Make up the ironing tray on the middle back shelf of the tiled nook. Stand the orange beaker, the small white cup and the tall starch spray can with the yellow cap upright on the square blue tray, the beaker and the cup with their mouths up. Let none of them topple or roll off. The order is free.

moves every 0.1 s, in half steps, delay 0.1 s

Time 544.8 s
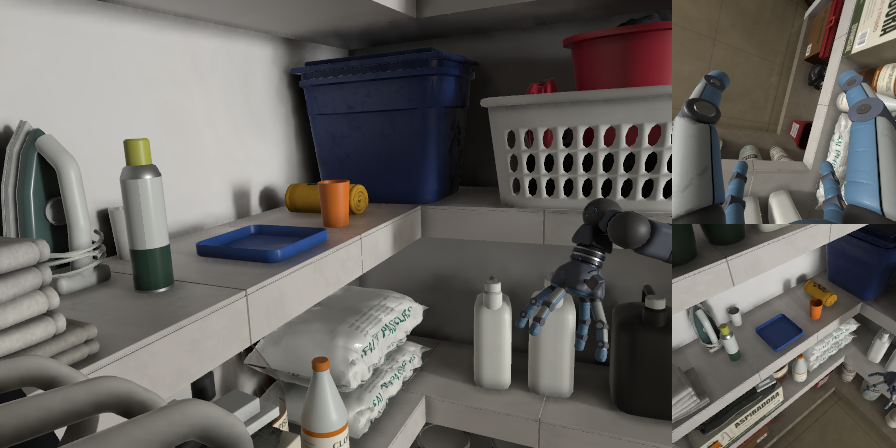C511 R604606487460589480445494583150t500414647i586500647m500586647r414500647e678569474

hold
R493492502504502500500t500504500i496500500m500496500r504500500
R482478502511504498500t500507500i493500500m500493500r507500500
R476470501516506498500t500510500i491500500m500491500r509500500
R473468502516508498500t500510500i490500500m500490500r510500500
R473468502516508498500t500508500i490500500m500490500r510500500
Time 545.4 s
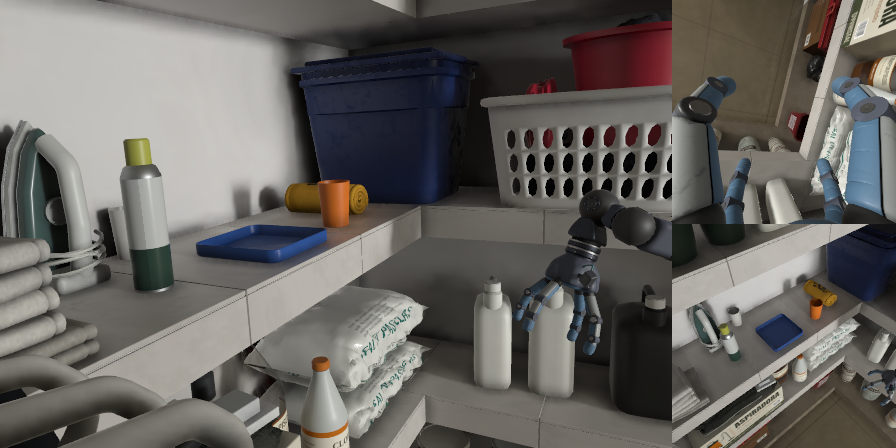C511 R600601488461591489448488584137t500424647i577500647m500577647r423500647e678569474

R473466502516506498500t500506500i490500500m500490500r510500500
R475466503516506498500t500505500i489500500m500489500r511500500
R475468503516508498500t500506500i491500500m500491500r509500500
R473466502510510502500t500507500i496500500m500496500r504500500
R471464504501516509500t500507500i497500500m500497500r503500500
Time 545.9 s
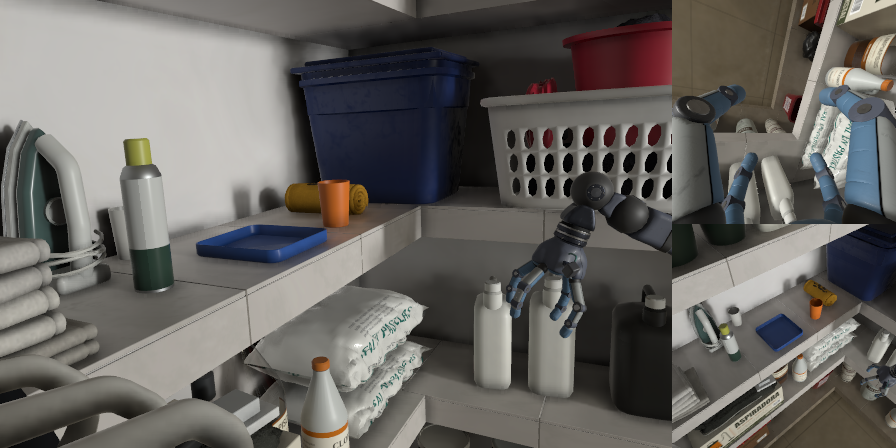C511 R593593489463593506454476585111t500434647i562500647m500562647r438500647e674567475

R466458506494522515500t500505500i486500499m500486499r514500499
R461452506489526517500t500497500i499500500m500499500r501500500
R456446509488528519500t500499500i502500500m500502500r498500500
R456446509488528519500t500503500i499500500m500499500r501500500
R456446509486526518500t500503500i502500500m500502500r498500500
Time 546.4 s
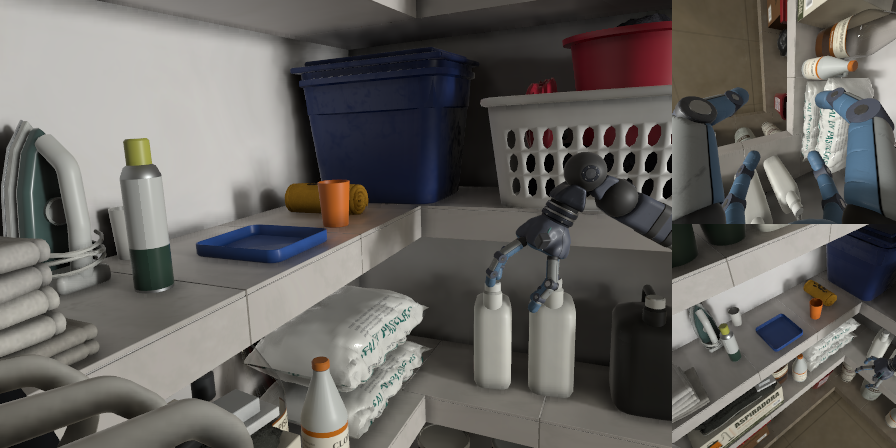C511 R582580491452587509477478595104t500438647i558500647m500558647r442500647e667564476

R454444508485526518500
R452442507485528518500
R452440507485528516500
R451440509483526515500
R450438508481526516500
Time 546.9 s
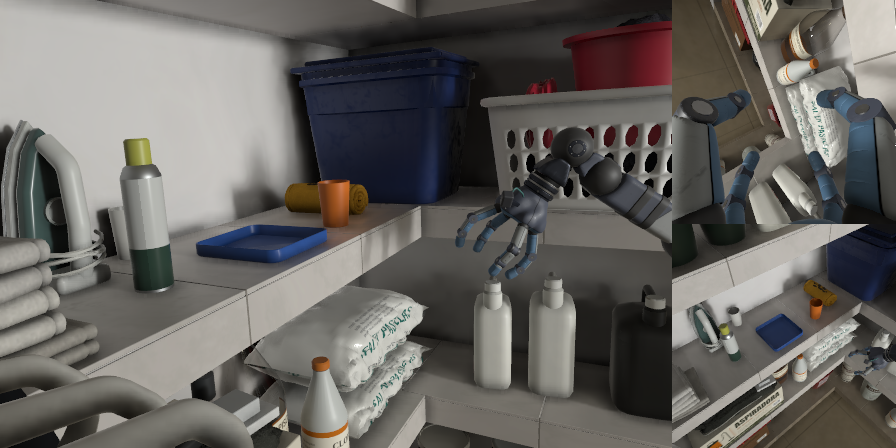C511 R570565493442581511503489599103t500440647i559500647m500559647r441500647e658558478

R450438508481526516500
R450438508481524516500
R449438510481524516500
R450438508479524515500
R450438508479524515500
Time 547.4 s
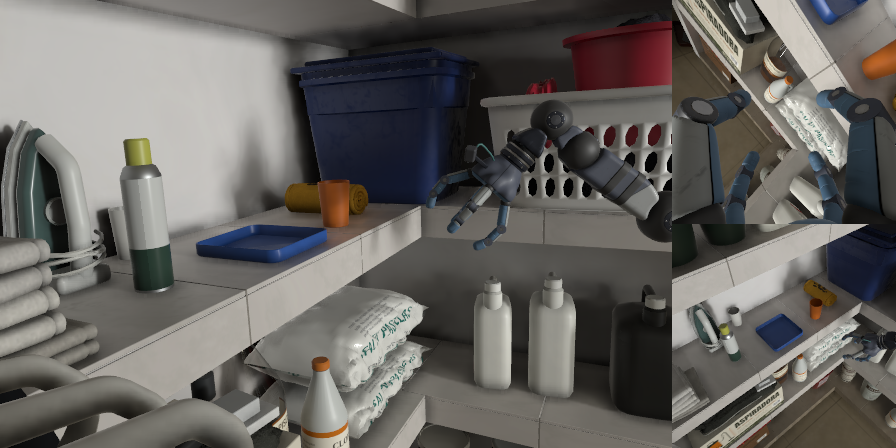C511 R556548496433573512527509596103t500440647i559500647m500559647r441500647e647548480

R450438508479524515500
R451440509479522515500
R451440509479522515500
R452440507479522515500
R451440509479520515500
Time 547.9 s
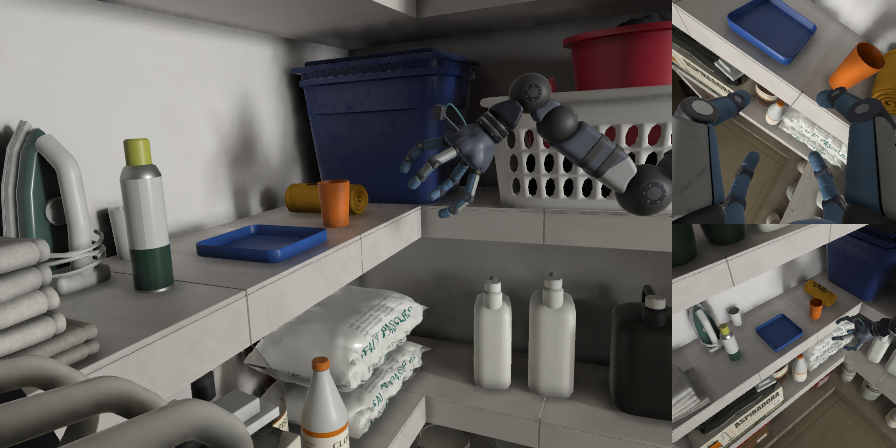C511 R541530499425565513545535582103t500440647i559500647m500559647r441500647e637535481

R452442507479518515500
R452442507477518515500
R460450508480516514500
R470462505485512511500
R481478504491506507500
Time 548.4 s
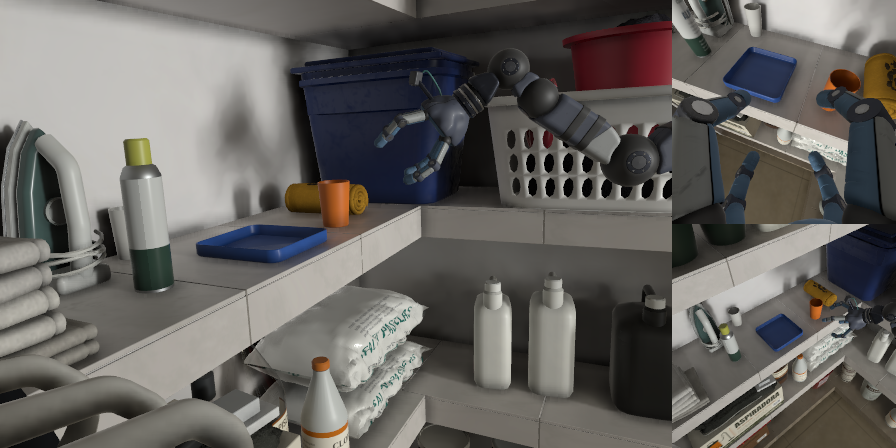C511 R529515501420558515552555565103t500440647i559500647m500559647r441500647e630522482

R493490502497502503500
R500498500
hold
hold
B501502499
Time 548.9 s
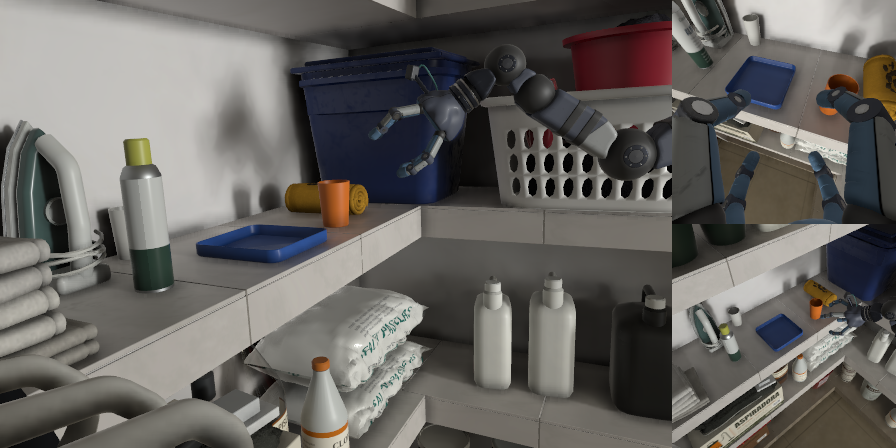C511 R527513501419557515552558563103t500440647i559500647m500559647r441500647e630519483

B503507498
B505513496
B508520493
B511527490
B514533489
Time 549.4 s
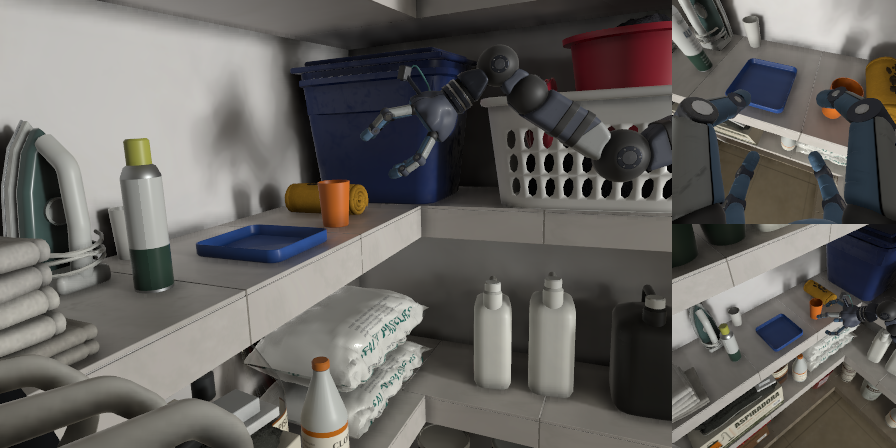C511 R524513500419557516553558562103t500440647i559500647m500559647r441500647e625519480

B516539487
B519544485
B521549483
B523553482
B524556480
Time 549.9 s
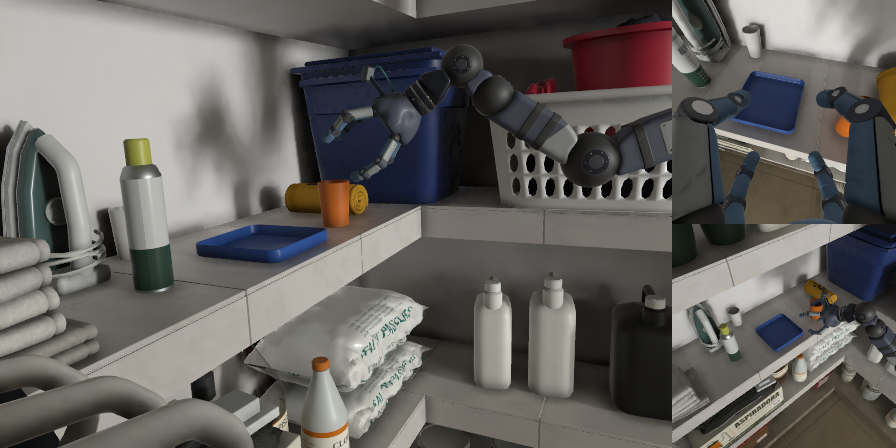C511 R504513494420557520556558559103t500440647i559500647m500559647r441500647e607519470

B526560479
B527562478
B527564478
B528566477
B529566477
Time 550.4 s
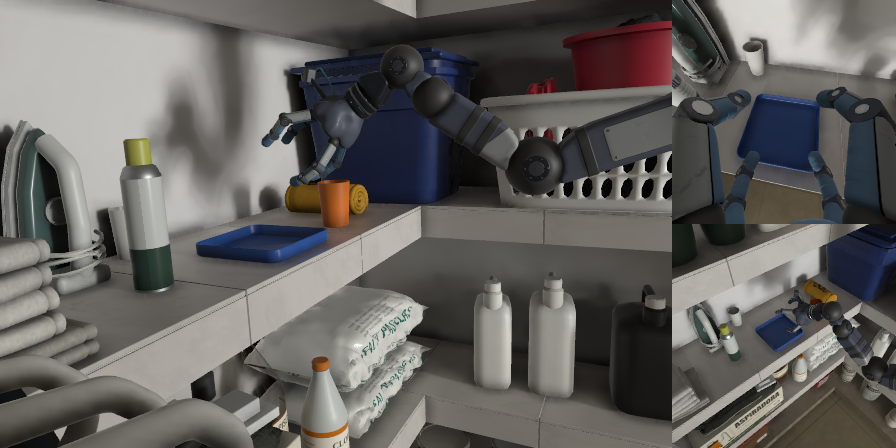C511 R478513489422557527561558554103t500440647i559500647m500559647r441500647e579519457

B529566477
B528565478
B527564478
B526561479
B525558480
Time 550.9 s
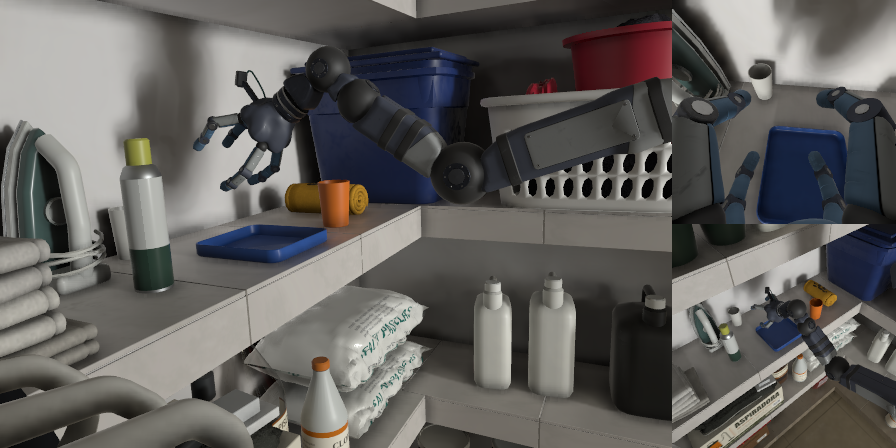C511 R449513486425557533565558549103t500440647i559500647m500559647r441500647e547519445

B524555481
B522551482
B519547483
B517542485
B515536488
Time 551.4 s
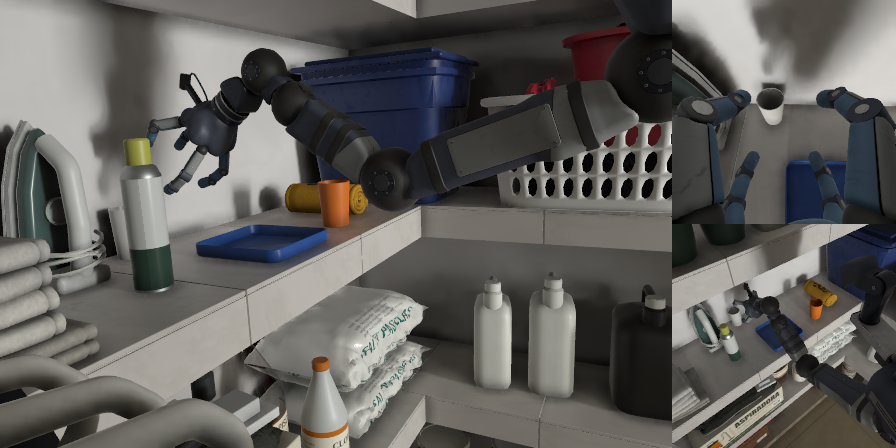C511 R427513485427557538568558544103t500440647i559500647m500559647r441500647e521519437

B513530490
B510524492
B507517494
B504510496
hold
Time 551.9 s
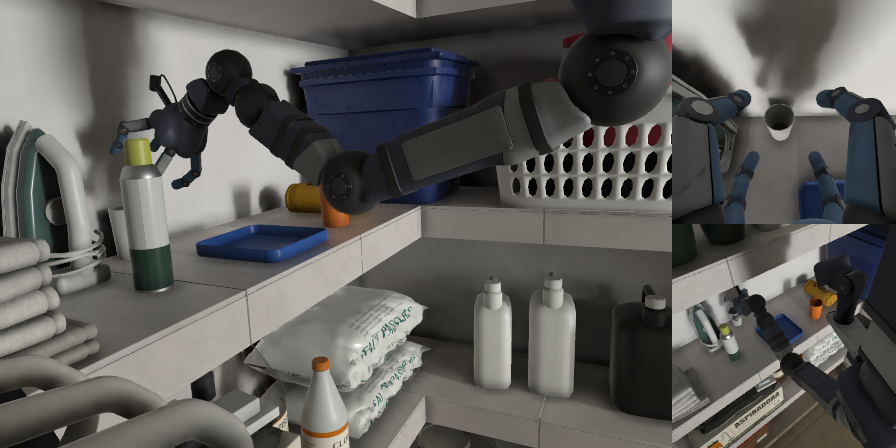C511 R416513485428557541570558542103t500440647i559500647m500559647r441500647e506519434

hold
hold
R489520502t500501500i499500500m500498500r502500500
R478540507499500497500t500505500i493500500m500493500r508500500
R471556508498498495500t500501500i499500500m500499500r501500500
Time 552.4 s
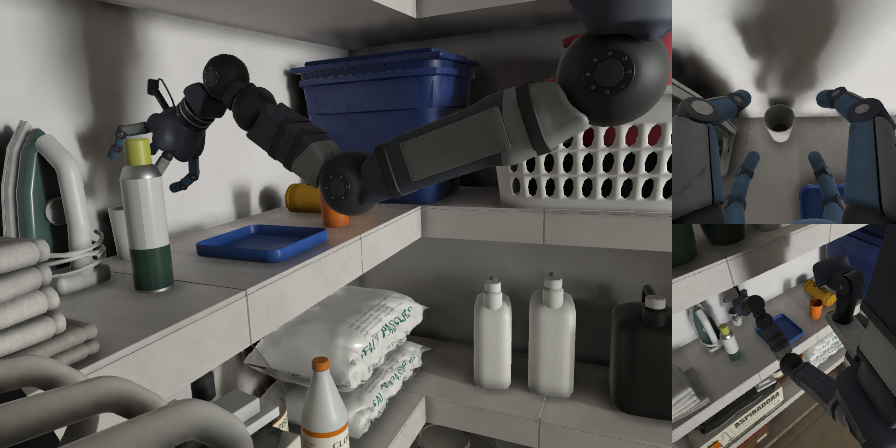C511 R414516486429557541570558542101t500441647i558500647m500558647r442500647e506519433

R467560508498498495500m500502500r498500500
R466564510497500497500
R468562511497500497500
R472558511
R475550510
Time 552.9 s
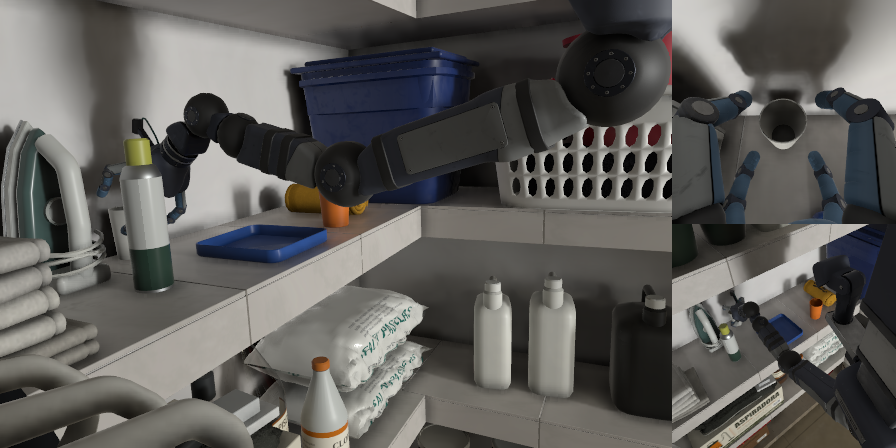C511 R405532489431561539572556541101t500442647i557500647m500558647r442500647e504516433

R479542509
R486530509
R494516504
hold
hold
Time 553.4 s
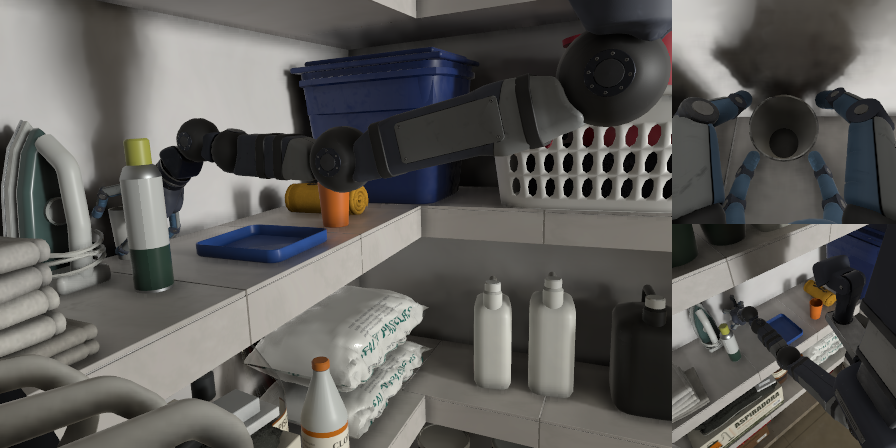C511 R401540490431561539572556541101t500442647i557500647m500558647r442500647e503511434

Rt500501500i499500500m500499500r501500500
Rt500504500i496500500m500496500r504500500
hold
Rt500504500i496500500m500496500r504500500
Rt500504500i495500500m500496500r505500500
Rt500504500m500495500r505500500
Rt500505500i495500500m500495500r505500500
Rt500505500i495500500m500495500r505500500
Rt500505500i495500500m500495500r505500500
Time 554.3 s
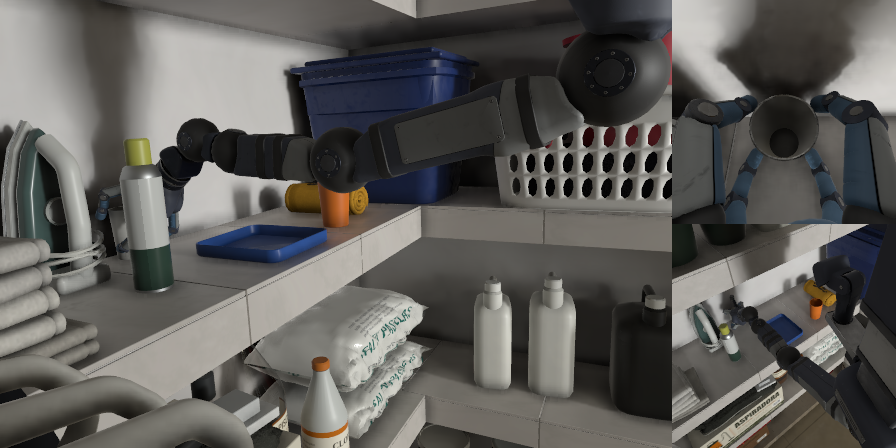C511 R401540490431561539572556541087t500449647i551500647m500551647r449500647e503511434

Rt500505500i495500500m500495500r505500500
Rt500506500i494500500m500494500r506500500
Rt500506500i494500500m500494500r506500500
Rt500501499i499500499m500494499r506500499
R500502500m500499499r506500499
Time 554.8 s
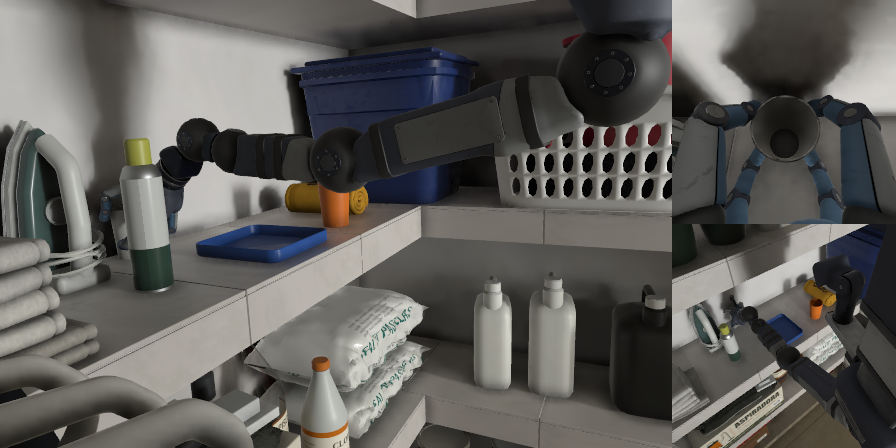C511 R401540490431561539572556541070t500457647i543500647m500543647r457500647e503511434

Rt500503499i497500499m500498499r502500499
Rt500508499i490500499m500493499r506500499
Rt500511498i485500497m500487497r512500497
Rt500511498i483499496m500483496r515500496
Rr515501496
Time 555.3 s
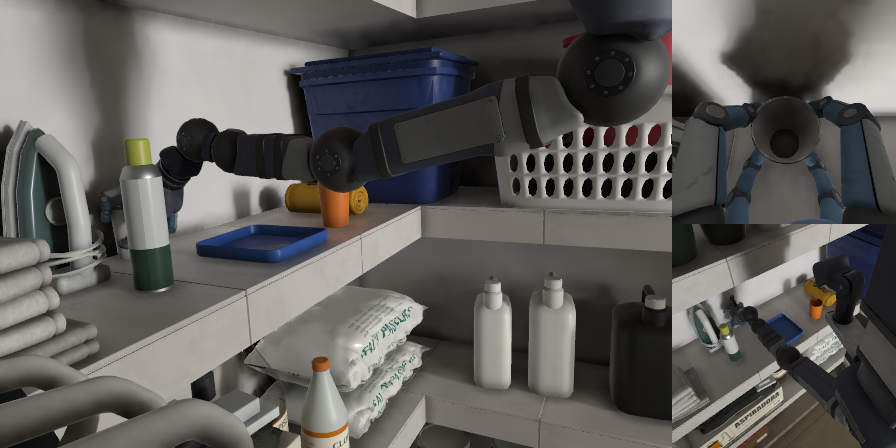C511 R401540490431561539572556541066t500460646i542501647m500542647r460500646e503511434

Ri484498496r514501496
Rt500503499i492500498m496487496r512506496
Rt500503499m495487496
Rr512507496
Rm494487496
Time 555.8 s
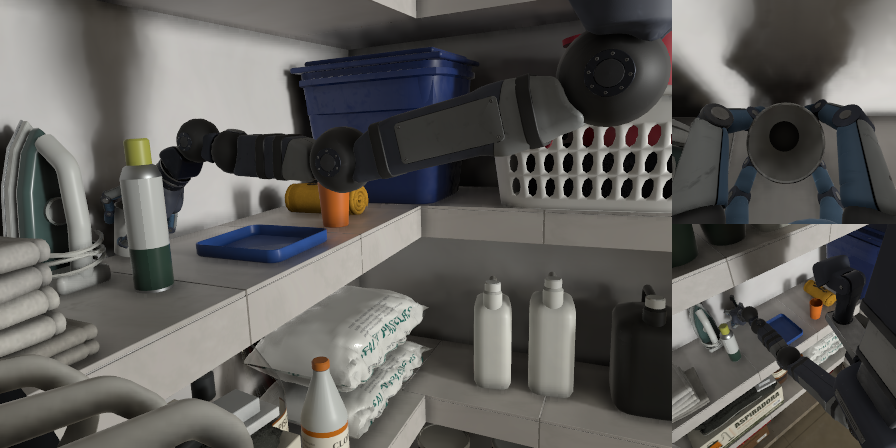C511 R401541490431561539572556541057t500466645i535500645m503538646r464497645e503511434

hold
R497498501m493486496r512508497
hold
Rm493487496r512509497
Ri494500499
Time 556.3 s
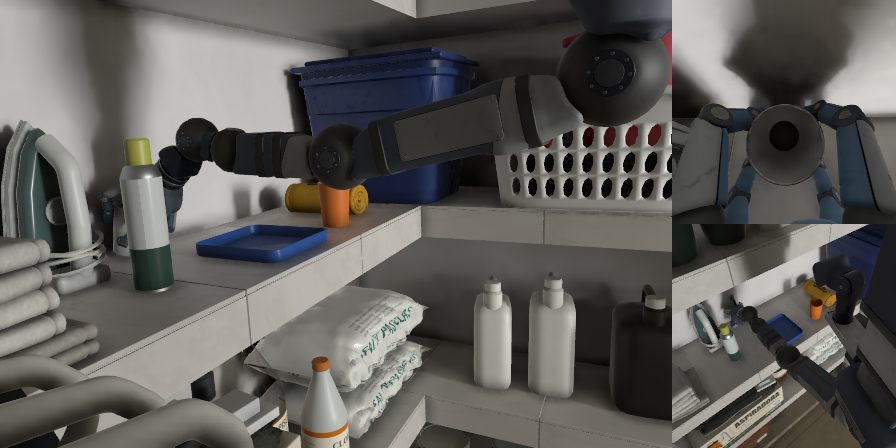C511 R401540491431561539572556541057t500466645i534500645m502538646r463497646e503510434

Rm493487497
Rt500502500m492487497r512509497
R503490499499500497500m492487496r512510496
R509474499498500495500i495500499m492486496
R522460504497502492500m491487496
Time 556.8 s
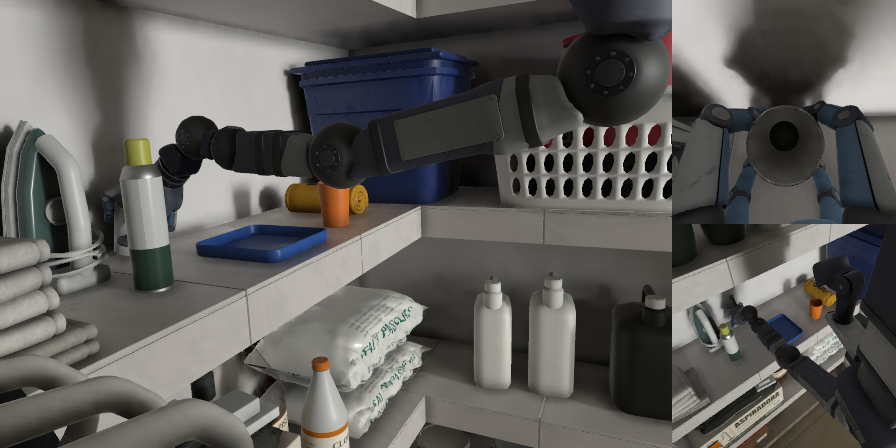C511 R402539490432562538573555540057t500466645i534500645m501539646r463498646e503510434

R543462510493504491500t500501499
R560470517493506491500
R572484526495508492500i496500499m492487496
R575492527497510492500
R582496532497512492500r513509496
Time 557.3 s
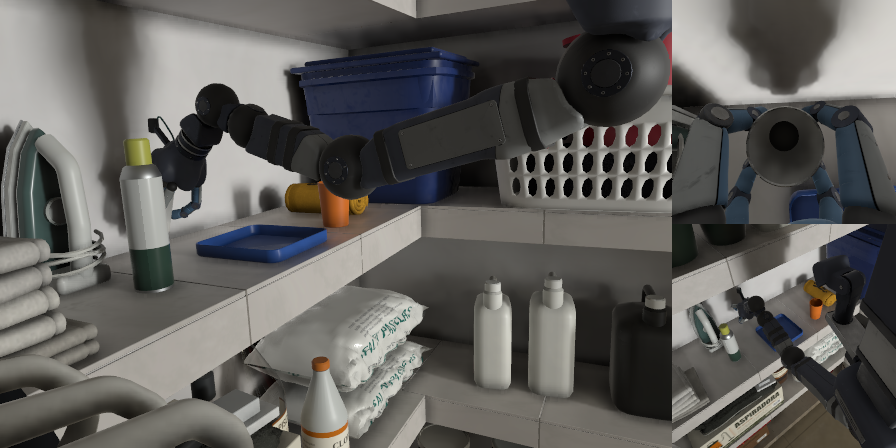C511 R414531494438568538578552535057t500466645i534500645m501539646r462498646e506514437

R585494531496512494500t500501500
R589494535496512494500
R591496536496514494500
R592496538494514493500
R588502539493514491500i497501499
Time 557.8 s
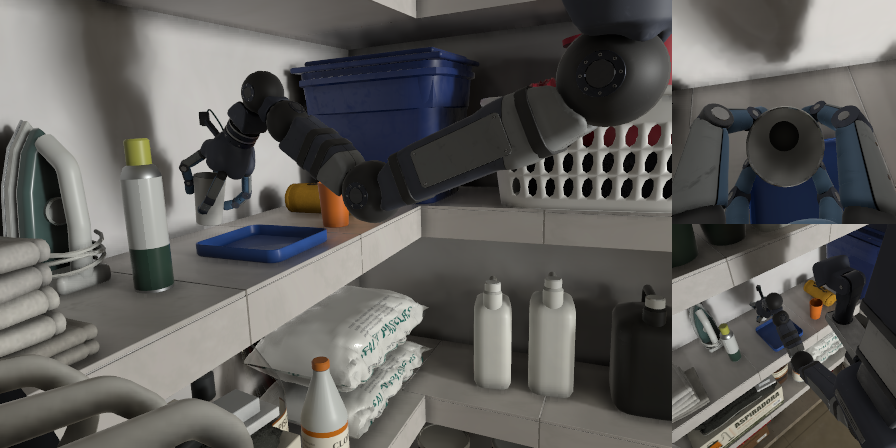C511 R437530502446572542584549524057t500466645i534501645m501539646r462498646e514524442

R578508537493514491500
R568514535495512492500
R548514525494510493500
R528510515495506496500
Rm493487496
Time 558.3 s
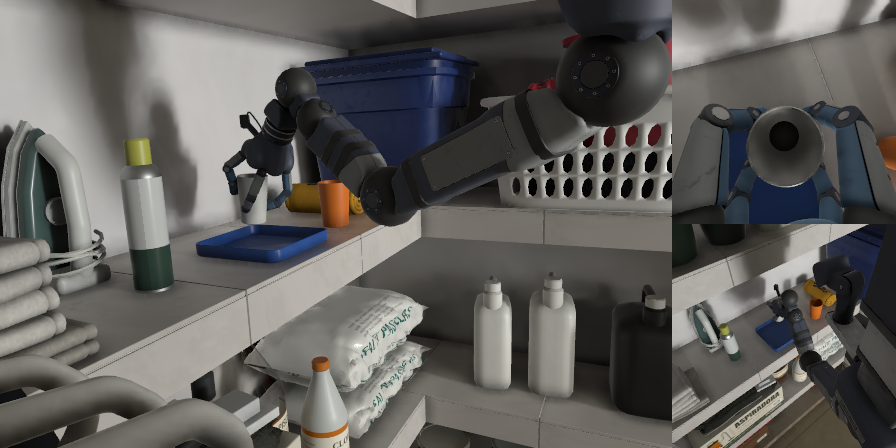C511 R457532511456578543589544512057t500466645i534501645m501539646r462498646e521527448

hold
hold
R499512502501500498500
R499524502499500497500
R500530500
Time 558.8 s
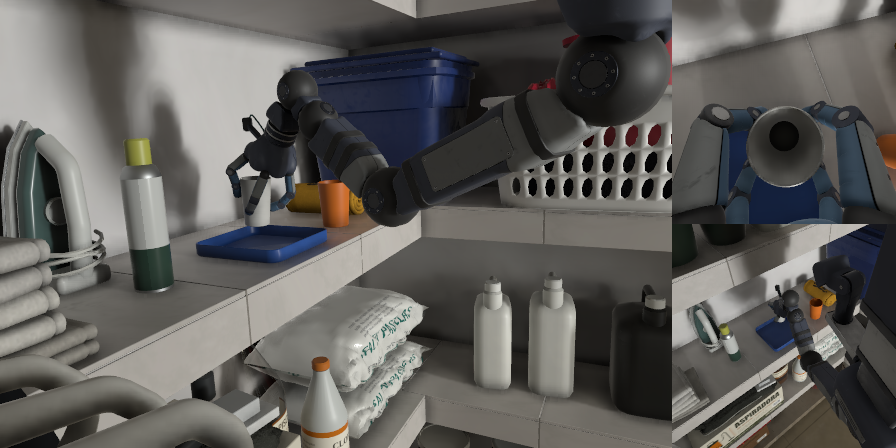C511 R458534512457579543590543510057t500466645i534501645m501539646r462498646e521527448

R498528499i498500499r513508496
R498524499
R500518500m493486496
Ri497501500
R500502500m493487496
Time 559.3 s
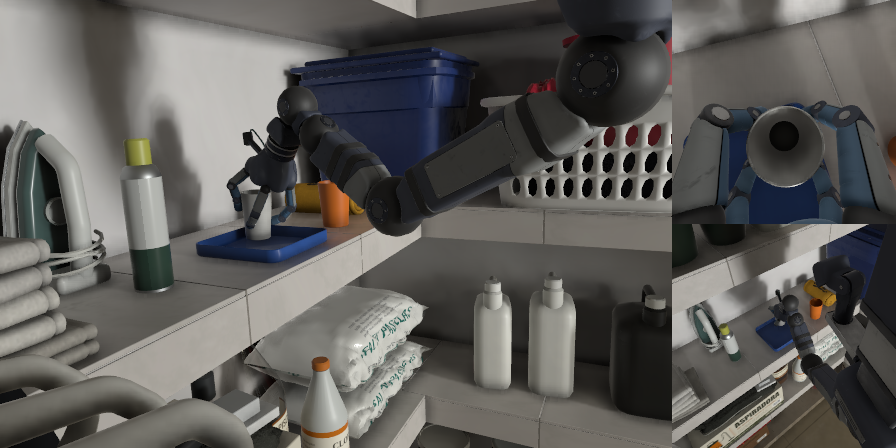C511 R458541511458580543590542510057t500466645i534501645m501539646r462498646e522531447

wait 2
R500498500t499500500i498500499m497490497r510506497
Ri499500500m498496499r503502499
R500496500i501500500m499500500r499500500
R500496500t500499500m499501500
R500496500i501500500r499501500
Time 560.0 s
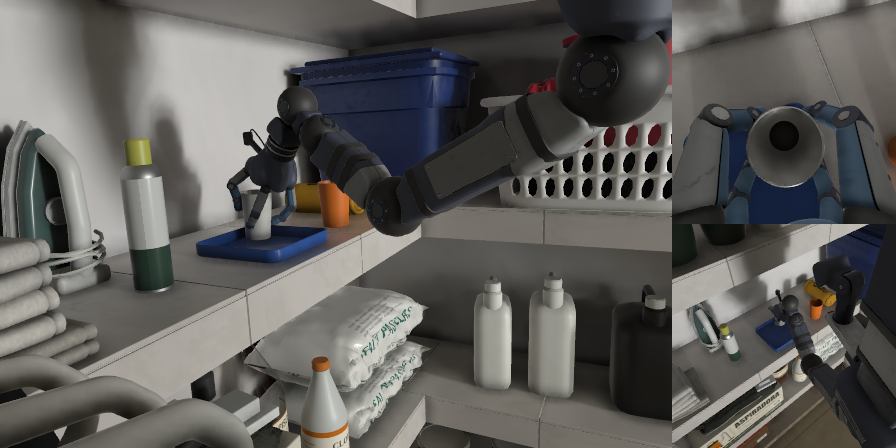C511 R458540511458580543590543510058t500466645i535501646m502540646r461498646e523531447

R500498500t500498500i502500500m499501500r499501500
R500496500t500496500i503500500m499503500r497501500
R500492500t500492500i509500500m499507500r493501500
R504478495t500488501i512499500m499510500r489501500
R507464492t500487501i514499500m499511500r488501500
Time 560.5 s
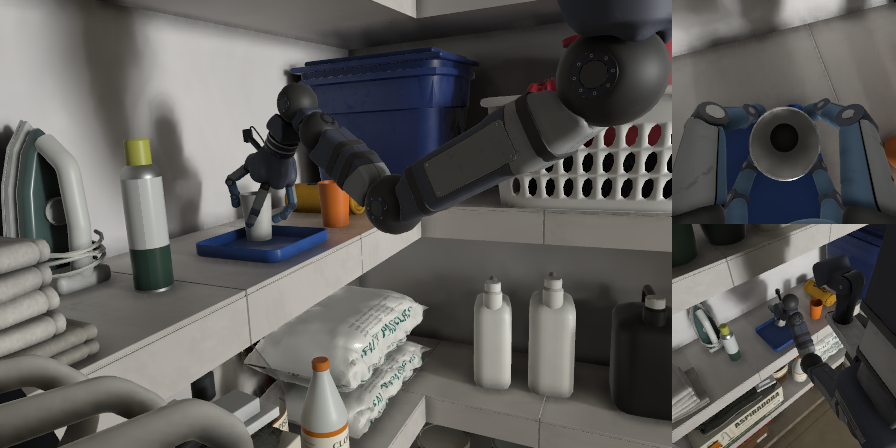C511 R458539511457580543590543510067t500461645i539501646m501544646r457499646e522530447

R510452491t500488501i512499501m500510500r490501501
R513444490m500505501r495501501
R517438494498502499500m500502500
R525436503498504499500
R541450527497508497500
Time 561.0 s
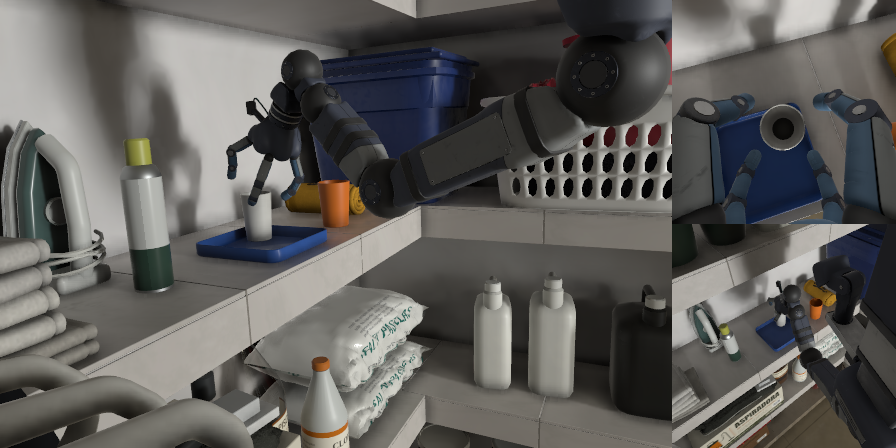C511 R462524509458580543590543509095t500445647i554500647m500556647r445500647e520524449

R560472549495514496500
R571486564494518493500
R576492570492518493500
R577494573488518491500
R579496572483520489500
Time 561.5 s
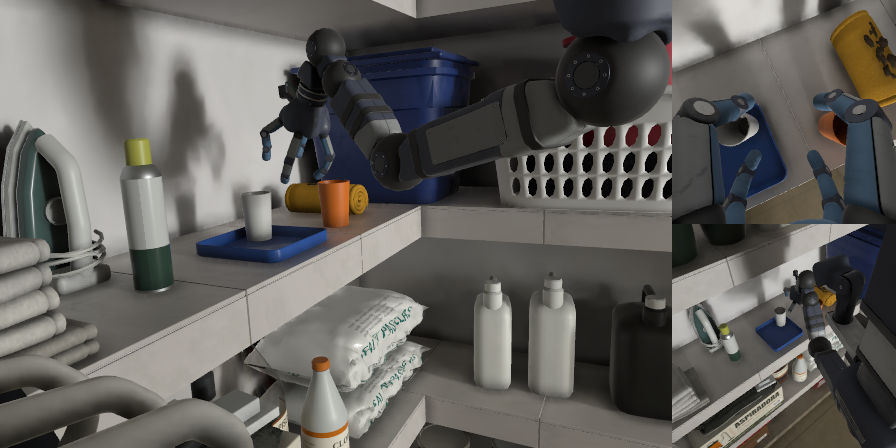C511 R480518524468584543592538494095t500445647i555500647m500555646r445500647e526515459

R576500570482520486500
R571504566484518487500
R551512550487512490500
R530518533490508494500
R513514516
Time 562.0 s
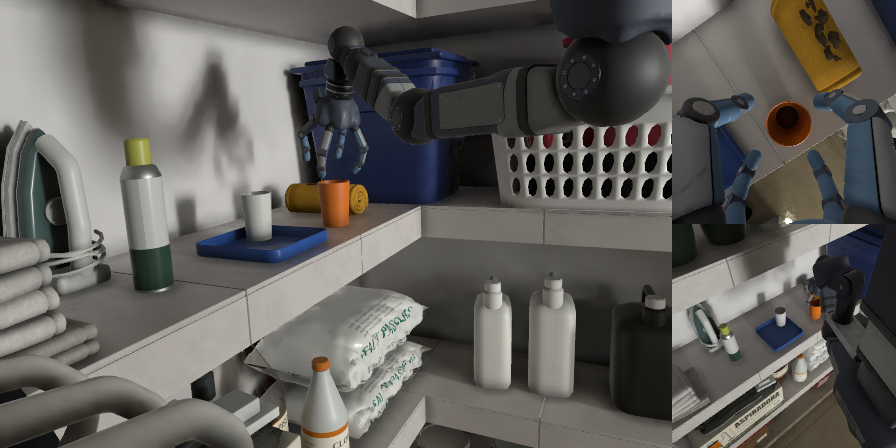C511 R498520540483593533593526475095t500445647i555500647m500555646r445500647e535498469

hold
hold
hold
R498520499
R498540499
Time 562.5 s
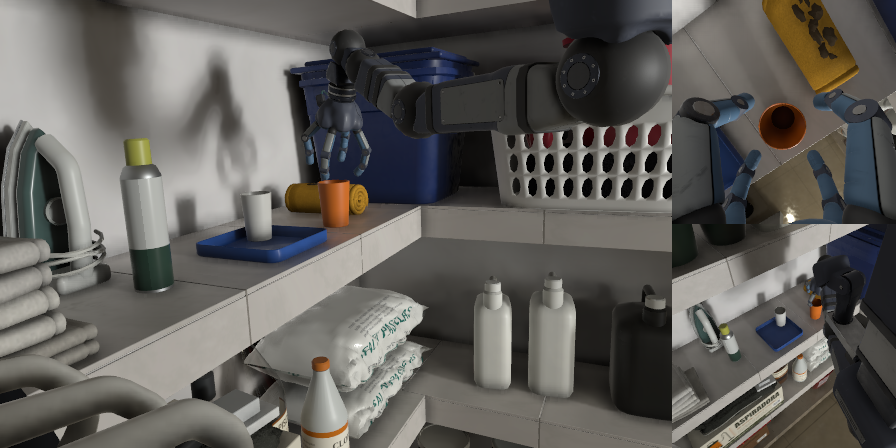C511 R499521541484593532593525474095t500445647i555500647m500555646r445500647e536495470

R498554499
R500556500
R500550500
R500538500
R500520500
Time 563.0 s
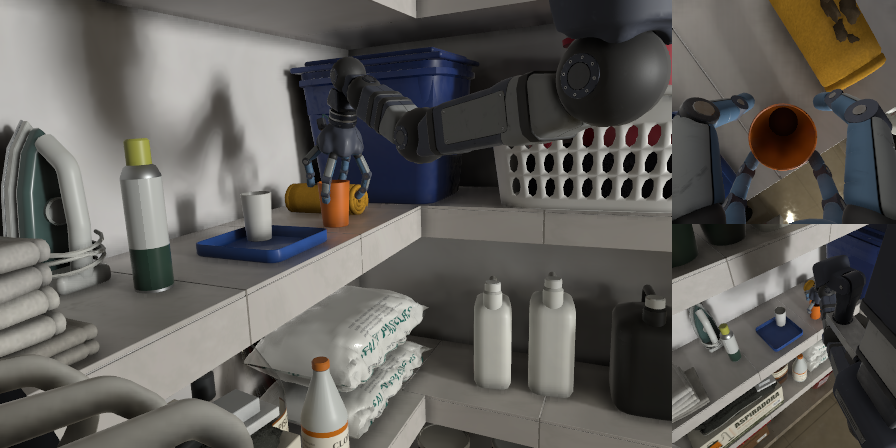C511 R499535541484593532593525474095t500445647i555500647m500555646r445500647e537505468

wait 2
Rt500502500i498500500m500498500r502500500
Rt500505500i495500500m500495500r505500500
Rt500505500m500495500
Rt500505500i495500500m500495500r505500500
Rt500505500i495500500m500495500r505500500
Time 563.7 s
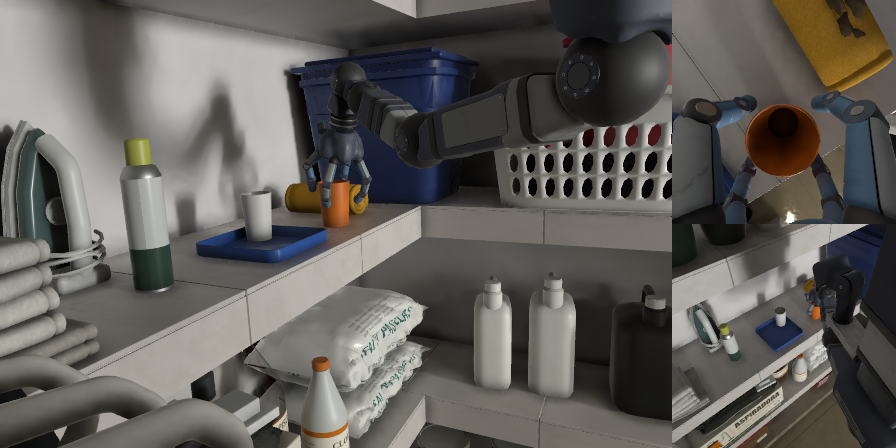C511 R499536541484593532593525474089t500448647i552500647m500553646r448500647e537507468

Rt500505500i495500500m500495500r505500500
Rt500505500i495500500m500495500r505500500
Rt500505500i495500500m500495500r505500500
Rt500505500i494500500m500495500r505500500
Rt500505500i494500500m500495500r506500500
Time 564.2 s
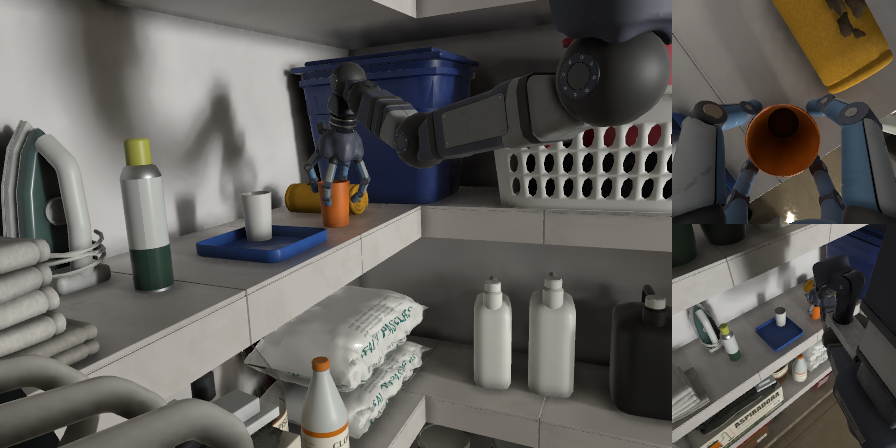C511 R499536541484593532593525474074t500456647i545500647m500546646r455500647e537507468

Rt500505500i494500500m500495500r506500500
Rt500501500i498500500m500499500r502500500
Rt500504499i493500498m500493499r507500498
Rt500508497i487500496m500487497r513500496
Rt500511497i484500495m500484496r516500495
hold
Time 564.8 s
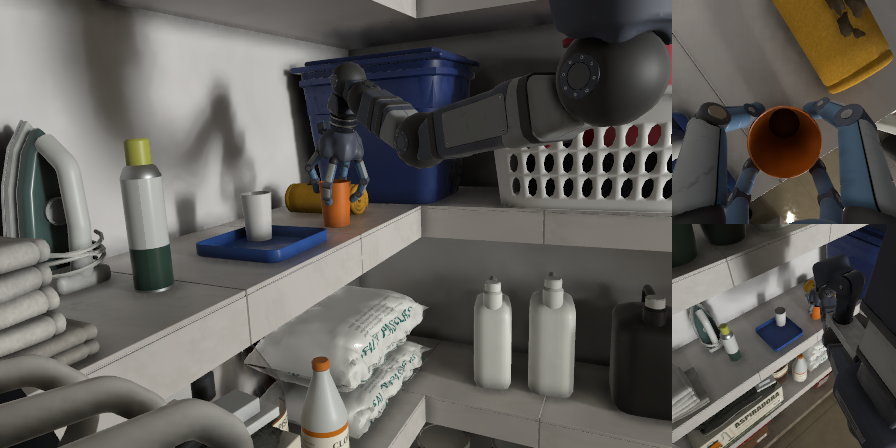C511 R499536541484593532593525474066t500460647i540500647m500542647r459500647e537507468

hold
R496480499
R493460495502498501500
R480446486505494504500
R467446474509492505500
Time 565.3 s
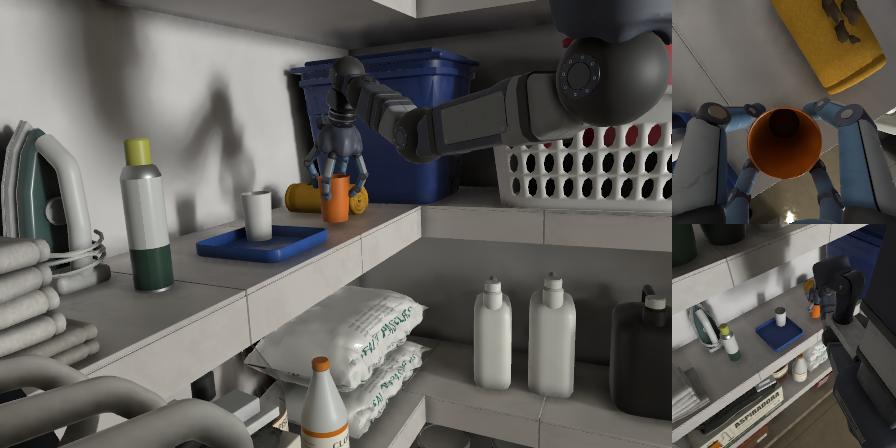C511 R498534541484593532593525474065t500461646i539500646m500542647r460500647e536505468

R456450465510492506500
R449456461512490507500
R446458457513488510500
R442456456513486510500
R440456455513486510500
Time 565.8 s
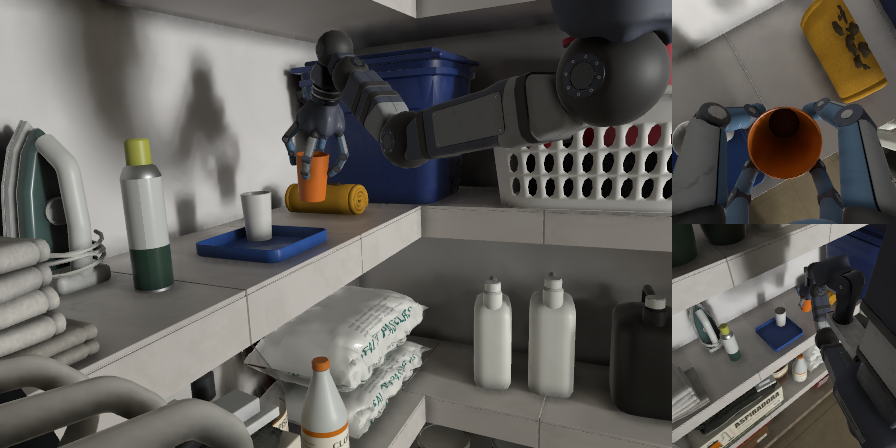C511 R486519532474588540593534486065t500461646i539500646m500542647r460500647e530507464

R436456454515486510500
R434460449513486510500
R429464445510484508500
R427476439504482506500i486499496m499485496r515501496
R427490433499482502500
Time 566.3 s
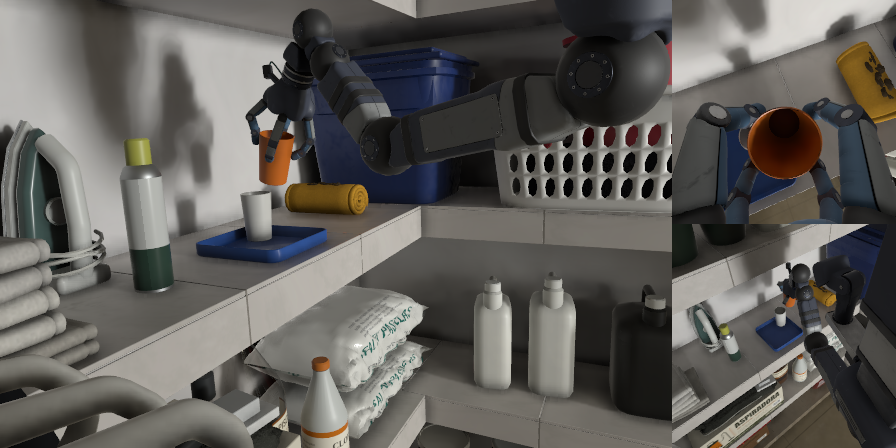C511 R470508520462580546591542502065t500461646i539500646m500542647r460500647e521508457

R428502431497482497500
R430510432496482494500
R444530435491484490500
R461552442485488483500
R482572459482492480500
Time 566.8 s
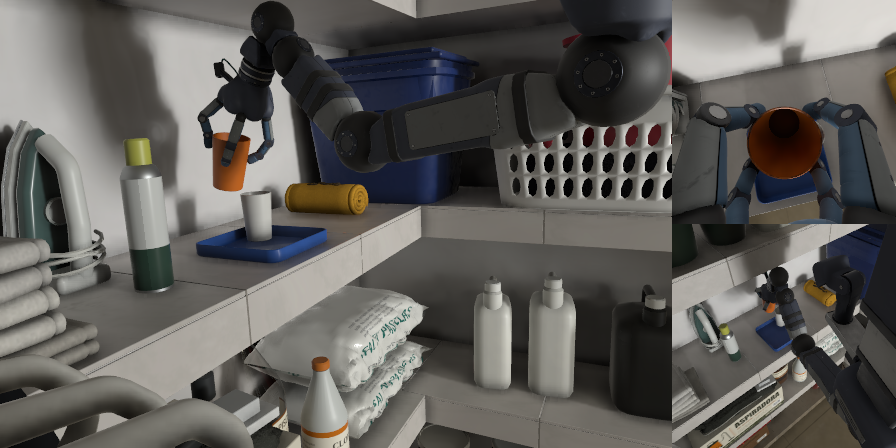C511 R449509500457583536590539517065t500461646i539500646m500541646r460500647e511506448

R500576472482496480500
R509566482486498482500
R505546487490498487500
R502524494494500493500
R501508498
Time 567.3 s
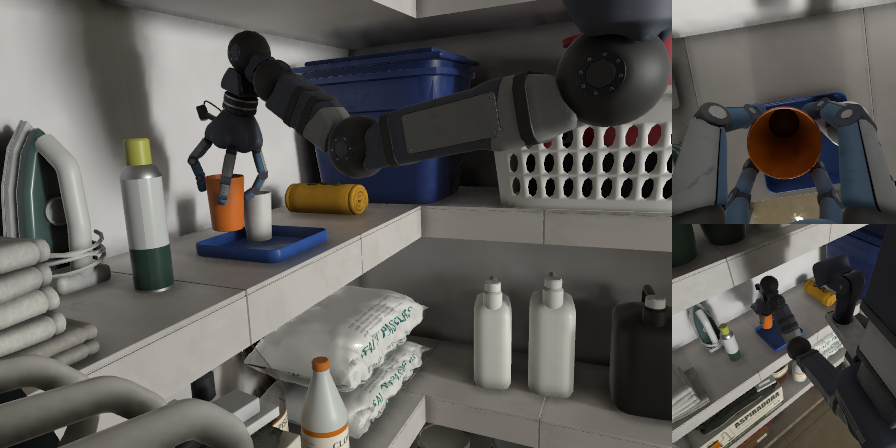C511 R448526493470592523595527516065t500461646i539500646m500541646r460500647e509508445

hold
Rr515502496
R500502500
R500518500499500497500
R499534502497500497500
R501536503
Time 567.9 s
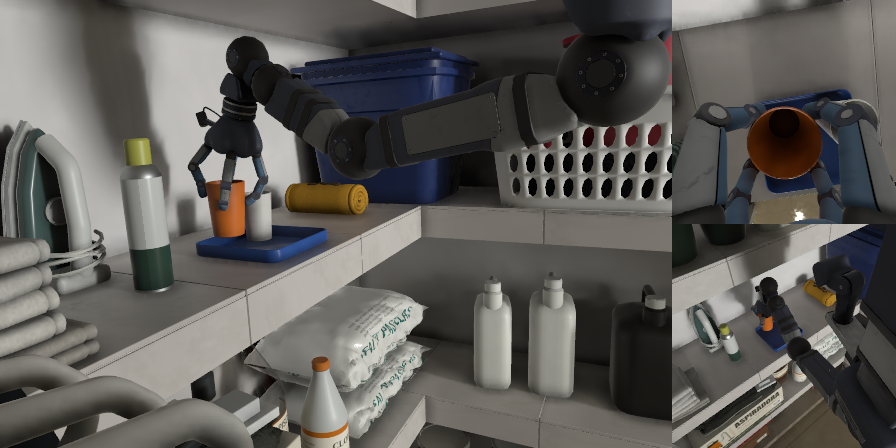C511 R448529492472594521596525515065t500461646i539500646m500541646r460500647e509508445

R502528501
R500516500501500498500
hold
hold
hold
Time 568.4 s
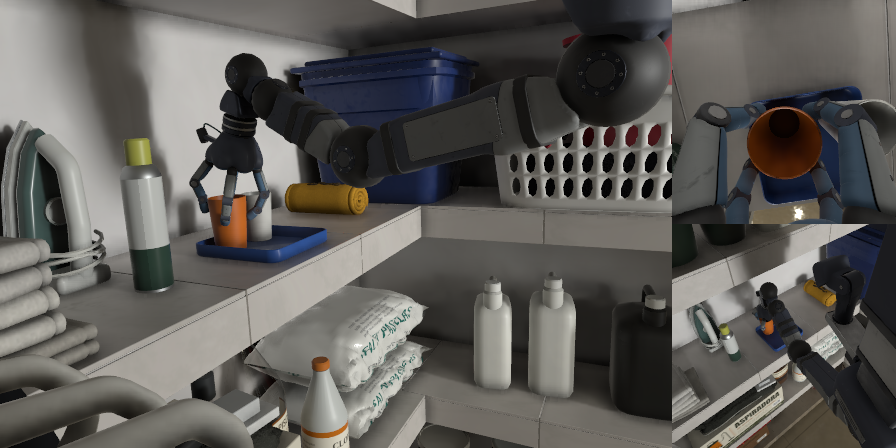C511 R448536492474594521596523515065t500461646i539500646m500541646r460500647e510511444

Rt500505499i493499498m500492498r508501498
R500498500t500499500i499500500m500499500r501500500
Ri501500500m500501500r499500500
R500496500
Rt500499500m500501500r499500500
R500496500i501500500r499500500
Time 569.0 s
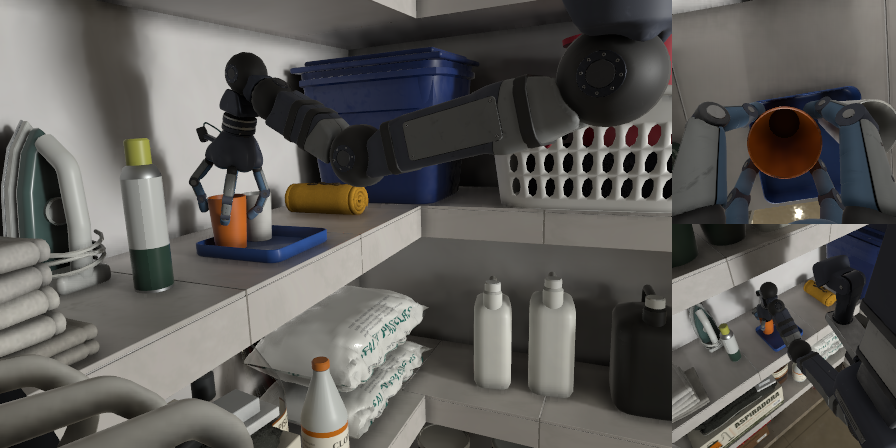C511 R448535492474594521596523515068t500459646i541500647m500543647r458500647e510511445

R500496500t500495500i505500500m500505500r495500500
R500494500t500492500i509500500m500508500r492500500
R500490500502500505500t500489500i511500500m500510500r490500500
R500482500506500511500t500489500i512500500m500511500r489500500
R501478498510500513500t500489500i512500500m500511500r489500500
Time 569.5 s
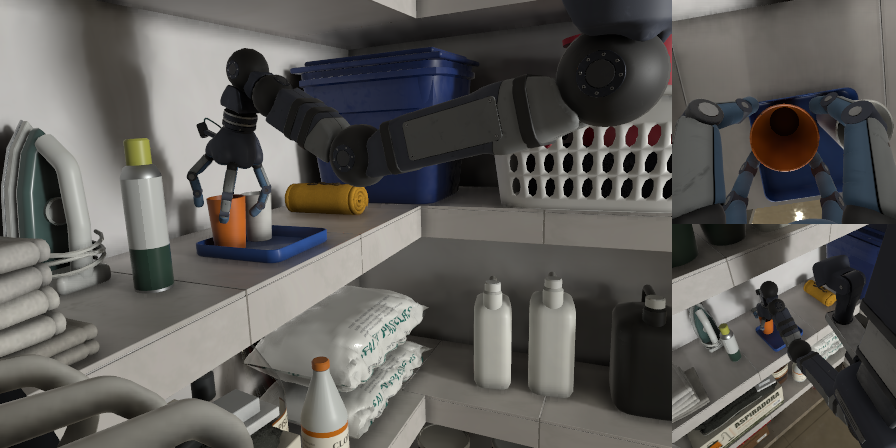C511 R448533492471593522595526516087t500449647i551500647m500552647r449500647e510511445

R501474498512500513500t500490500i510500500m500510500r490500500
R503472499511500515500t500494500m500506500
R503468499511500515500
R501462496511500515500
R501458492512498518500
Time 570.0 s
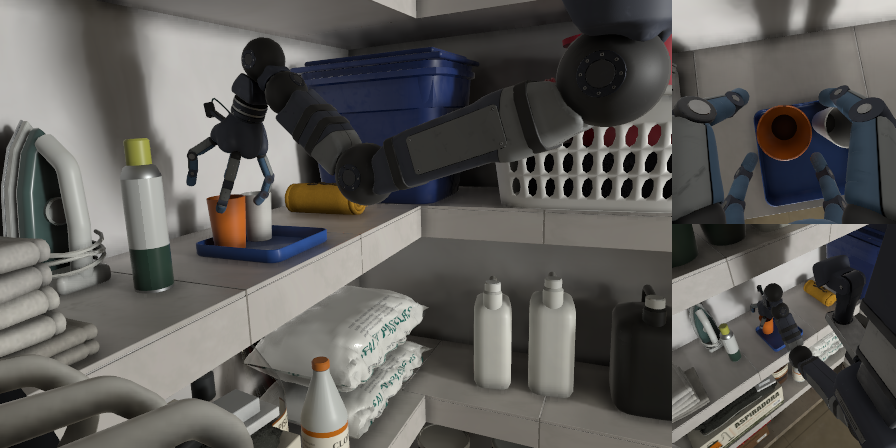C511 R448525492459586532591537519109t500438647i562500647m500563647r438500647e511517443

R504458480515496521500
R506460464517496522500
R508466447517494522500
R509470437515492523500
R508470430514490525500
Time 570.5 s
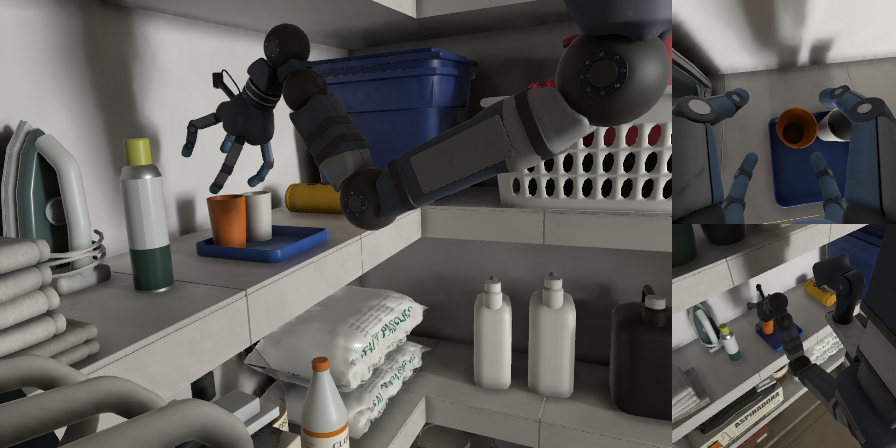C511 R449513483442570541581550529109t500438647i562500647m500563647r438500647e513526439

R509470428516488525500
R508474426516488525500
R504478424516488525500
R496488421515486527500
R491498419513484527500
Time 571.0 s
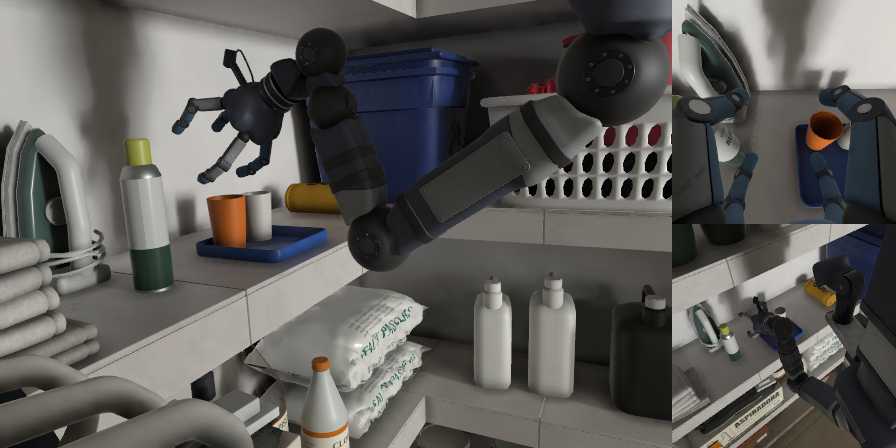C511 R450506463423547543563562546109t500438647i562500647m500563647r438500647e515539428

R489502418513482527500
R488504420511482526500
R489506425510484525500
R490504432508486523500
R492504448506488517500
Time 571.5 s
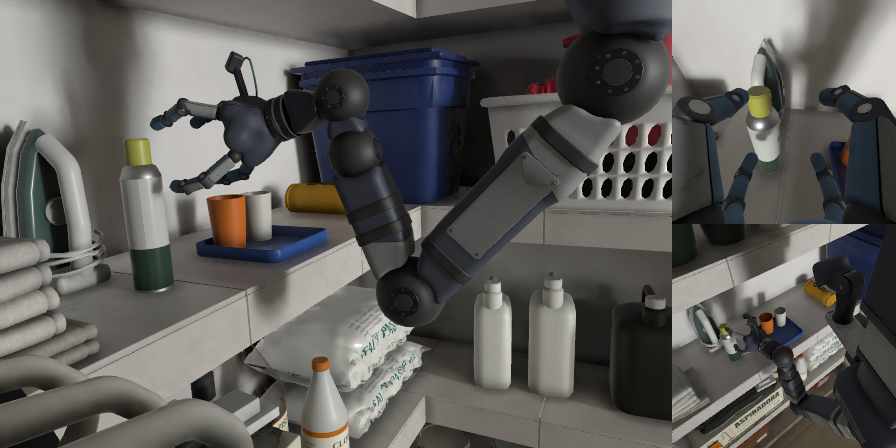C511 R447506443410524535542569560109t500438647i562500647m500563647r438500647e523554414

R493502463503492514500
R495502481502496507500
R498502493501498503500
hold
hold
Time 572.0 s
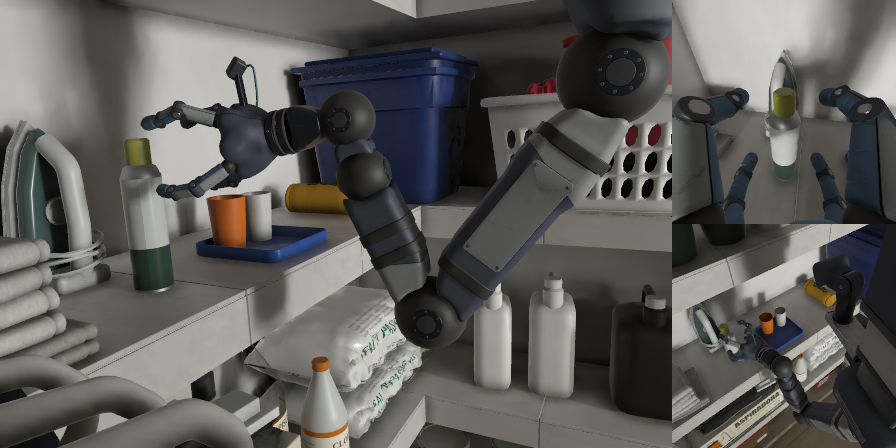C511 R445506435405514530530570564109t500438647i562500647m500563647r438500647e528559409

R478504507
R457508516
R445508519
R443508519
R449508516
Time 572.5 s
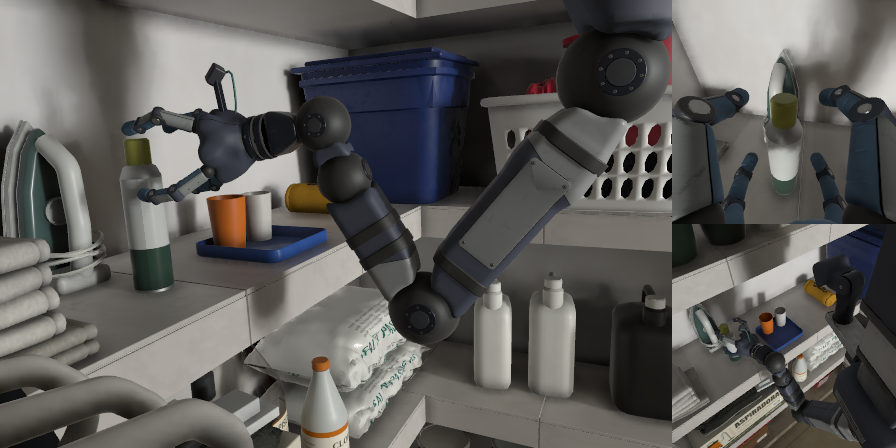C511 R436507438405514530531570564109t500438647i562500647m500563647r438500647e526558409

R463506513
R481504505
hold
hold
hold
Rt500504500i499500500m500499500r501500500
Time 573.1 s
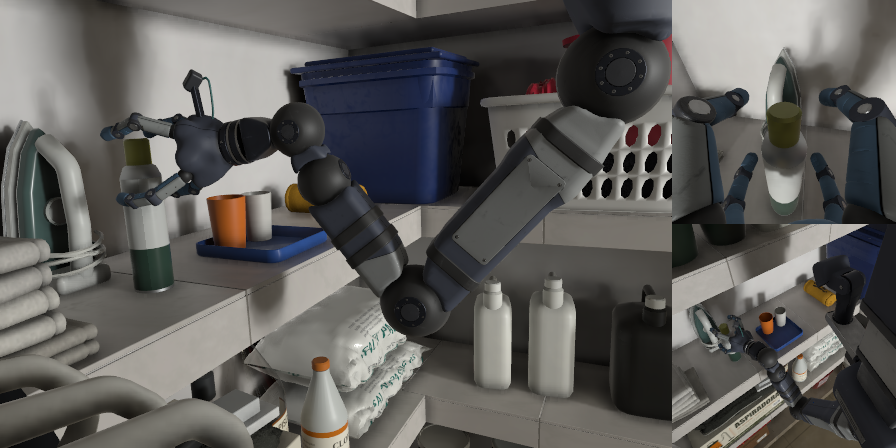C511 R429509440405514530530570564109t500438647i562500647m500563647r438500647e524556410

Rt500507500i495500500m500496500r504500500
Rt500506500
Rt500502500i495500500m500496500r504500500
Ri495500500m500495500r504500500
Ri495500500r504500500
Rt500502500i495500500m500495500r504500500
Rt500504500i495500500m500495500r505500500
Rt500505500i495500500m500495500r505500500
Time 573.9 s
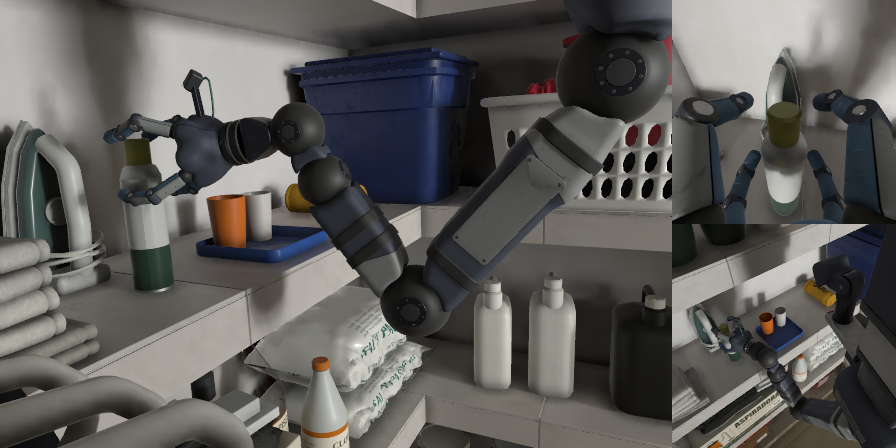C511 R429508440405514530530570565095t500444647i553500647m500555647r445500647e524556410

Rt500505500i495500500m500495500r505500500
Rt500505500i495500500m500495500r505500500
Rt500505500i495500500m499500500r505500500
Rt500505500i495500500r500500499
Rt500505500i495500500
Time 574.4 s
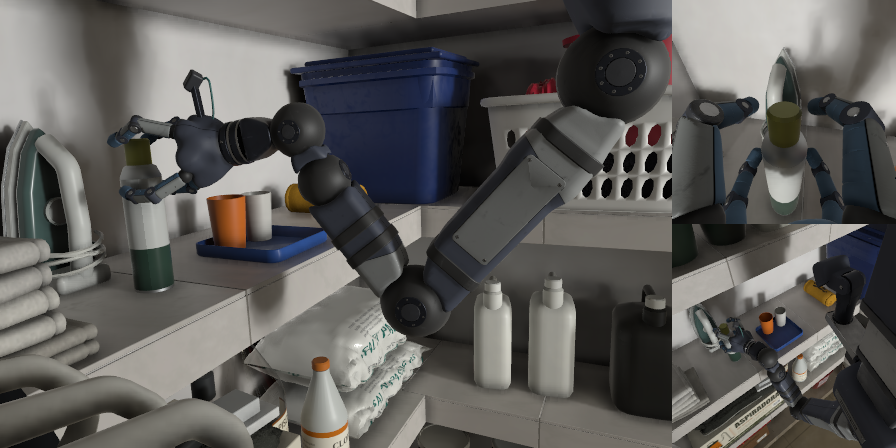C511 R429509440405514530530570564084t500451647i547500647m501551647r450500647e524556410

Rt500505500i495500500
Rt500505500i495500500
Rt500505500i494500500
Rt500505500i494500500
Rt500505500i495500500
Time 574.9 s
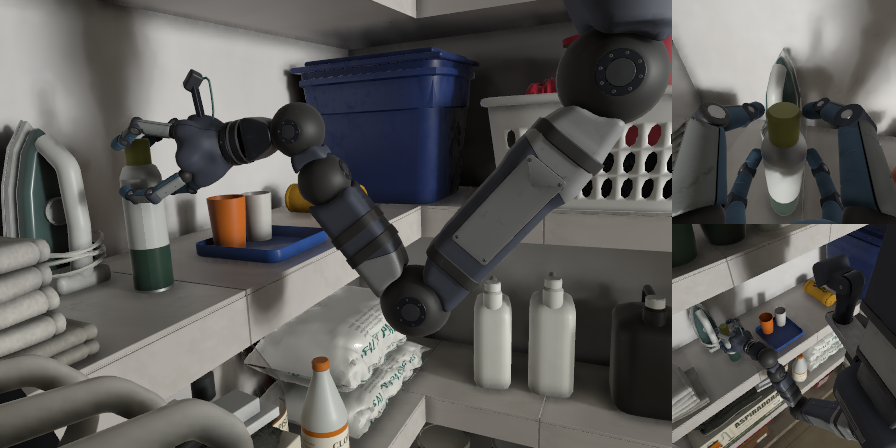C511 R429508440405514530530570565076t500460647i539500647m500551647r449500646e524556410

Rt500505500i494500500
Rt500505500i494500500
Rt500505500i494500500
Rt500502500i499500500
Rt500508497i487499495m500486498r514500499
Rt500517493i474499488m500472494r528500494
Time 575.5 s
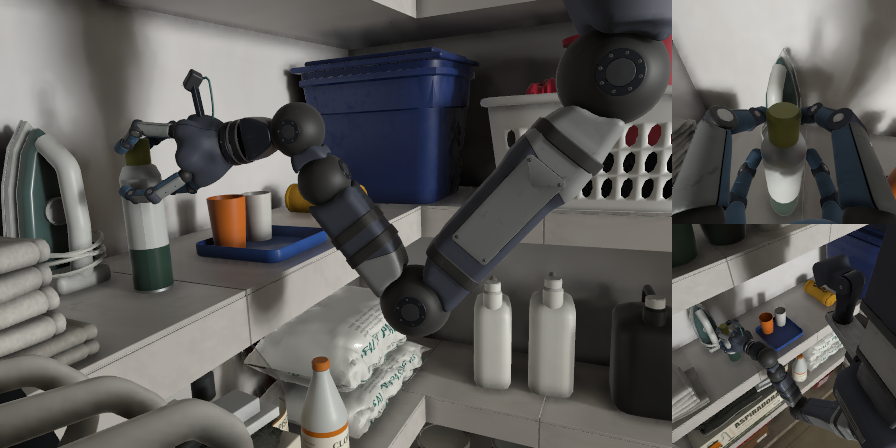C511 R429508440405514529530570565069t500467647i532501647m500551647r449500646e524556410

Rt500524489i466499482m500464489r537501489
Rm498467489r534503489
Ri471494484m493471490r530506490
Ri472491485m491473491
Rr529508491
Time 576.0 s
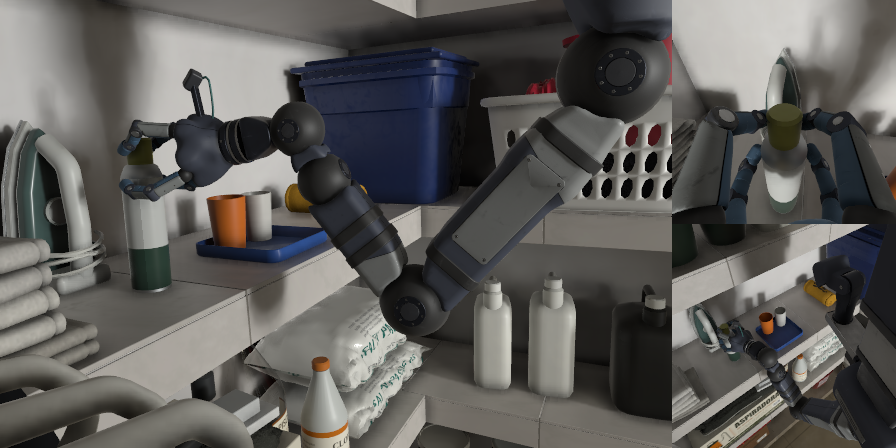C511 R429508440405514530530570565055t500471645i526505644m505542645r457496645e524556410

Ri473489486m490474492
R502498501r530509490
R505480504i473488485m489474491r530510490
R509462510499502497500i473487485r530511490
R524454527499506497500t500519491i473485486m489473491
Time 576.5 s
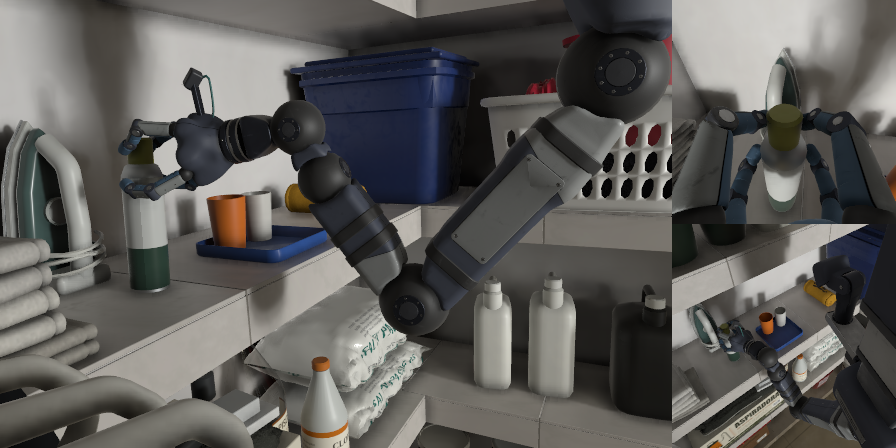C511 R430507440406514530531570564055t500472645i525505644m504543645r456495646e523555411

R541462544501512498500
R552476559500514500500i473483486m488473491r531512489
R554486564500516500500
R557492567500518500500i474482486r531514489
R563494574499518497500i474481486m487473491
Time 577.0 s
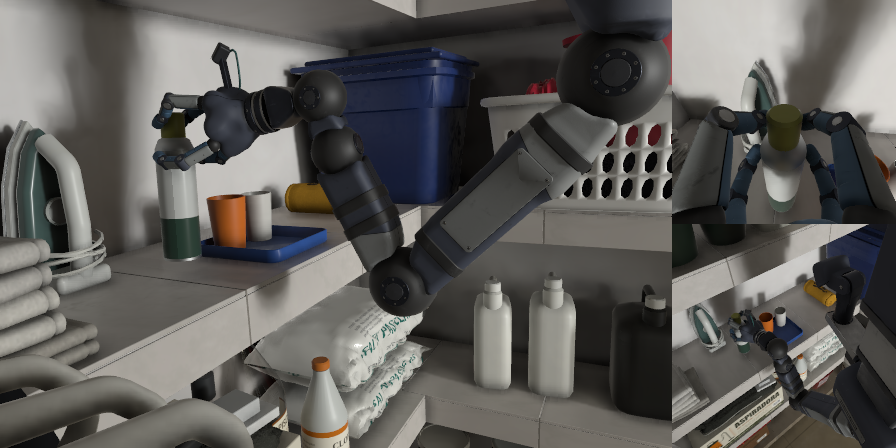C511 R441499452409516539538570560055t500472645i525505645m503543645r456495646e521551418

R565496577499520497500i474480486r531515489
R565496577500522500500
R569498581500522500500i474479485m486473490r531516488
R568498580498522499500
R562500582499522497500m485473490r531517488
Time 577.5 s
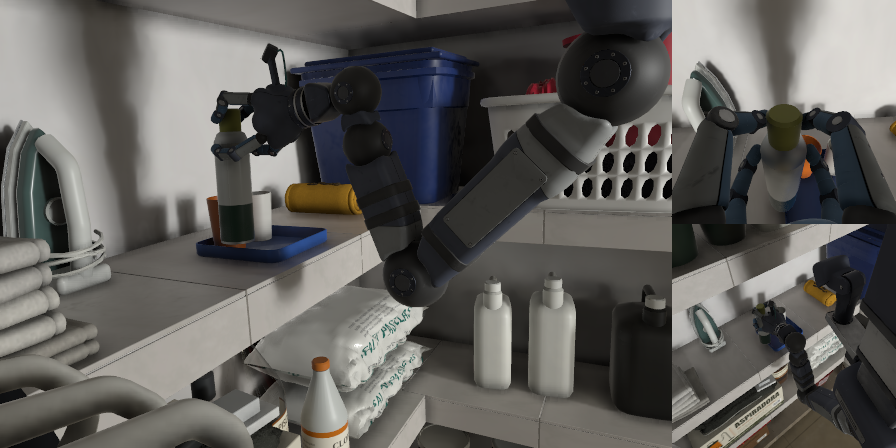C511 R459499473418517555550570552055t500472645i525504645m504543646r456496646e527552427

R558500587501522498500
R548502587500520500500m484473490
R536502585498518499500
R523502569498514499500t501519491m483473490r531518488
R515500551500510500500
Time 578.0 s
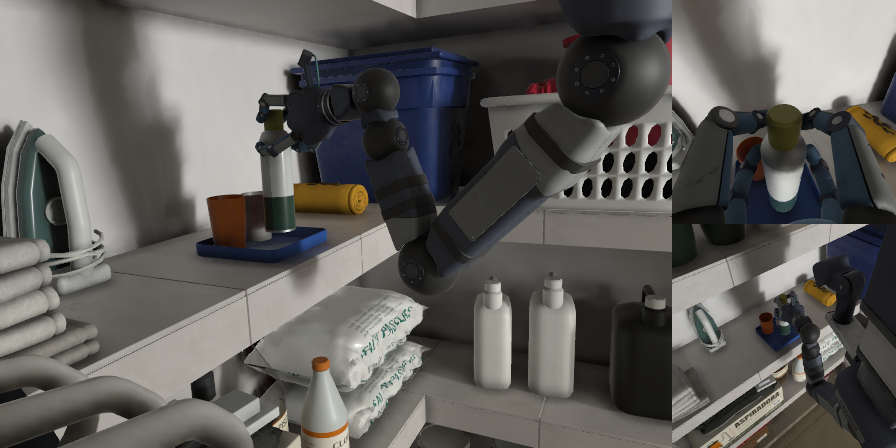C511 R473499494429518568558570542055t500472645i525504645m504543646r456496646e533551436

R507500526t501519491m482473490r531519488
hold
hold
Rt501519491m481472489r532520487
R502502501
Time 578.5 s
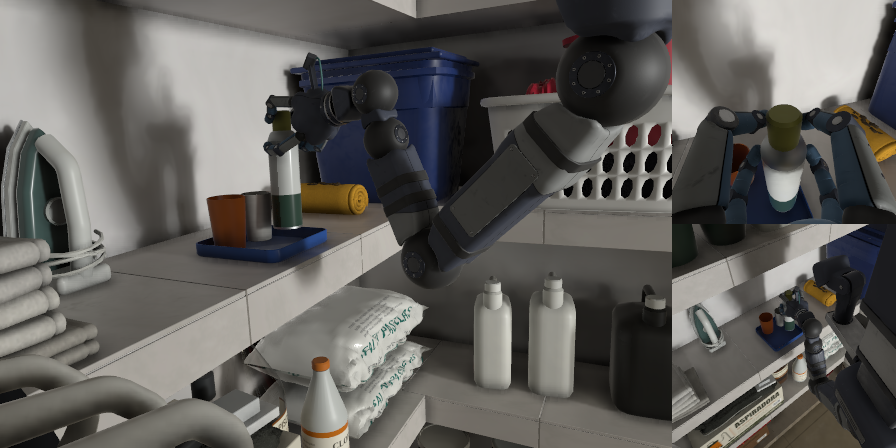C511 R475500503434519572561570538056t500472645i525504645m503543646r456497646e534550439

R500516500t501519491i475479486m480472489
R498532499502500501500
R498536499
R501528498
R500514500
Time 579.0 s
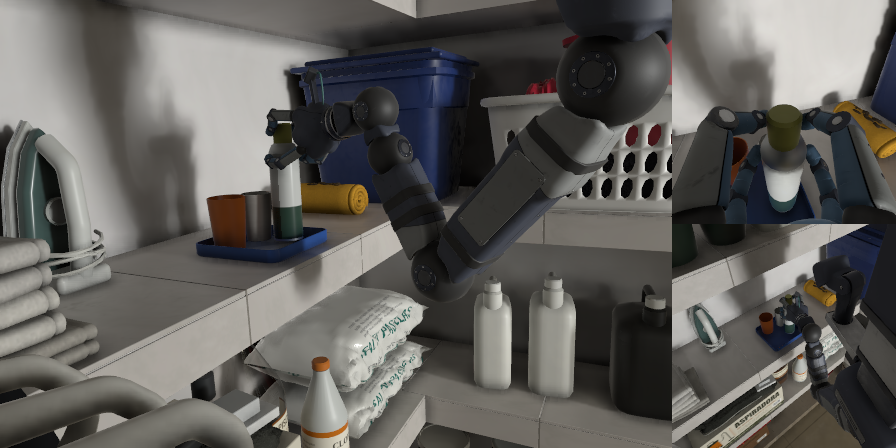C511 R475506503433518572561569538056t500472645i525504645m503543646r456497646e538554435

hold
hold
hold
R501502498t501510496i485493494m493483496r519506495
Rt500501500i499500500m500499500r501500500
Rt500499500i501500500m500501500r499500500
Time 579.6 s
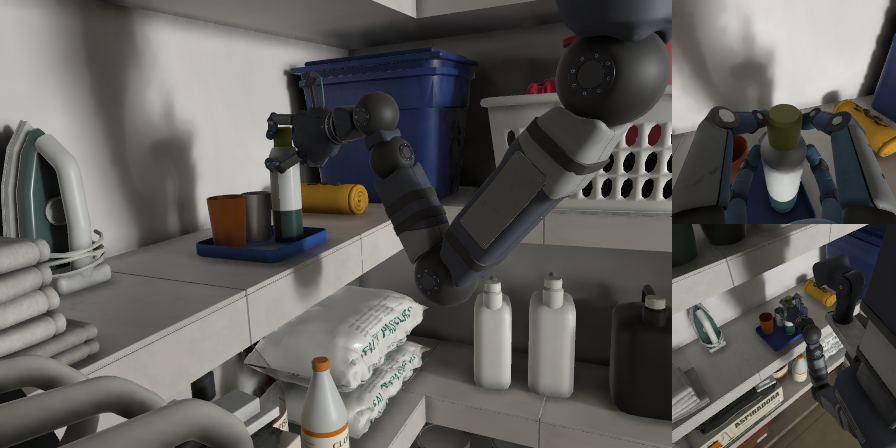C511 R475507503433518572561569539056t500471645i526505645m504543646r456496646e539555435

R501502498m499501500
R503502497t500500499i500499500r499501500
Rt500500499i500499500m498501500r499502500
R503500497t500495500i505498500m498505500r495502500
Rt500486500i515496500m496510500r490504500
R503500497t500480500i522495500m495514500r485505500
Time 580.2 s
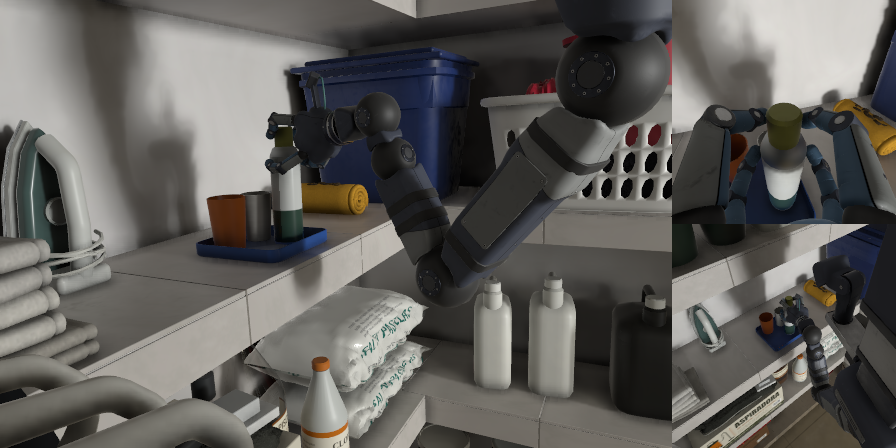C511 R476508502434518573561569539063t500467645i529505645m504546646r453496646e539556434

R505498493t500481501i520497501m497512501r487503501
R515496482t500488501i515499501m499511501r489501501
R527492470t500491500i512500500m500510500r491500500
R537490461t500492500i511500500m500510500r490500500
R543488457t500490500i512499500m500511500r490500500
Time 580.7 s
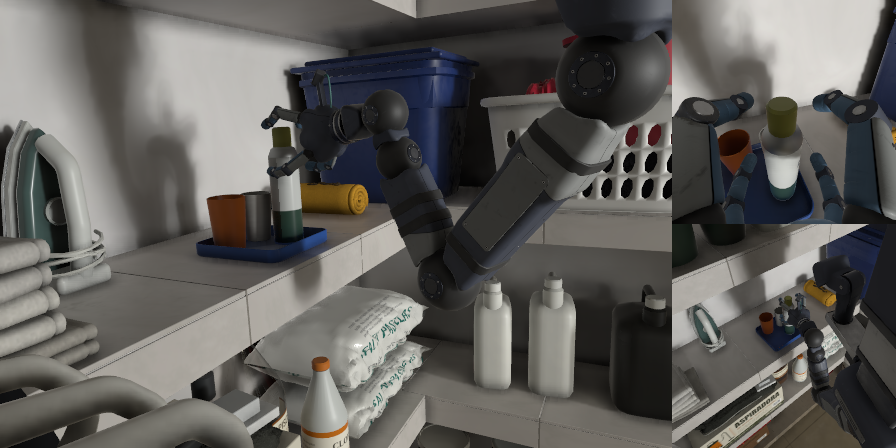C511 R479507498434518573561569539105t500443646i555501646m500564647r434500647e540557433

R541490456t500490500i512499500m500511500r489500500
R533492464t500493500
R519496479t500496500i505500500m500503500r497500500
R507500494m500500499r501500500
Rm500498500r502500500
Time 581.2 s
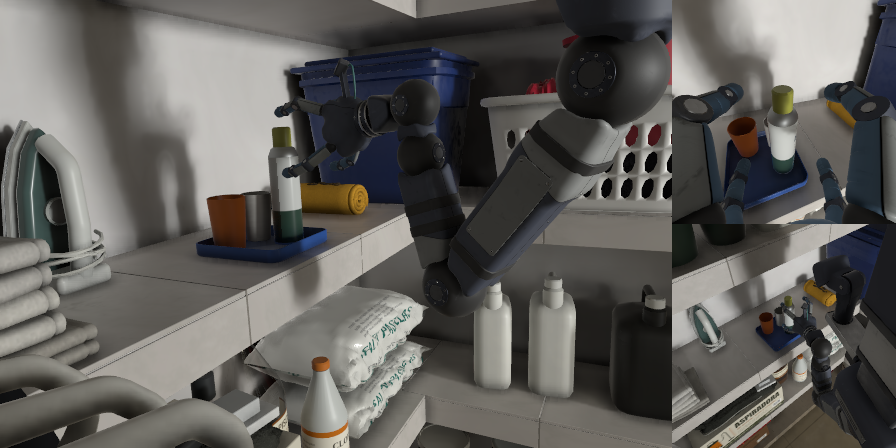C511 R489504488434518573561569539131t500430646i569500646m500577647r421500647e541558431

R500500500m500498500r503500500
Rm500497500r503500500
Rm500497500r503500500
Rm500497500
Rm500497500r502500500
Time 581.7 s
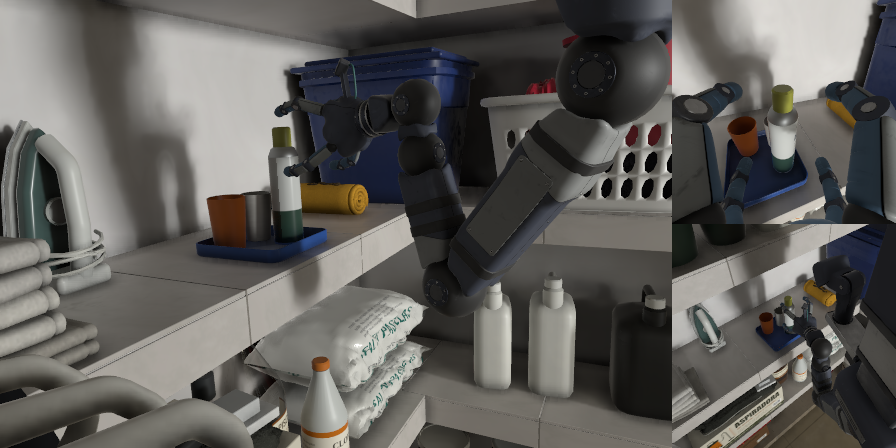C511 R489504488434518573561569538128t500430646i570500647m500574647r425500647e541558431

Rr503500500
Rr503500500
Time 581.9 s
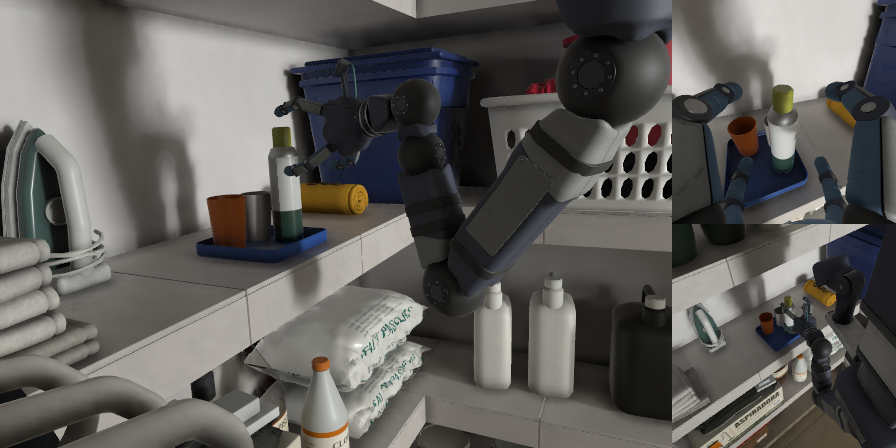C511 R489504488434518573561569538127t500430646i570500647m500572647r426500647e541558431

done
